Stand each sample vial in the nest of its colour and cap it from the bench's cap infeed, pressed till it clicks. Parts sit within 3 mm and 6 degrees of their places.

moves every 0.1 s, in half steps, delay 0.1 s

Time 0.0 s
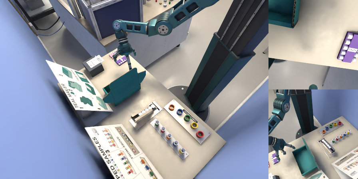C560 R475686417499600501468499595148t500416653i573542653m427542653e533619415

hold
R492488498502502503500t500506500i495497500m505497500
R480470494505506509500t500512500i490494500m510494500
R469446484508512516500i490494500m510494500
R461424475509516523500t500509500i491495500m509495500
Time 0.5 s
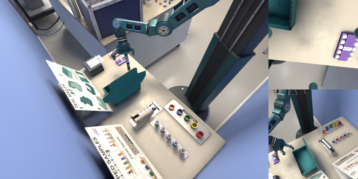C560 R472682416495600503471495595135t500424653i566538653m434538653e533619414

R463408467508518528500t500506500i491495500m509495500
R470404460506518529500t500505500i491495500m509495500
R485404453501518528500t500505500i491495500m509495500
R497404445498516527500t500507500i491495500m509495500
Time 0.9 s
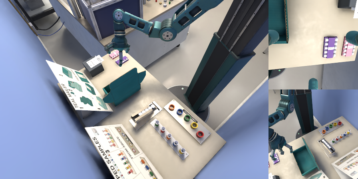C560 R465663409476596511485486598113t500433653i555532653m445532653e537623409

R511408442497516525500t500508500i490495500m510495500
R522414437493514523500t500508500i490494500m510494500
R535420431489512521500t500508500i490494500m510494500
R544428426487508517500t500508500i490494500m510494500
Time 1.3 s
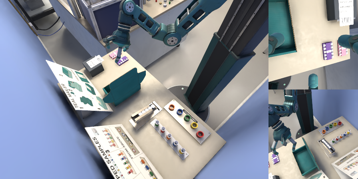C560 R467643396460591511499488599090t500442653i544526653m456526653e542627404

R551440424488506515500t500508500i490494500m510494500
R560450423486504511500t500508500i489494500m511494500
R567466421484500505500t500511500i489494500m511494500
R570480419485498498500t500512500i489494500m511494500
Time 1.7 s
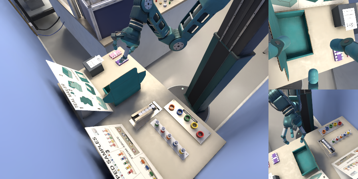C560 R478631380451587504504498600066t500451653i532519653m468519653e548631398

R570498419488494491500t500512500i495497500m505497500
R568516420492490484500t500513500i495497500m505497500
R568536423496488479500t500513499
R565550430500486474500t500505498i491495497m509495497
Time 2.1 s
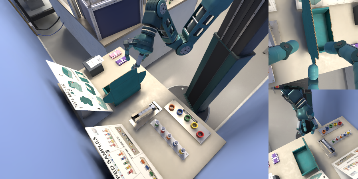C560 R493632362458590495499505600043t500467653i525514653m475514653e554634392

R561560434503486475500t500512495i481489491m519489491
R557566436505486474500t500501500i498499499m502499499
R543566429499490479500t500508498i493496497m507496497
R522556414488496488500t500498503i510506505m490506505
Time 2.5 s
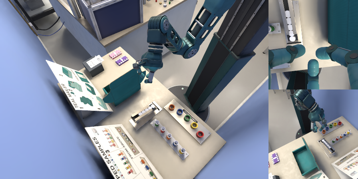C560 R506645348476597494490503599020t500476650i514508649m486508649e561636388

R510552407482500494500
R512556408481502495500m492505503
R517564414482504497500
R523570420486504499500
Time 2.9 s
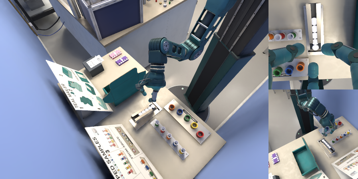C560 R510657328481597484491515599033t500475653i521512653m479512652e566637386

R531578429488502500500
R538582439490502499500
R535572455
R525548473
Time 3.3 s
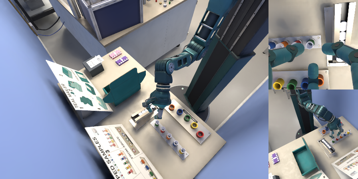C560 R517674314482596478493521598034t500475653i522513653m478513652e573638386

R513526487
hold
R500500500
hold
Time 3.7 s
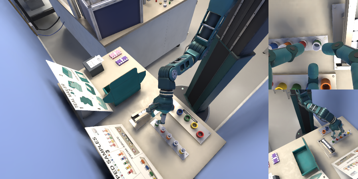C560 R520679311482596477493522597034t500475653i522513653m478513652e575639387

R500500500
R501512502
R502532503
R502550503499500498500
R504564502
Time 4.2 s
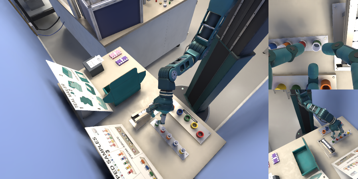C560 R520681311482596477493522597034t500475653i522513653m478513652e576639387

R504560502
R501546502498500501500
R501526502
R501512502
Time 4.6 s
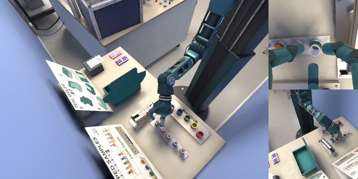C560 R520693312482596476493523597034t500475653i522513653m478513652e577639388

hold
hold
R499502498
R499514498
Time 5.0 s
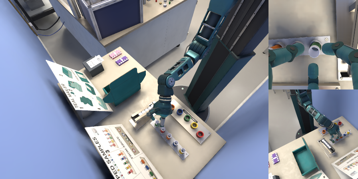C560 R520695312482595476493523597034t500475653i522513653m478513652e577639388

R500528500
R500534500
R500532500
R500520500
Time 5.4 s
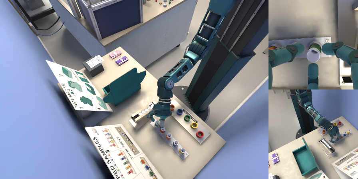C560 R520701312482595476493523597034t500475653i522513653m478513652e576639388

hold
hold
hold
Rt500506500i495497500m505497500
Rm509495500
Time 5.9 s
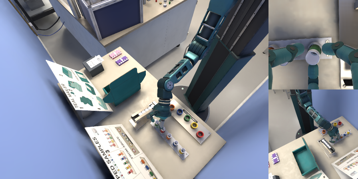C560 R520702312482595476493523597034t500475653i522513653m478513652e576639388

hold
Rt500506500i495497500m505497500
Rt500504499i495497498m503498498
Rt500509496i489493494m509495494
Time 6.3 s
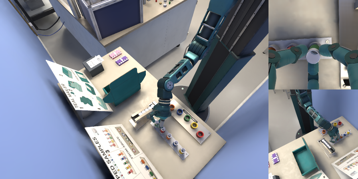C560 R520702312482595476493523597020t500481653i517510653m485509653e576639388

Rt500512493i483490490m515491490
Rt500510495i487493493m512493493
R500490500m511494494
R499470498i487493493
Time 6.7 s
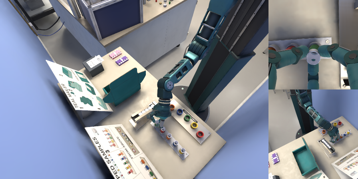C560 R520702312482595476493523597017t500483652i515509652m487508651e576639388

R514454501503500501500
R539446506503500498500
R567454513503500498500
R590472517505500497500t500510495i485492491m512493493
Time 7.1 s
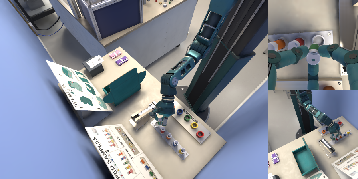C560 R526693312483596477493522597017t500483652i515509652m487508651e579640390

R603490519505500497500t500512494i483491490m514492492
R605496518504500495500t500513493i481490489m516491491
R603498519506500494500i482490489
R602500517506500494500t500509496i487493493m510494495
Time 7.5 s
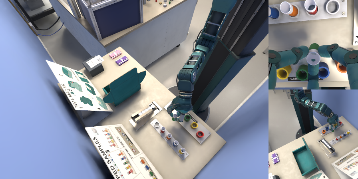C560 R547690316485597481494518598016t500483651i515509652m487508651e588641400

R589504515504498495500
R571510512502498496500i487493493
R545510508i487494493m511494494
R518506503i487494493
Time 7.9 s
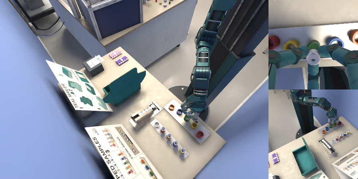C560 R565691319487598484494516599016t500483652i515509652m486508651e591640408

R503502501502500499500i487494493
Ri487494493
R500500500
R501506502
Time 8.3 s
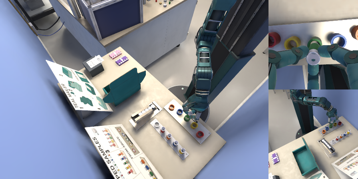C560 R566692319488598484494515599016t500483652i515509652m486508651e591640409

R503518501i487494493
R502530499499500503500i487494493
R502534499i487494493
R502534499499500503500i487494493
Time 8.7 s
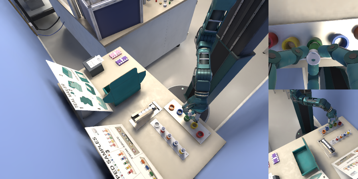C560 R566696319487598484494515599016t500483652i515509652m486508651e591640409

R500528500498500501500i487494493
R500518500i487494493
Ri487494493
R500502500i486494493
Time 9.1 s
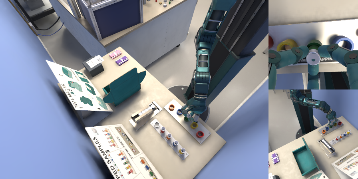C560 R566701319486598484494516599016t500483652i515509652m486508651e591640409

Ri486494493
Ri486494493m511494495
Rt500505498i492497496m507496497
Rt500501500i499499500m501499500
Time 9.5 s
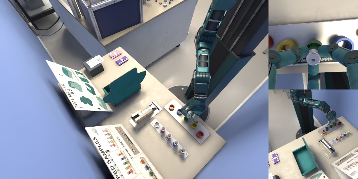C560 R566701319486598483494516599016t500483652i515509652m486508651e591640409

R500498500t500499500i501500500m499500500
Rt500498500i501501500m499501500
Rt500498499i501501499m498501499
R500496500t500498499i502501499m498501499
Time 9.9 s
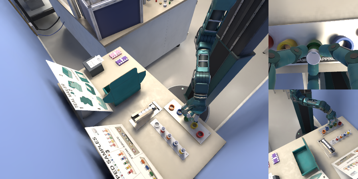C560 R566701319486598484494516599021t500481652i517510652m485509652e591640409

R500486500t500495500i505503500m494503500
R500472500t500495501
R492458495m495503501
R473450486498500501500t500498501
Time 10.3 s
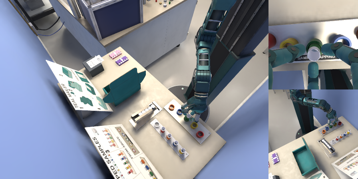C560 R566697319486598483494516599031t500476652i521512652m480512652e591640410

R448456476497500502500
R426478468496500500500t500499500
R415498461494500501500
R408508458494500501500
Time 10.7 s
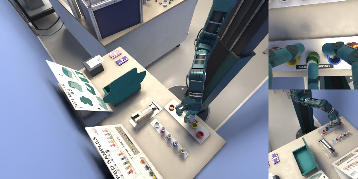C560 R554690314486597481493519598034t500475653i522513652m478512652e590641404

R409512460494500501500
R410512461494500501500
R420514465494500501500
R438516472495500503500
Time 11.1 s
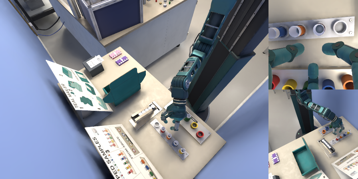C560 R535693305485596476493523597034t500474652i522513652m478513652e582640391

R461514482497500502500
R481508493
hold
hold
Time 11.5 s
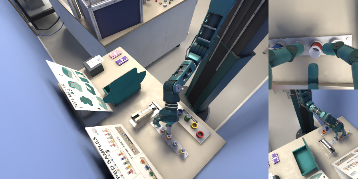C560 R528695302485596475493525597034t500474652i522513652m478513652e577639385

hold
hold
R499516498
R499530498
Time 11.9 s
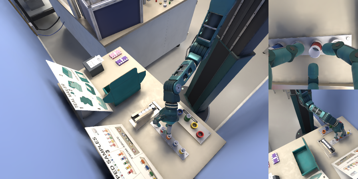C560 R528695302484595474493525597034t500474652i522513652m478513652e577639385

R502536499
R502532499
R501518502
R501506502
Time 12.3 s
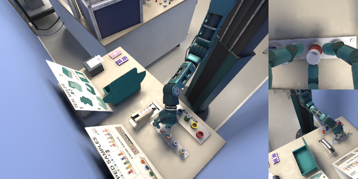C560 R528702302484595475493525597034t500474652i522513652m478513652e576639384

hold
R500500500
Rt500503500i498499500m501499500
Rt500508500i493496500m506496500
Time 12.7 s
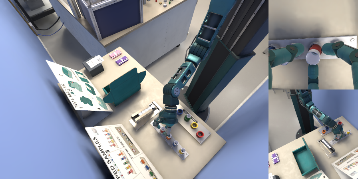C560 R528703302484595475493525597034t500475652i522513652m478513652e576639384

Rt500502500i499499500m501499500
Rt500506498i492496497m508495497
Rt500503500i498499500m502499500
Ri497498501m503498501
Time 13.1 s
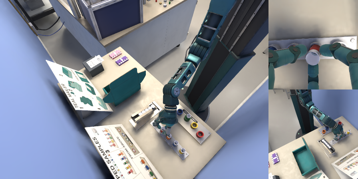C560 R528703302484595475493525597022t500480652i517510651m483510651e576639384

Rt500499501i501501501m498501501
Rt500504497i493496496m506496496
Rt500510494i486492491m513492491
Rt500513493i484490490m517490490
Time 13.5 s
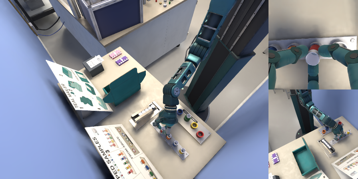C560 R528702302484595475493525597019t500482651i515509651m485509651e576639384

R500496500m515491492
R500480500
R503462498m514492493
R521450496
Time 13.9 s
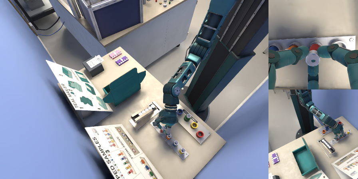C560 R528700302484595475493525597016t500484650i514508650m486508650e576639385

R546450495502498499500t500510495m514492492
R572464491505496497500
R589482488505496497500
R593494487505496497500
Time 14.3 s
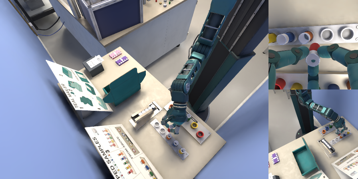C560 R539691300486596476491523597016t500484650i514508650m486508651e580639387

R596498488505494497500
R595496486505494497500
R596498488505496497500
R594500489505496497500
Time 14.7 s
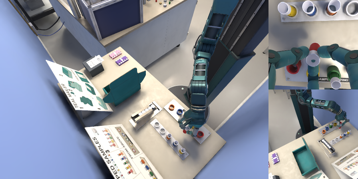C560 R559690298488597479488519597016t500484650i514508650m486508651e584640389

R589502488503496498500
R571506489502496496500
R551510492
R526508496
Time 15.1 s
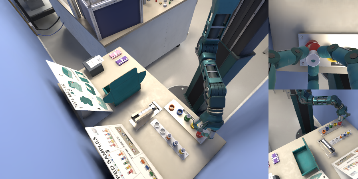C560 R576691295490598482486517598016t500484650i514508650m486508651e587640389

hold
hold
hold
R500514500502498499500
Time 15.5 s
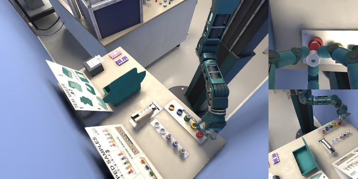C560 R578692295491598482486517598016t500484650i514508650m486508651e587640389

R500528500503498498500
R500534500
R498534501501500497500
R498530501501500497500
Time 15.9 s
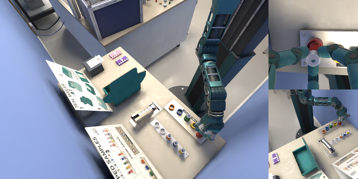C560 R579698295492598483485516598016t500484650i514508650m486508651e587640388

R500522500
R500512500
hold
Ri486492492m515492491
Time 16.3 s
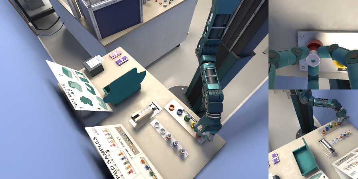C560 R578702295493598483486515598016t500484650i514508650m486508651e587640387

hold
Rt500507497i489494495m512494494
Rt500503499i496498498m504498498
R500498500t500499500i501500500m499500500
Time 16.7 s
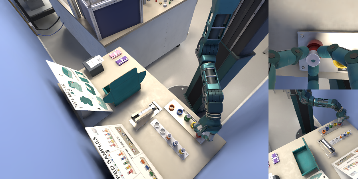C560 R578702295493598483486516598016t500484651i514508651m486508650e587640387

Rt500499500m499501500
Rt500498500i501501500m499501500
R500496500t500498500i502501500m498501500
R500490500t500497500i503502500m497502500
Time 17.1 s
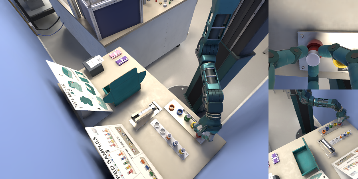C560 R578701295493598483486515598021t500481651i516509651m484509651e587640387

R500476500
R496462500t500496501i503502501m497502501
R476452499498502501500t500496501i503502501m497502501
R450452498497502502500
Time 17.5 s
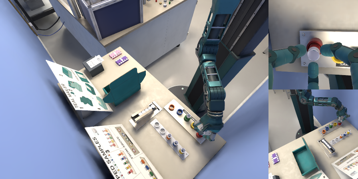C560 R578695295493598483486516598028t500478651i519511651m481511651e587640388

R425470497494504501500t500498501i502501501m498501501
R408492496492506503500i502501501
R400508494493506504500
R397510493491506505500t500499500
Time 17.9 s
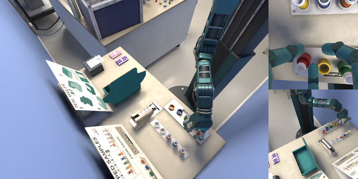C560 R561690294491597479489520597033t500475652i522512652m478513652e585640387

R400512494490506504500
R405514495492506503500
R422516496495504503500
R445516499497504502500
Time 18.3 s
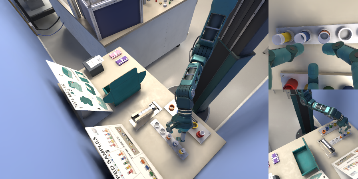C560 R540693293488596474492525596034t500474652i522513653m478513652e579639383

R472510501
R490502499
R500500500499500503500
hold
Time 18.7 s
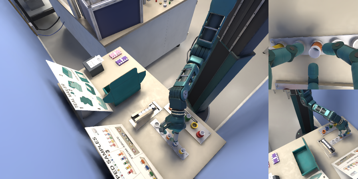C560 R535695293487595473493526596034t500474652i522513653m478513652e576638381

hold
R502516499
R502532499
R502536499
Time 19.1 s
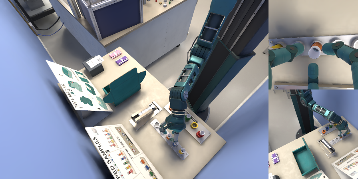C560 R535697293486595473493526596034t500474652i522513653m478513652e577638381

R500532500
R500520500
hold
hold
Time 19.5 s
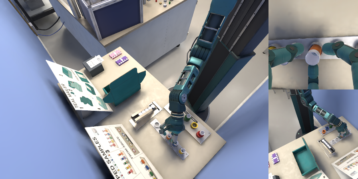C560 R535703293486595473493526596034t500474652i522513653m478513652e576638380

hold
Rt500506500i495497500m505497500
Rt500511500i491495500m509495500
Rt500504499i495497498m505497498
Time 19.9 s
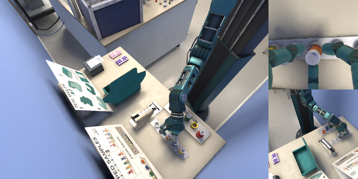C560 R535703293486595473493527596030t500477652i520512653m480512653e576638380

Rt500501500i498499500m501499500
Rt500502499i497499499m502499499
Rt500509497i490494496m510494496
Rt500514494i483490491m517490491
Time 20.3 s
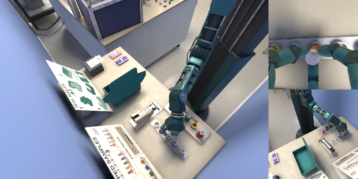C560 R535703293486595473493527596020t500481652i516509652m484509652e576638380

Rt500515493i481489489m519489489
R500488500
R500470500
R504454514
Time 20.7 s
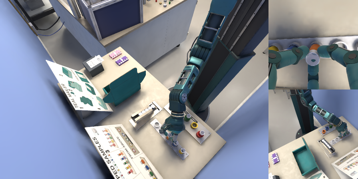C560 R535701293486595473493526596016t500484652i514508652m486508651e576638380

R510446539502500499500
R515454566505500497500
R519474587507500496500
R522490600507500496500
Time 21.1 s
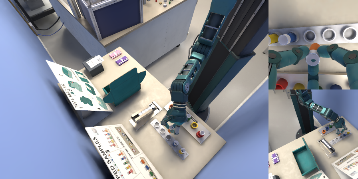C560 R538691303487596475493525597016t500484651i514508652m486508651e580640387

R522496604507500496500
R522498604507500496500
R521502602508500497500
R521506591506500499500
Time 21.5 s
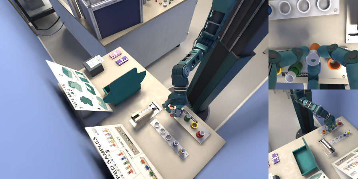C560 R543690325490597479494521598016t500484651i514508652m486508651e590641401

R516510568503500498500
R510512543503500498500
hold
R499502503
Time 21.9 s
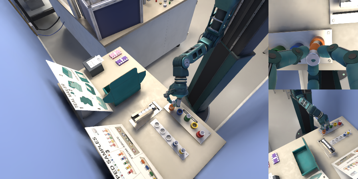C560 R546692337491598481494519598016t500484651i514508652m486508651e599639409

hold
hold
R499514503
R499528503
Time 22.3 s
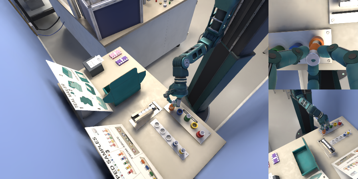C560 R545692337491598481494518598016t500484651i514508652m486508651e599639409

R500536500503500501500
R499534498
R499530498
R500522500
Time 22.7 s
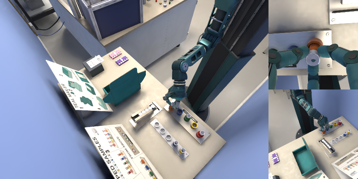C560 R545699338491598483494517598016t500484651i514508652m486508651e599639409

R500512500
hold
hold
R500500500t500510496i486492493m514493493
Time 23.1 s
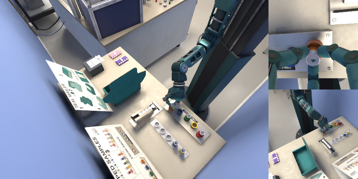C560 R545701338491598482494517598016t500484651i514508652m486508651e599639408

Rt500503499i495497498m505497498
Rt500499500i501500500m499500500
R500500500t500499500
R500496500t500498500i501501500m499501500
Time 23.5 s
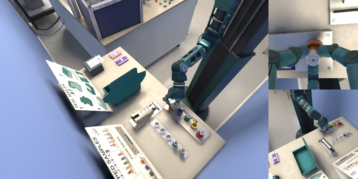C560 R545701337491598482494517598019t500482652i515509652m485509652e599639408

R500490500t500498500i502501500m498501500
R500476500t500494500i505503500m495503500
R500464496t500494500i506503500m494503500
R498464471498498501500
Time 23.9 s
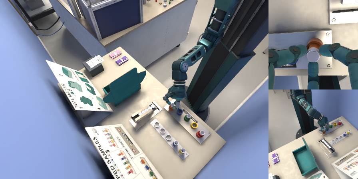C560 R545698337491598482494517598026t500478652i518511652m482511652e599639409

R497470438497496502500
R495482416494496501500t500499500
R494494407494496501500
R496500402494496501500
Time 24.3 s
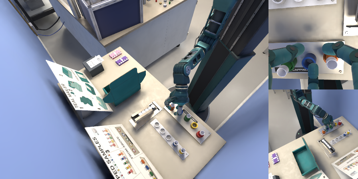C560 R545693324490597479491520598034t500475652i522513652m478513652e593640405

R496502402494496501500
R497502403492496503500
R495500404492496503500
R495502404494496501500
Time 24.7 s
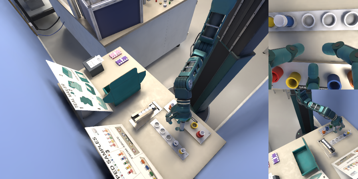C560 R544693303489596475488523596034t500475652i522513652m478513652e584640392

R495504409495496503500
R497508427495496503500
R499510449
R499508475497498499500
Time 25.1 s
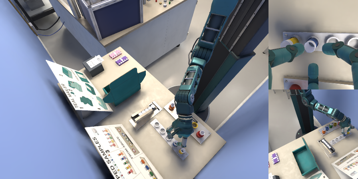C560 R543695286488595472485526595034t500475652i522513652m478513652e577637378

R500502493
hold
R501500502498500501500
hold
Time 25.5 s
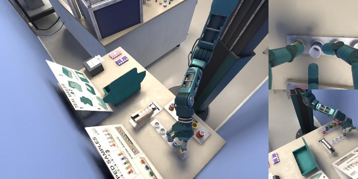C560 R542695283489595471485527595034t500475652i522513652m478513652e576636375

R500500500
hold
hold
R500516500
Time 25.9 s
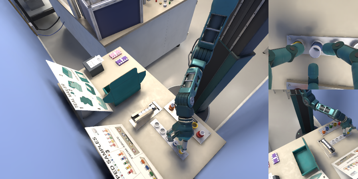C560 R543695283488595471485527595034t500475652i522513652m478513652e576637376

R500532500
R500536500
R500530500
R500518500
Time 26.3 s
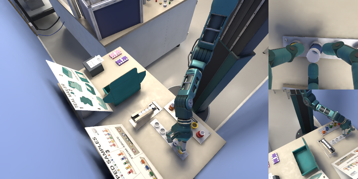C560 R543701283488595471485527595034t500475652i522513652m478513652e576636375

hold
R500500500
hold
Rt500502500i498499500m502499500
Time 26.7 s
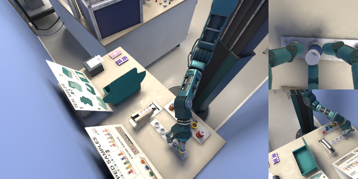C560 R542703283488595471485527595034t500475652i522513652m478513652e575636374

Rt500508500i493496500m507496500
Rt500502500i499499500m501499500
Rt500505498i492495497m508496497
Rt500502500i497498500m503499500
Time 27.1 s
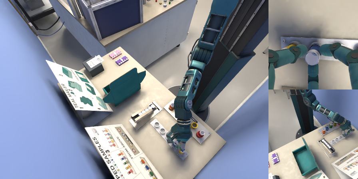C560 R542703283488595471485527595026t500479652i519511652m482511652e575636374

Rt500503501m503498501
Rt500498501i501501501m499501501
Rt500504497i493496496m506496496
Rt500510494i486492491m513492491
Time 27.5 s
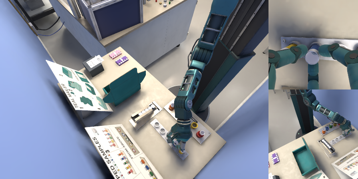C560 R542703283488595471485527595022t500480653i516509652m484509652e575636374

Rt500513494i483490490m516491490
R500496500i485491491
R500480500m514492493
R500462504
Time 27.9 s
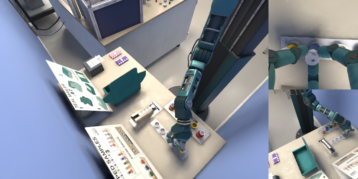C560 R542702283488595471485527595017t500482651i514508651m486508650e575636374

R507448526502492499500
R515448554504484500500
R523462582506478499500
R529482600506474499500
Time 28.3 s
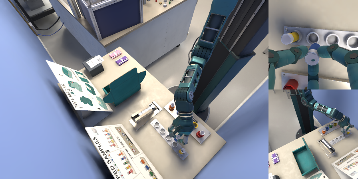C560 R545692291490595472477526594017t500482651i514508651m486508651e578638380

R530494606506470499500
R530498606509470499500
R530500606509470499500
R529504600508472497500
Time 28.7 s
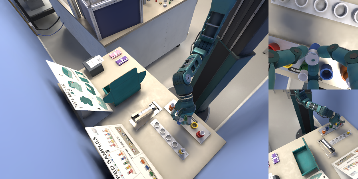C560 R551690313496597475459521588017t500482651i514508651m486508651e585640394

R523508582508478497500
R517512562506484499500
R510510531
R505506511502496499500
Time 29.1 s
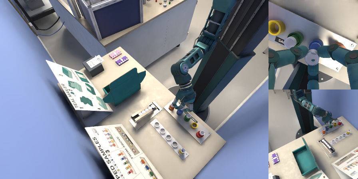C560 R556692329501598478446519582017t500482651i514508651m486508651e592641403

hold
R499500498
hold
hold
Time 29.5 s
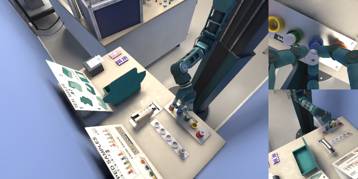C560 R556692329501598479446519582017t500482651i514508651m486508651e592640403

R499514503
R499528503497500499500
R499536503
R500534500496500498500
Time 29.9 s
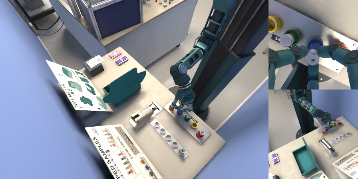C560 R556696330502597478446520582017t500482651i514508651m486508651e592640403

R500530500
R500522500
R498512501
hold
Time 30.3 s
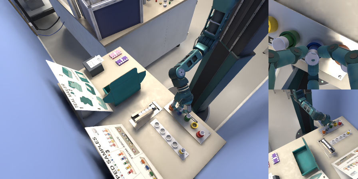C560 R556702330503597477446521581017t500482651i514508650m486508651e592640403

hold
hold
R500500500t500508496i491494495m509495495
R500498500t500502499i498499499m502499499
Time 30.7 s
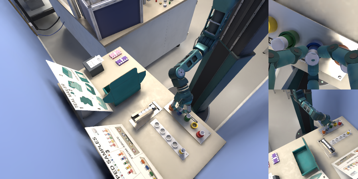C560 R556702330503597476446521581017t500482651i514508650m486508651e592640403

Rt500499500i501500500m499500500
Rt500498500i501501500m499501500
R500496500t500498500i501501500m499501500
R500490500t500498500i502501500m498501500
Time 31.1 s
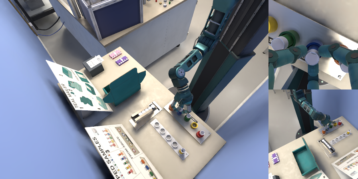C560 R556701330503597477446521581021t500480651i516509651m485509651e592640403

R500476500t500497500i502501500m498501500
R500462496500502500500i503502500m496502500
R499452475498506501500t500497501i504502501m496502501
R496450448497512499500m496502501
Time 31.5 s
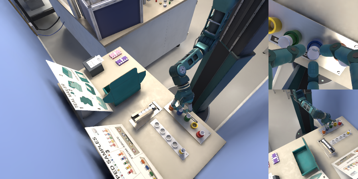C560 R556695329502597477447521582027t500477651i519511651m482510651e593640403

R492468423497518499500t500498501i503502501m497502501
R491492405496522500500
R490506396494524499500
R490508396493524500500
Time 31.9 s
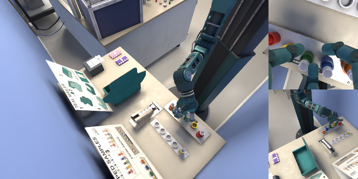C560 R554690312499597474458523588033t500475652i522513652m479512652e587641397

R488508397494524501500
R489510399494522501500
R491510398493522500500
R488512401493522500500
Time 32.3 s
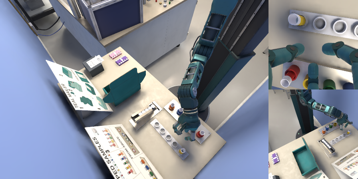C560 R552692290494596471473526593033t500475652i522513652m478512652e580639384

R490514419496518500500
R493516443497514502500
R498512473
R499504494
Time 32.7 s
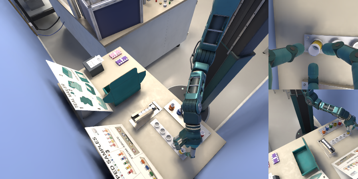C560 R550695274490595470485529595033t500475652i522513652m478512652e577635370

hold
hold
R500518500499500498500
R500532500
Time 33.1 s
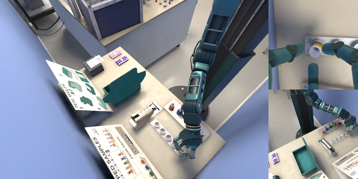C560 R550695274490595469485529594033t500475652i522513652m478512652e576635369

R500538500
R500532500
R500518500
R500506500
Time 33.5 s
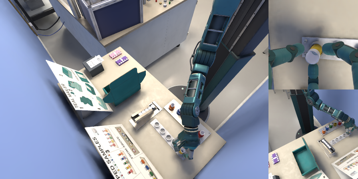C560 R550703274491595469485529594033t500475652i522513652m478512652e576634368

hold
hold
Rt500502500i498499500m502499500
Rt500508500i494496500m506496500
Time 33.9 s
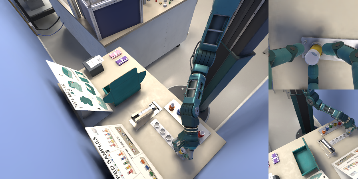C560 R550703274491595469485530594033t500475652i522513652m478512652e576634367

Rt500501500i499499500m501499500
Rt500506498i493496497m507496497
Rt500503500i498499500m502499500
Ri497498501m503498501
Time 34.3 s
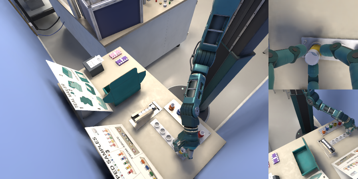C560 R550703274491595469485530594023t500480651i517510651m483510651e576634367

Rt500498501i502501501m498501501
Rt500504498i493496497m506496497
Rt500509495i486492492m513492492
Rt500513493i483490490m517490490
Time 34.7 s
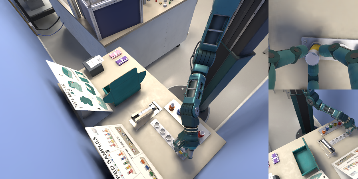C560 R550703274491595469485530594019t500482652i516509651m485509651e576634367

R500496500i485491491m515491491
R500480500
R501462502t500510495m514492492
R512450519502498499500
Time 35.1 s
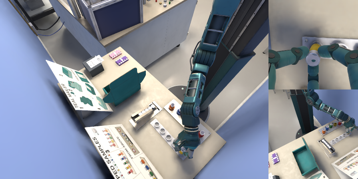C560 R550700274491595469485530594017t500484650i515509651m486508650e576634368

R527448540504496500500
R541462559506496499500
R550480573508496497500
R554494580508494497500
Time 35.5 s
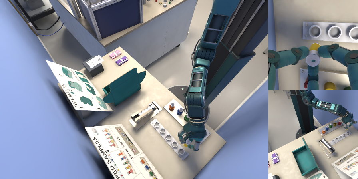C560 R556691283492595471483527595017t500484650i515509651m486508650e580637377

R554498580508494497500
R554500580508494497500
R551502574508494497500
R541508562506496499500
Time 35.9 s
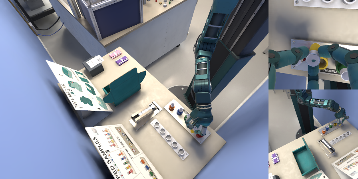C560 R568690300495597476479522595017t500484650i515509651m486508650e586640392

R529512543504496500500
R515508521
R504504507502500499500
hold
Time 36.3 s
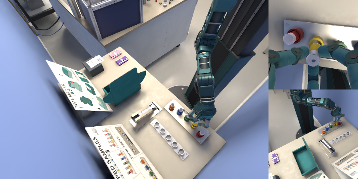C560 R573692308495597478477520595017t500484650i515509651m486508650e589641401

hold
R499514498
R501528497503500501500
R501534497
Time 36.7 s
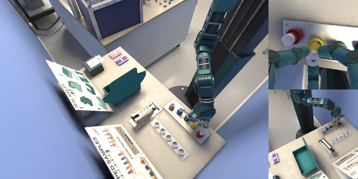C560 R573694308496598479478519595017t500484650i515509651m486508650e589641401

R501534497503500501500
R499530498t500509496i484491491m515493492
R500522500
R500512500
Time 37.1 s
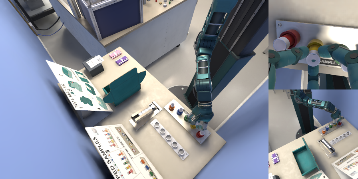C560 R573701308495598481477518596017t500484651i515509651m486508650e588641400

hold
Rm515493492
Rm515493492
Rt500507497i488493493m511495494
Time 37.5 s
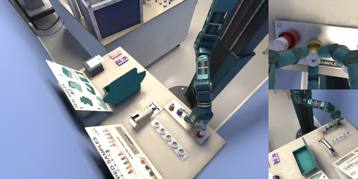C560 R573702308495598481477518596017t500483651i515509651m486508650e588641399

R500500500t500502499i496498498m504498498
R500498500t500499500i501500500m499500500
Rt500499500i501501500
Rt500498500i501501500m499501500
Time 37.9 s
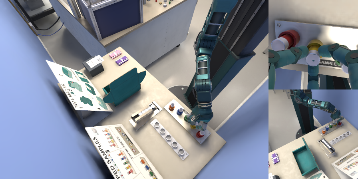C560 R573702308495598481477518596020t500482651i516509651m485509651e588641400

R500496500t500498500i502501500m498501500
R500488500t500496500i503502500m497502500
R498466501t500497500
R493444504t500497501i503502501m497502501
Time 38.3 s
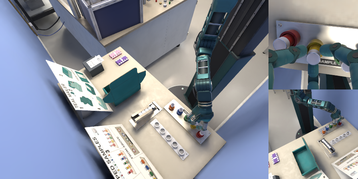C560 R573700308495598481477518596025t500479651i519511651m482510651e588641400

R471434513t500497501m497502501
R448434525t500497501i502501501m497502501
R446448526
R457464522
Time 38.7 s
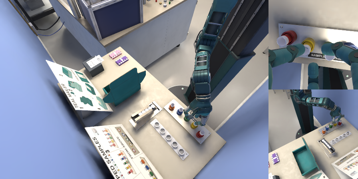C560 R566686311495598480478518596032t500476652i521512652m479512652e589641401

R477482512i501501500
hold
hold
hold
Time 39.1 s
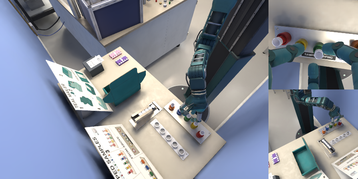C560 R562683314495598481477518596033t500475652i522513652m478512652e589641401

Rt500496501i503502501m497502501
R498500501t500482505i515508504m485509505
Rt500462505i533519505m467519505
Rt500451501i543525501m457525501
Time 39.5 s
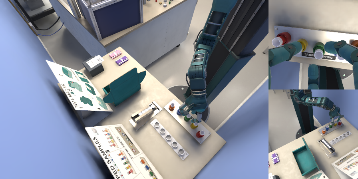C560 R562683314495598481477518596052t500465655i529517655m471517655e589641400

Rt500459496i538522496m462522496
Rt500475495
hold
hold
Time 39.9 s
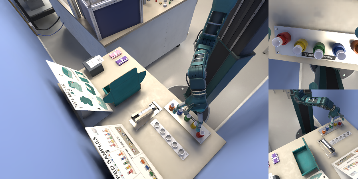C560 R562683314495598481477518596147t500417653i571541653m429541654e589641400

hold
R483502511499500503500t500507500i498499500m502499500
R465502519499502506500t500515500i493496500m507496500
R456502525499504506500t500512500i490494500m510494500
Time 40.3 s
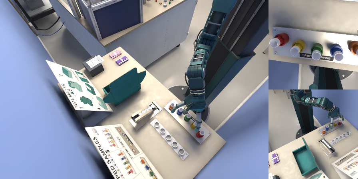C560 R559683315494598480477518596147t500419653i572541653m429541653e589641401

R456502527500504504500t500508499i491495499m509495499
R456502527500502504500t500504499i491495499m509495499
R455502526501502506500t500504500i490494500m509495500
R455504526500504507500t500505500i489494500m510494500
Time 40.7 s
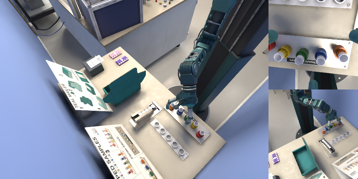C560 R550683321490598480479517596120t500431652i559534652m441534652e590641402

R456504525t500506500i489494500m511494500
R457502526500504504500t500507500i490494500m510494500
R455502526501504506500t500508500i489494500m510494500
R455504526500502507500t500508500i489494499m510494499
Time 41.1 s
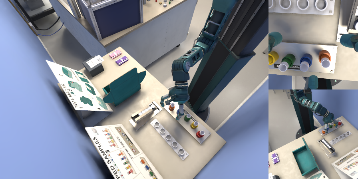C560 R540684326486597480481517597097t500439653i547527652m453527652e591641402

R456502525500502507500t500508500i490494495m510494496
R456502525501504506500t500508500i490494490m510494491
R455502526500504504500t500508500i489494486m511494487
R455506526500504504500t500511497i490494489m511494488
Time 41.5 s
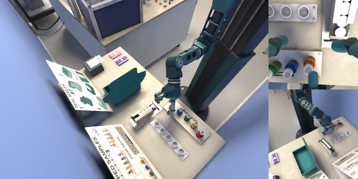C560 R531685332481596481482516597070t500448653i533519646m466520647e590641401

R456512525500504504500t500512492i490494493m510494492
R460518522500502504500t500512489m508495497
R462526519500502504500t500512487i497498499m502499499
R470536512500502504500t500511491i498499500m503498500
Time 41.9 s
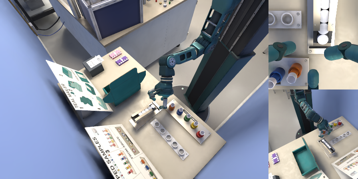C560 R522688337478596481484516597043t500463644i523513637m477513637e588641399

R475542506500502504500t500509495
R482544502t500506498
R490540499t500495503i498499499m502499499
R496526498t500497501i493496497m506497497
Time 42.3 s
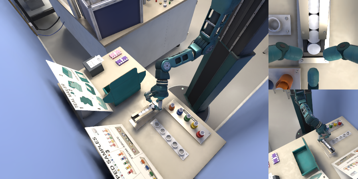C560 R517696338476595481484515598034t500474637i522513637m479512637e586641398

Rt500498500i499500500m500500499
Rt500504497
Rt500506498m497502501
R500502500
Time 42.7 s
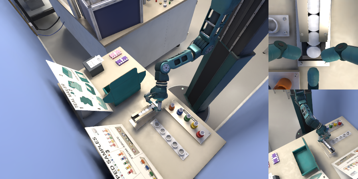C560 R517699338476595481484515598032t500472637i520511636m480511636e585641398

R496512498
R493522497
R492526495
R495524496
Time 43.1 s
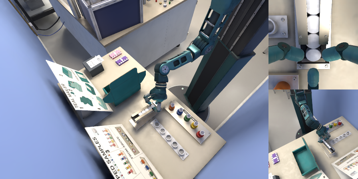C560 R516702337476595481484515598031t500476636i521512636m479512636e584641397

R496514498
hold
hold
hold
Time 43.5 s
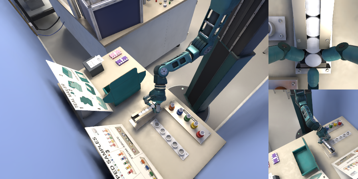C560 R515704337476595481484515598031t500476636i521512636m479512636e583640396

Rt500505500i496498500m504498500
hold
Ri496497500
Rt500503500i496497500m504498500
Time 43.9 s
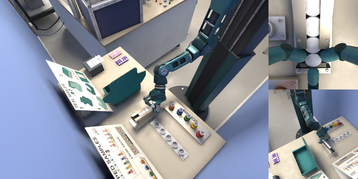C560 R515704337476595481484515598024t500480636i518510637m482510636e583641396

Rt500503500i496498500m504498500
Rt500498500i500500499
Rt500501498i496498497m502499498
Rt500502498i495497496m503498497
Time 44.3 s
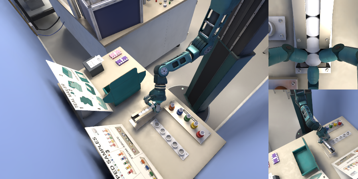C560 R515704337476595481484515598021t500480637i516510637m484509637e583640396

R503492501m504498497
R507474503i495497498
R523460495499500498500t500503499
R545454477500500496500t500504498i494497497
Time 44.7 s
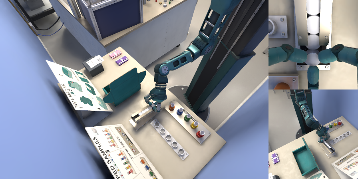C560 R516701337476595481484515598020t500481636i515509636m485509636e584641397

R568464458500500493500m505497497
R583480444499500491500t500505497i493496495m506496496
R591494439498498489500
R592498436498498489500t500506497i492495495m507496496
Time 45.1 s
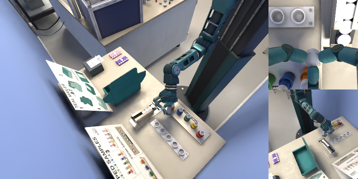C560 R532695328481596481485516598020t500481636i515509636m485509636e589641400

R593498438498498489500t500506496i491495494m508495495
R594498439500500488500t500507496i490495493
R594498439500500488500i489494493m509494494
R593498438498498489500
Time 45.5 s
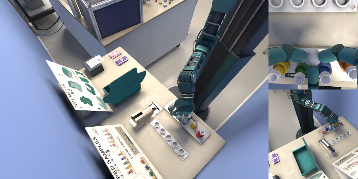C560 R551694314488598481486517598020t500481636i515509636m485509636e589641400

R594500435498498489500
R593500438498498489500
R583504444499498491500
R565510457499500491500
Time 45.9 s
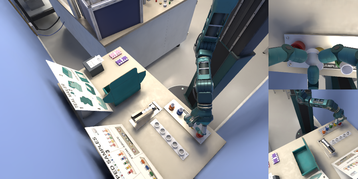C560 R571694301495598481486519597019t500481636i515509637m485509636e587641395

R540510473
R517504489t500506496i491495493m507495495
Rt500505497i492496495m506496497
hold
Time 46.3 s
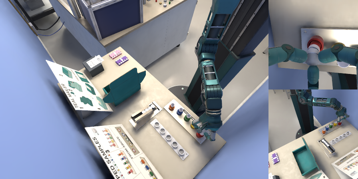C560 R579696296498598480487519597019t500481636i515509637m485509636e587640390

hold
Rm506496496
hold
R500504500499498498500
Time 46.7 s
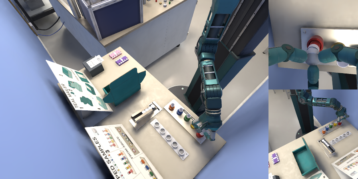C560 R579696296498598480487519597019t500481636i515509637m485509636e587640390

R500508500498498497500
R499510498
R500508496501500497500
R499506494511500498500
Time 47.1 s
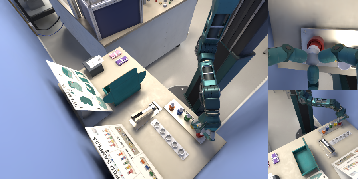C560 R579697296500598479486520597019t500481636i515509637m485509636e587640390

R499506494520500497500
R500510493527500498500
R501514497527500498500
R499508498518500498500
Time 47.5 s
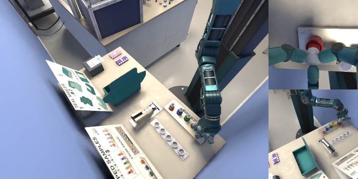C560 R579699295502600494486506599019t500481636i515509637m485509636e585639383

Rm506496496
Rt500506496i491496493m507495495
R501502502t500505497i492496495m506496496
Ri492496495m506496496
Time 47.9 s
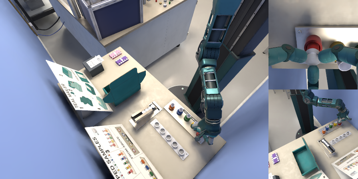C560 R578700295502600499486501599019t500481636i515509636m485509636e585638378

R501510502i492496495m506496496
R499518503t500506496i491496494m507495495
R500524504t500507496i490495493m508495495
R501526506i489495493m509494495
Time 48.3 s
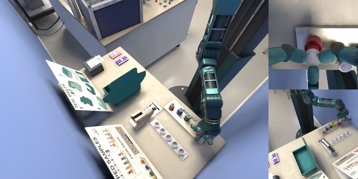C560 R578701295502600498486502599020t500481635i515509636m484509635e585638378

R500526504m510494494
hold
hold
R500514504t500506497i492495496m507496496
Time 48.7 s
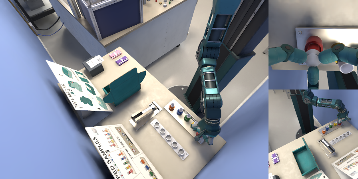C560 R578701295502600498486503599020t500481635i516509635m484509635e585638378

R500504504t500502499i497498499m503498499
R501500502t500499500i501500500m499500500
R500498500t500498500
R500494500t500497500i502501500m498501500
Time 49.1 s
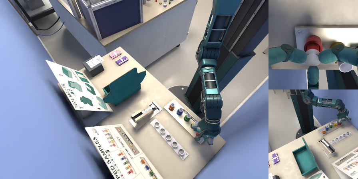C560 R578701295502600499486501599020t500480635i516509635m484509635e585638378

R500488500t500497500i503502500m497502500
R500476500t500498501i504502501m496502501
R495468503t500498501
R468470520496500505500i503501501
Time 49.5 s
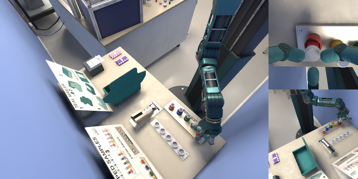C560 R578697295502600499486501599027t500477635i519511635m481511635e585638378

R438480541494500509500t500499501m498501501
R421494558493500511500
R412502564493500511500
R409506566493500511500
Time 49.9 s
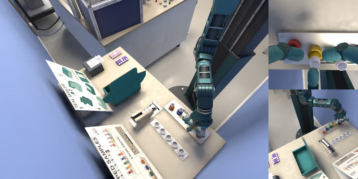C560 R565694304496600495486505599031t500476636i520512636m479512636e584640386

R408506564493500511500
R408508564494500513500
R409508561494500513500
R410506563493500511500
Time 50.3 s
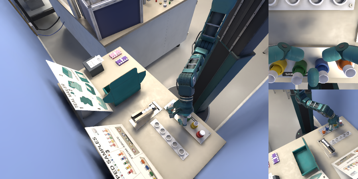C560 R546695318488599489486509599031t500476637i521512636m479512636e586641396

R408506564493500511500
R408506564494500513500
R413510561494500513500
R427514550495502510500
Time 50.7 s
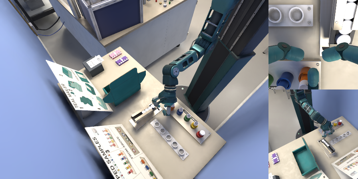C560 R526696331480597483485514598031t500476637i521512636m479512636e587641398

R447516535495502508500
R471510518499500506500
hold
hold
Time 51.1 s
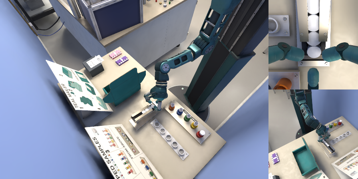C560 R517699338476595481484516597031t500476637i521512636m479512636e586641398

hold
hold
R497512499
R493524497
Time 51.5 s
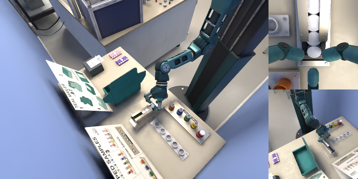C560 R517699338476595481484515598031t500476637i521512636m479512636e586641398

R492528495
R493524497
R496514498
hold
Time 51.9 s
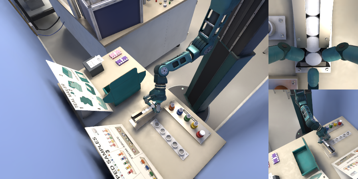C560 R515704337476595481484515598031t500476637i521512636m479512636e584641397

hold
hold
Rt500506500i496498501m504498500
hold
Rm504498500
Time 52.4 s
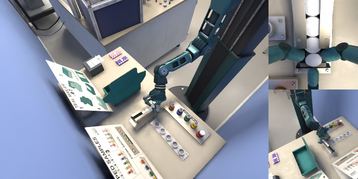C560 R515704337476595481484515598028t500478637i519511636m480511636e583641396

Rt500504500i495497500m504498500
Rt500498500i499500500m504498500
Rt500500499i497499498m502499499
Rt500502497i495497496m503498497
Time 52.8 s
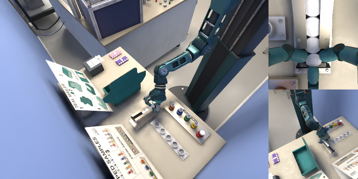C560 R515704337476595481484515598021t500481637i517510637m484509637e583641396

hold
R501490502t500504498m503498498
R506474506t500503499i496497498
R521460499502496499500i495497498
R540456485503484498500t500504498i495496497m504497498
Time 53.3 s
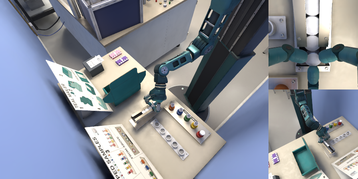C560 R516702337476595481484515598020t500481636i516509636m485509636e584641397

R562464471503474498500i494496496m505497497
R576480463503470498500t500505498i494496496m506496497
R584492457503466498500t500505497i493495495m506496496
R588498455505466497500t500506497i492495495m507495496
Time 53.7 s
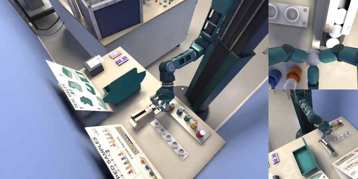C560 R528695332480596480469513594020t500481636i516509636m485509636e588641399

R588498455505466497500t500506496i491494494m508495495
R586498456504466495500t500507496i491494494m508494494
R586498456502464496500t500507495i490493493m509494493
R585498455502464496500i490493493m509494493
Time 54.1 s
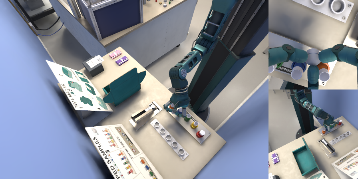C560 R546694323486597480447510584019t500482636i516509637m485509636e588641399

R588500455504466495500
R586502456504466495500
R575504461502470496500
R558510469502478496500i490493493m509494494
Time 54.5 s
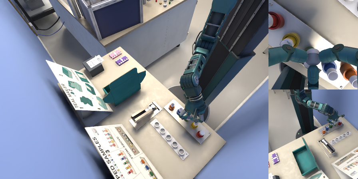C560 R565694313493598480428509568019t500482636i516509637m485509636e586641396

R535510481501486497500i490493493m509494494
R516504492t500505497i494495495m506495496
Ri494495495m506495496
Ri494494495m506495496
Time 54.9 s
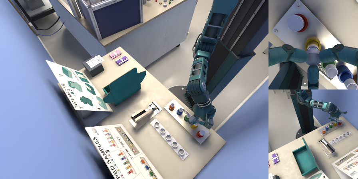C560 R573696309497598481420509560019t500482636i516509637m485509636e585640392

R498500501i494494495m506495495
Ri494494495m505495495
R500502500i494494495m505495495
R500506500i494494495m505495496
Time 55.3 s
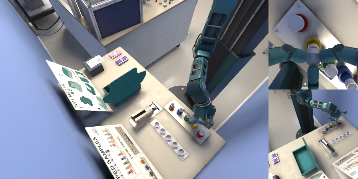C560 R573696309497598480420510560019t500481636i516509637m485509636e585640392

R500510500502500499500i494494495m505495496
R499508498i494494495m505495496
R497506495503500501500i494494495m505495496
R499506494509500499500i494494495m505495496
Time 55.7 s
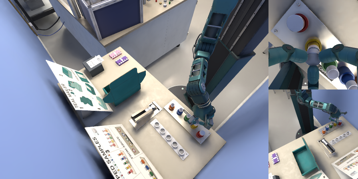C560 R573697309498598481420510560019t500481636i516509637m485509636e585640392

R500506493520500497500i494494495m505495496
R500510496526500496500i494494495m505495496
R498514497526500496500i494494495m505495496
R499510498517500497500i494494495m505495496
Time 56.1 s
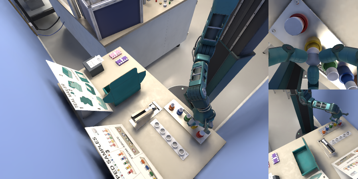C560 R573699308499600493421504561019t500481636i516509637m485509636e583639385

Ri494494495m505495496
Ri494494495m505495496
Rt500506496i493493494m506494495
R501504502i494494495m505495496
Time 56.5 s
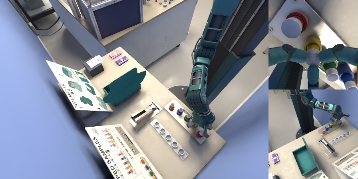C560 R573700308500600500421500561019t500481636i516509636m485509636e581638380

R501510502t500505497i494494496m505495497
R499518503i494493495m505494496
R500524504t500506497i493493495m506494496
R501526506503500501500t500507496i492492494m507493495
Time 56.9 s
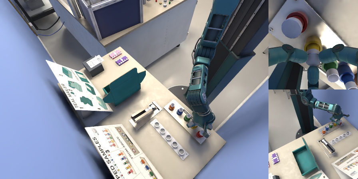C560 R573700308500600499420501561020t500481636i516509636m484509635e581638380

R501526506i489494494m510494495
hold
hold
R500514504t500506498i492495496m507496497
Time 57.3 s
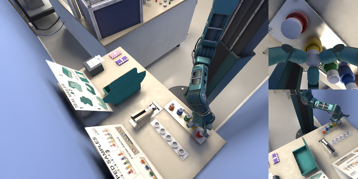C560 R573701308500600499421501561020t500481635i516509635m484509634e581638380

R499506503t500502499i497498499m503498499
R500502500t500499500i501500500m500500499
R500498500502500499500t500498500m499501500
R500494500t500497500i502501500m498501500
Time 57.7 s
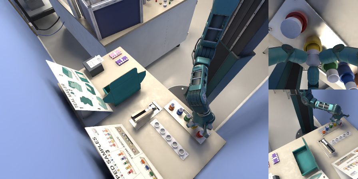C560 R573701308500600500420500561020t500481635i516509635m484509635e581638380

R500488500t500497500i503502500m497502500
R500476500t500497501i503502501m497502501
R495468503500502500500i503502501m497502501
R473472514497512502500
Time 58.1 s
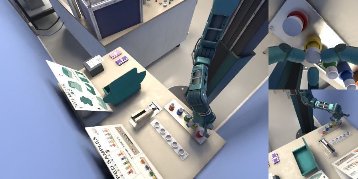C560 R573698308500600500420500561026t500478635i519511635m482510635e581638380

R449482527491522505500t500499501m498501501
R431492540490530506500
R420500545488532507500
R416506547488532507500
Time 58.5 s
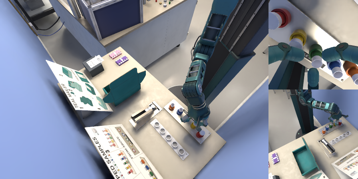C560 R564694313498600496430501571030t500476636i520512636m480512636e582640387

R415508545488534507500
R415506545489534509500
R415506545489534509500
R415506545489534509500i501500501
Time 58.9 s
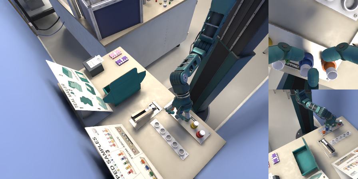C560 R546695323491599488449506586031t500476636i520512636m479512636e585641395

R415506545489532509500
R417508544489532509500
R419510543489532509500
R432512535493526507500
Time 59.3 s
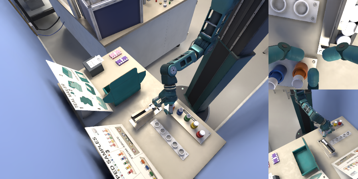C560 R527696332482597483471511595031t500476636i521512637m479512636e586641398

R450514526494520506500
R475510513
hold
R500502500
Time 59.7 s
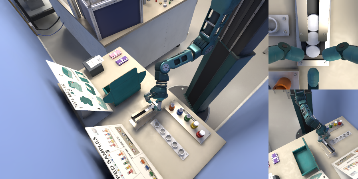C560 R516699338476595481484515598031t500476636i521512637m479512636e585641398

hold
hold
R498510497500502500500
R494522494
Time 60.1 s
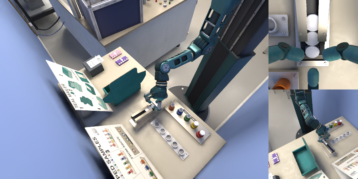C560 R516699338476595482484515598031t500476636i521512637m479512636e585641398

R493528493
R496524493
R498514497
hold
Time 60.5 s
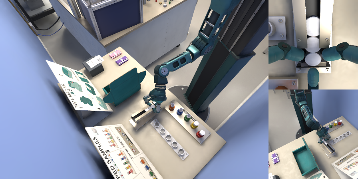C560 R515704337476595482485515598031t500476636i521512637m479512636e584641397

hold
hold
Rt500505500i495497500m504498501
hold
Rt500505500
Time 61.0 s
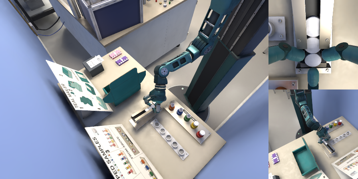C560 R515704337476595482485515598027t500478637i519511637m481511636e583641396

Rt500504500i495497500m505497500
Rt500499499i498499499m502499499
Rt500501498i496498497m504498497
Ri496497496
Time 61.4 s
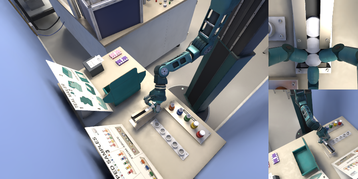C560 R515704337475595482485515598021t500480637i516509637m484509637e583641396

hold
R503492501t500503499m503498499
R507474503i496497498
R521460499499500498500
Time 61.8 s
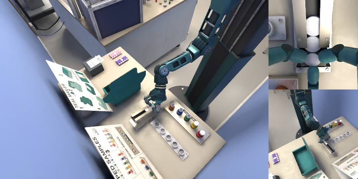C560 R516703337476595482485515598020t500481636i515509636m485509636e584641397

R541456491500500496500t500504498i495497497m504497497
R563464480500498493500i494496497m505497497
R579480472499498491500t500505497i494496496m505496496
R589492469501500490500i493495495m506496496
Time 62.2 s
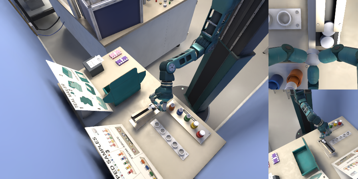C560 R526695334479596481485516598020t500481636i515509636m485509636e588641399

R592498469500500488500
R589498469498498489500
R589498469498498489500t500506497i493495495m506496496
R590498470500498488500t500505497i493495495m506496496
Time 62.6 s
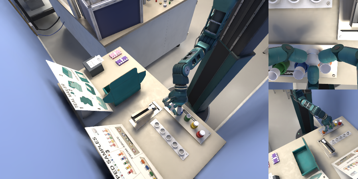C560 R545694327486597481486517598020t500481636i515509636m485509636e593640405

R589500469500498488500i493495495m506496496
R579506472499500491500i493495495m506495496
R560510479499500494500t500506496i492494494m507495495
R536510490499500494500t500506497i493494495m506495496
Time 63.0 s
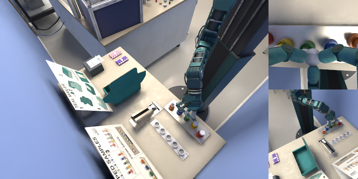C560 R563695321492598481486517598020t500481636i515509636m485509636e593640409

R516504495t500505497i494495495m505496496
Ri494495495m505496496
Ri494494495m505495496
Ri494494495m505495496
Ri494494495m505495496
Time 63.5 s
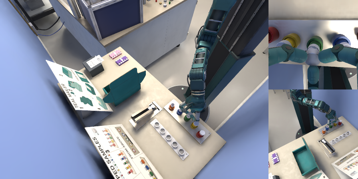C560 R566696320495598481487518597020t500481636i515509636m485509636e592640409

R500502500i494494495m505495496
R498506501500498500500i494494495m505495496
R497508499501498497500i494494495m505495496
R498508497i494494495m505495496
R500508496502500499500i494494495m505495496
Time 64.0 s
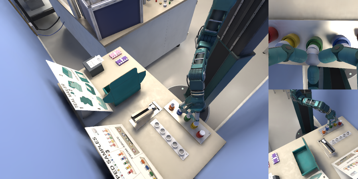C560 R566697320496598481486518597020t500481636i515509636m485509636e592640409

R500506496510500496500i494494495m505495496
R499506494518500496500i494494495m505495497
R499510494526500493500i494494495m505495497
R498514497526500493500i494494495m505495496
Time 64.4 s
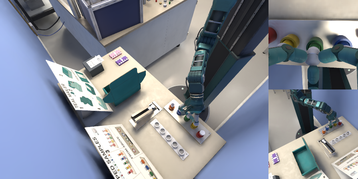C560 R566698319498599488486512598020t500481636i515509636m485509636e590640404

R499510498517500494500t500506496i493493495m505495496
Ri494494495m505495496
Ri493493495m505495497
Rt500507496i492493494m506494496
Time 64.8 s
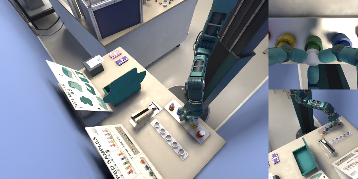C560 R566700319502600500487500599020t500481636i515509636m485509636e587641397

Rt500506497i494494495m505495497
R498510501i494494495m505495497
R499518503t500506496i493493494m506494496
R500524504t500507496i492492494m507494496
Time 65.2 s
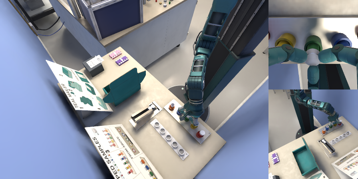C560 R565700319502600500487500599020t500481636i515509636m485509636e587641398

R501526506i491491493m508493495
R500524504m510494495
R500524504
hold
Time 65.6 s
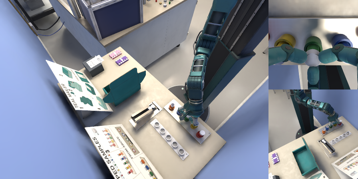C560 R565701319502600499487502599020t500481635i516509635m484509635e587641398

hold
R500514504t500504499i494497498m505497498
R501506502t500500501i499500500m501500500
R500502500t500499500i501500500m499500500
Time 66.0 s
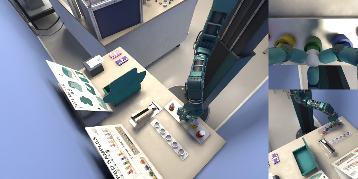C560 R565701319502600499487501599020t500481635i516509635m484509634e587641398

R500498500t500498500i502501500m498501500
R500494500t500497500i502501500m498501500
R500488500t500497500i503501500m497502500
R500476500t500498501i504502501m497502501
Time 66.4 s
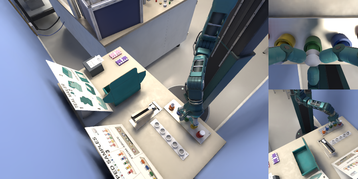C560 R565700319502600500487500599023t500479635i517510636m483510635e587641398

R494468501499500503500t500498501m497502501
R463472513497500507500
R431484526493500511500
R408496538490500514500m499501501
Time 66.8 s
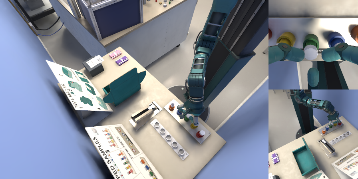C560 R562695320500600499487501599030t500476636i520512636m480512635e588641398

R399504541487500517500
R396508541487500517500
R396510541489500516500
R395510539490500518500
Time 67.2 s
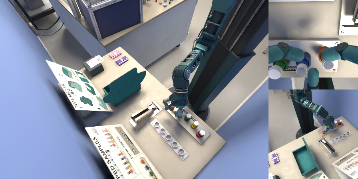C560 R544695327490599491486507599031t500476636i520512636m479512636e589641401

R398512537490500518500
R416514531491500515500
R439516523495500510500
R469512514497500507500
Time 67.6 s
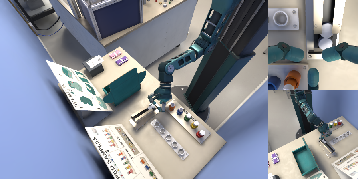C560 R522697335479596483485514598031t500476636i520512636m479512636e587641398

hold
hold
hold
R498512497
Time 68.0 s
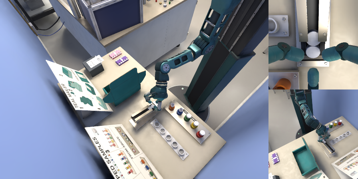C560 R517699338475595481484515598031t500476636i520512636m479512636e586641398

R494522494
R493526493
R494524494
R496514498
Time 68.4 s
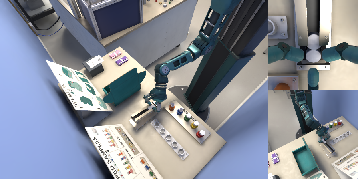C560 R516702337475595481485515598031t500476636i520512636m479512636e584641397

hold
R500500500
hold
Rt500503500i498499500m502499500
Rt500505500i496498500m504498500
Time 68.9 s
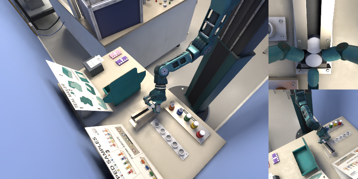C560 R515704337475595481484515598031t500476636i520512636m479512636e583641396

hold
Rt500504501i496497500m504498500
Rt500503501i496497500m504498500
Rt500503500i499500500m504498500
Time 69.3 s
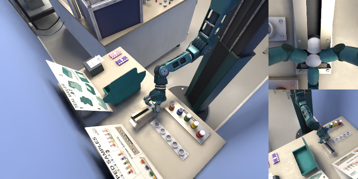C560 R515704336475595481484515598022t500481636i517510637m483510636e583641396

Rt500501498i497498497m503498497
Ri496497496m504498496
R500498500
R504484502i496498498m503498498
R510466505502500499500
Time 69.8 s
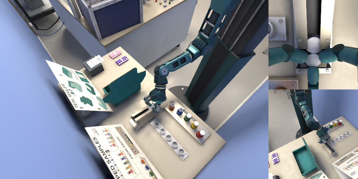C560 R515704337475595481484515598020t500481635i516509636m484509635e584641397

R531458500501498497500t500502499i496497498m504498498
R554458492500496493500i495497497
R574472487501496490500t500503498i494496496m505497497
R585486485501494490500t500504498m506497497
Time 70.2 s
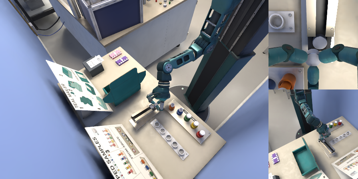C560 R522696336478596481483515597020t500481635i516509636m484509635e588641399

R591494484501494490500t500504497i493496495m506496496
R593496483501494490500t500505497i492495495m507496496
R591500484503492489500m508495495
R585502485501492490500t500506497i491494494
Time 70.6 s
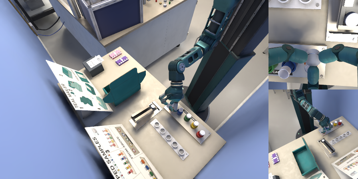C560 R541694333485597482481515597020t500481635i516509636m484509636e595640405

R570508487500494493500t500506496m509495494
R549510491501498494500
R525508494i491494494
R508504497
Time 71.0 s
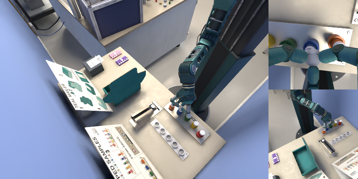C560 R556695330491598483478515596020t500482636i516509636m484509636e596640410

R500502500499498498500
hold
hold
R500504500499500498500
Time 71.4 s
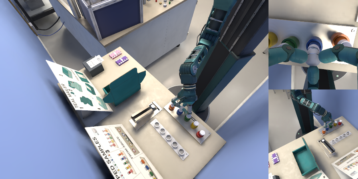C560 R557696330492598482477515596020t500482636i516509636m484509636e596640410

R499508498496500498500
R496508498
R498506497502500499500
R497506495510500496500
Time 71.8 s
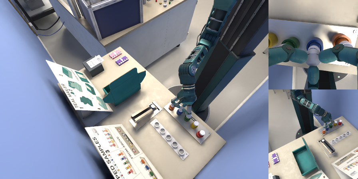C560 R557697330493598481477517596020t500482636i516509636m484509636e596640410

R497506492518500491500
R497510495524500490500
R499514498524500490500
R500510500516500492500
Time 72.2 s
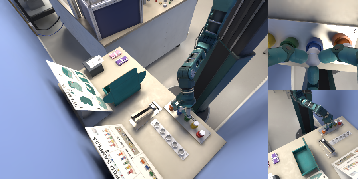C560 R556699329498600492478507597020t500482636i516509636m484509636e592640404

hold
Ri491493493m508494494
Ri491493493m508494494
R500502500i491493493m508494494
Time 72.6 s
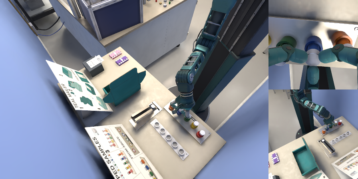C560 R556700329501600499478501598020t500482636i516509636m484509636e589641401

R500508500i491493493m508494494
R501516502i491493493m508494494
R502522503i491493494m508494495
R502526503i491493495m508494496
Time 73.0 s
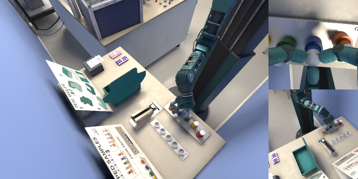C560 R556701329501600499478502598020t500481635i516509635m484509635e589641401

Rm509495495
hold
hold
R502512503t500503499i494497497m505497498
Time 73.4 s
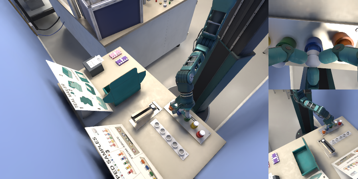C560 R556701329501600498478502598020t500481634i516509635m484509634e589641401

R501502502t500501500i499499500m501499500
R500498500t500499500i501500500m499500500
R499496498t500498500i502501500m499501500
R500492500t500497500m498501500
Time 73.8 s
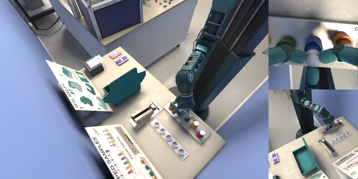C560 R556701329501600499478501598020t500481634i516509635m484509634e589641401

R500488500i503502500m498501500
R501478502t500497501i503502501m497502501
R494468501i503502501
R462472507495504508500t500498501m498501501
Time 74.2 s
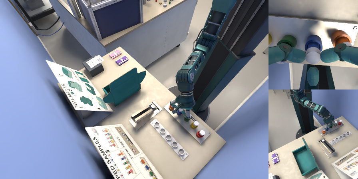C560 R556698329501600499478501598026t500478635i519511635m482511635e589641401

R425484516488506515500t500499501m498501501
R404498524485506518500
R394506526485506521500
R391512525485508521500
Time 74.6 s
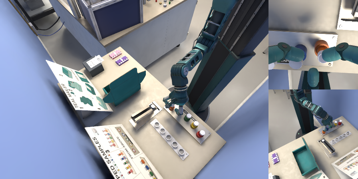C560 R543694332493599492481506598031t500476636i520512636m479512636e590641401

R394514523485508521500m500500501
R413516519487506517500
R436516514491504512500
R466512509
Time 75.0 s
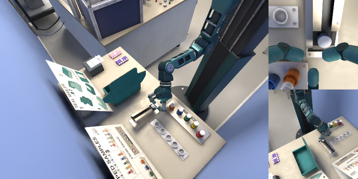C560 R521697337479596482484515598031t500476636i520512636m479512636e587641398

hold
R500500500501500502500
hold
R502502499
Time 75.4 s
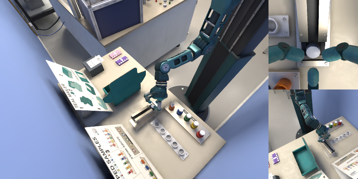C560 R516698338476595481485516598031t500476636i520512636m479512637e585641398

R498512497
R495524496
R494526494
R495524496
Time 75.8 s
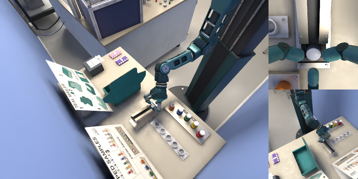C560 R516701337475595481485515598031t500476636i520512636m479512637e585641397

R496514498
hold
R500500500
hold
Rt500503501i498499501m503498500
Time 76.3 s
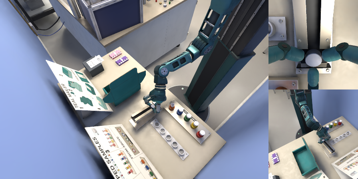C560 R515704337476595481485515598031t500476636i520512636m479512637e583641396

Rt500505501i496498501m505497500
Rt500505500
Rt500504500i495497500m505497500
Rt500504500i495497500m504498500
Rt500500499i498499498m502499498
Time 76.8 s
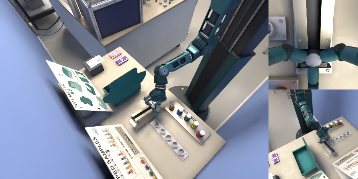C560 R515704337476595481485515598022t500481637i517510637m484509637e584641397

Rt500502497i496497496m504497496
hold
R500498500t500504498i495497497m505497498
R504482502
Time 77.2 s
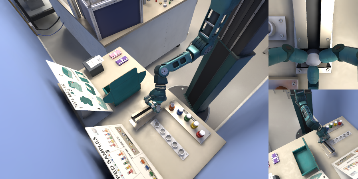C560 R515704337476595481485515598020t500481636i516509636m485509636e584641397

R510466505i494496497m506497497
R529458505501500497500t500504498i493496496m506496496
R551460503501500494500t500505497m507496495
R571472501504500491500i492495495m508495495
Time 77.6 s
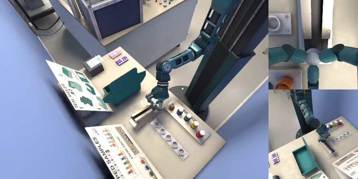C560 R520697337477595481485515598019t500481636i516509636m485509637e587641398

R583486501504500488500
R588494502502500487500t500507496i490494494m509494494
R584500502502498487500
R567506501501498490500i489493493m511494493
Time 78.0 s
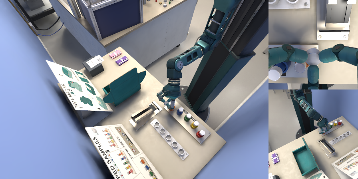C560 R537694338484597483486515598019t500481636i516509637m485509637e595640404

R545510500
R524508501501500497500
R507504500501500497500
hold
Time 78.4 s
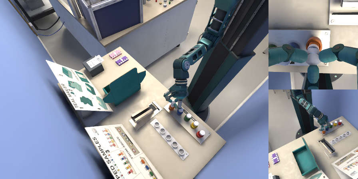C560 R546696338488598484486514598019t500481636i516509637m485509637e599639409

hold
R500504500
R500508500499500498500
R499510498
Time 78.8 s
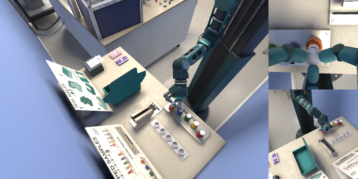C560 R546696338489598484486514598019t500481636i516509637m485509637e599639409

R495508496
R496504493509500495500
R496506493517500489500i489493492m511493492
R497512495521500485500
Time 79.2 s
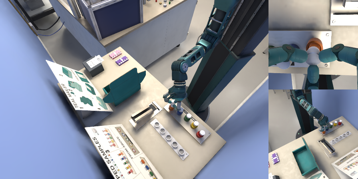C560 R545698337492599487486511598019t500481636i516509637m485509637e597640407

R499514498523500484500
R500508500515500491500
hold
R500502500
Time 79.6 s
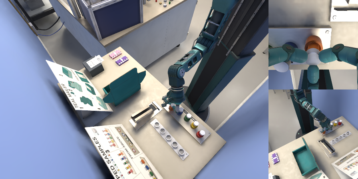C560 R545700337500600500487500599019t500481636i516509637m485509637e590641401

hold
R500502500i489492492m511493492
R500510500i489492492m511493492
R501518502i489492492m511493492
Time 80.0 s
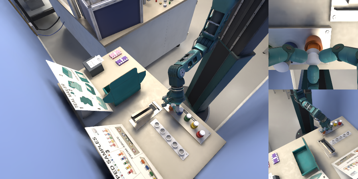C560 R545700337500600500487500599019t500481636i516509637m485509637e590641401

R502524503i489492492m511493492
R502528503i489492492m510493493
hold
R502524503
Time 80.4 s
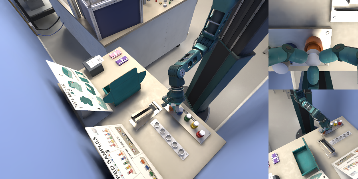C560 R545701337499600499487501599020t500481635i516509635m485509635e590640401

hold
hold
R501512502t500504499i494496498m506497498
R501504502t500500501i499500500m501500500
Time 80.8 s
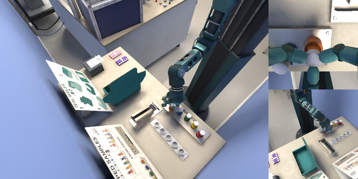C560 R545701337499600499487501599020t500481635i516509635m485509634e590641401

R500500500t500499500i501500500m499500500
R500496500t500498500i502501500m498501500
R500494500t500497500i502501500m498501500
R500486500t500496500i503502500m496502500
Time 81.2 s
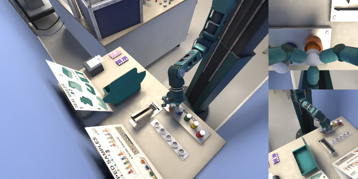C560 R545701337500600500487500599021t500480635i517510636m484509635e590641401

R500464500t500491501i508505500m492505501
R500440500498498501500t500488504i512507504m488507504
R501428502491492508500t500490504m489506505
R503430505483486515500t500494503
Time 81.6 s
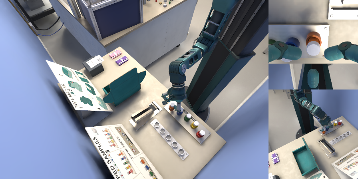C560 R545691337499600498486501599043t500470638i526515637m475514637e590641401

R505440509478482518500
R505452509477482519500
R503464505480484517500
R502474503486488511500
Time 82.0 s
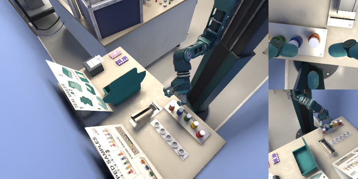C560 R546679338487597482473514595052t500466639i530517639m470517640e597640407

R500486500493494507500
hold
hold
hold
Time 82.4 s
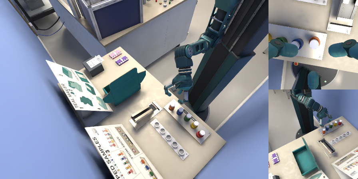C560 R546676338483596477468517593052t500466639i530517639m470517640e600639409

hold
hold
hold
hold
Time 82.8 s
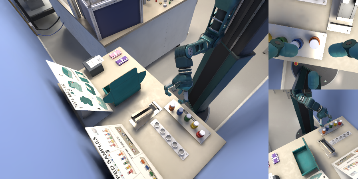C560 R546676338483596477468517593052t500466639i530517639m470517640e600639409

hold
hold
hold
hold
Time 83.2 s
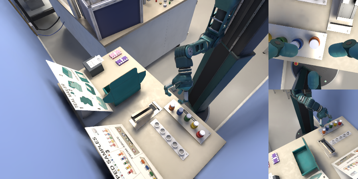C560 R546676338483596477468517593052t500466639i530517639m470517640e600639409

done
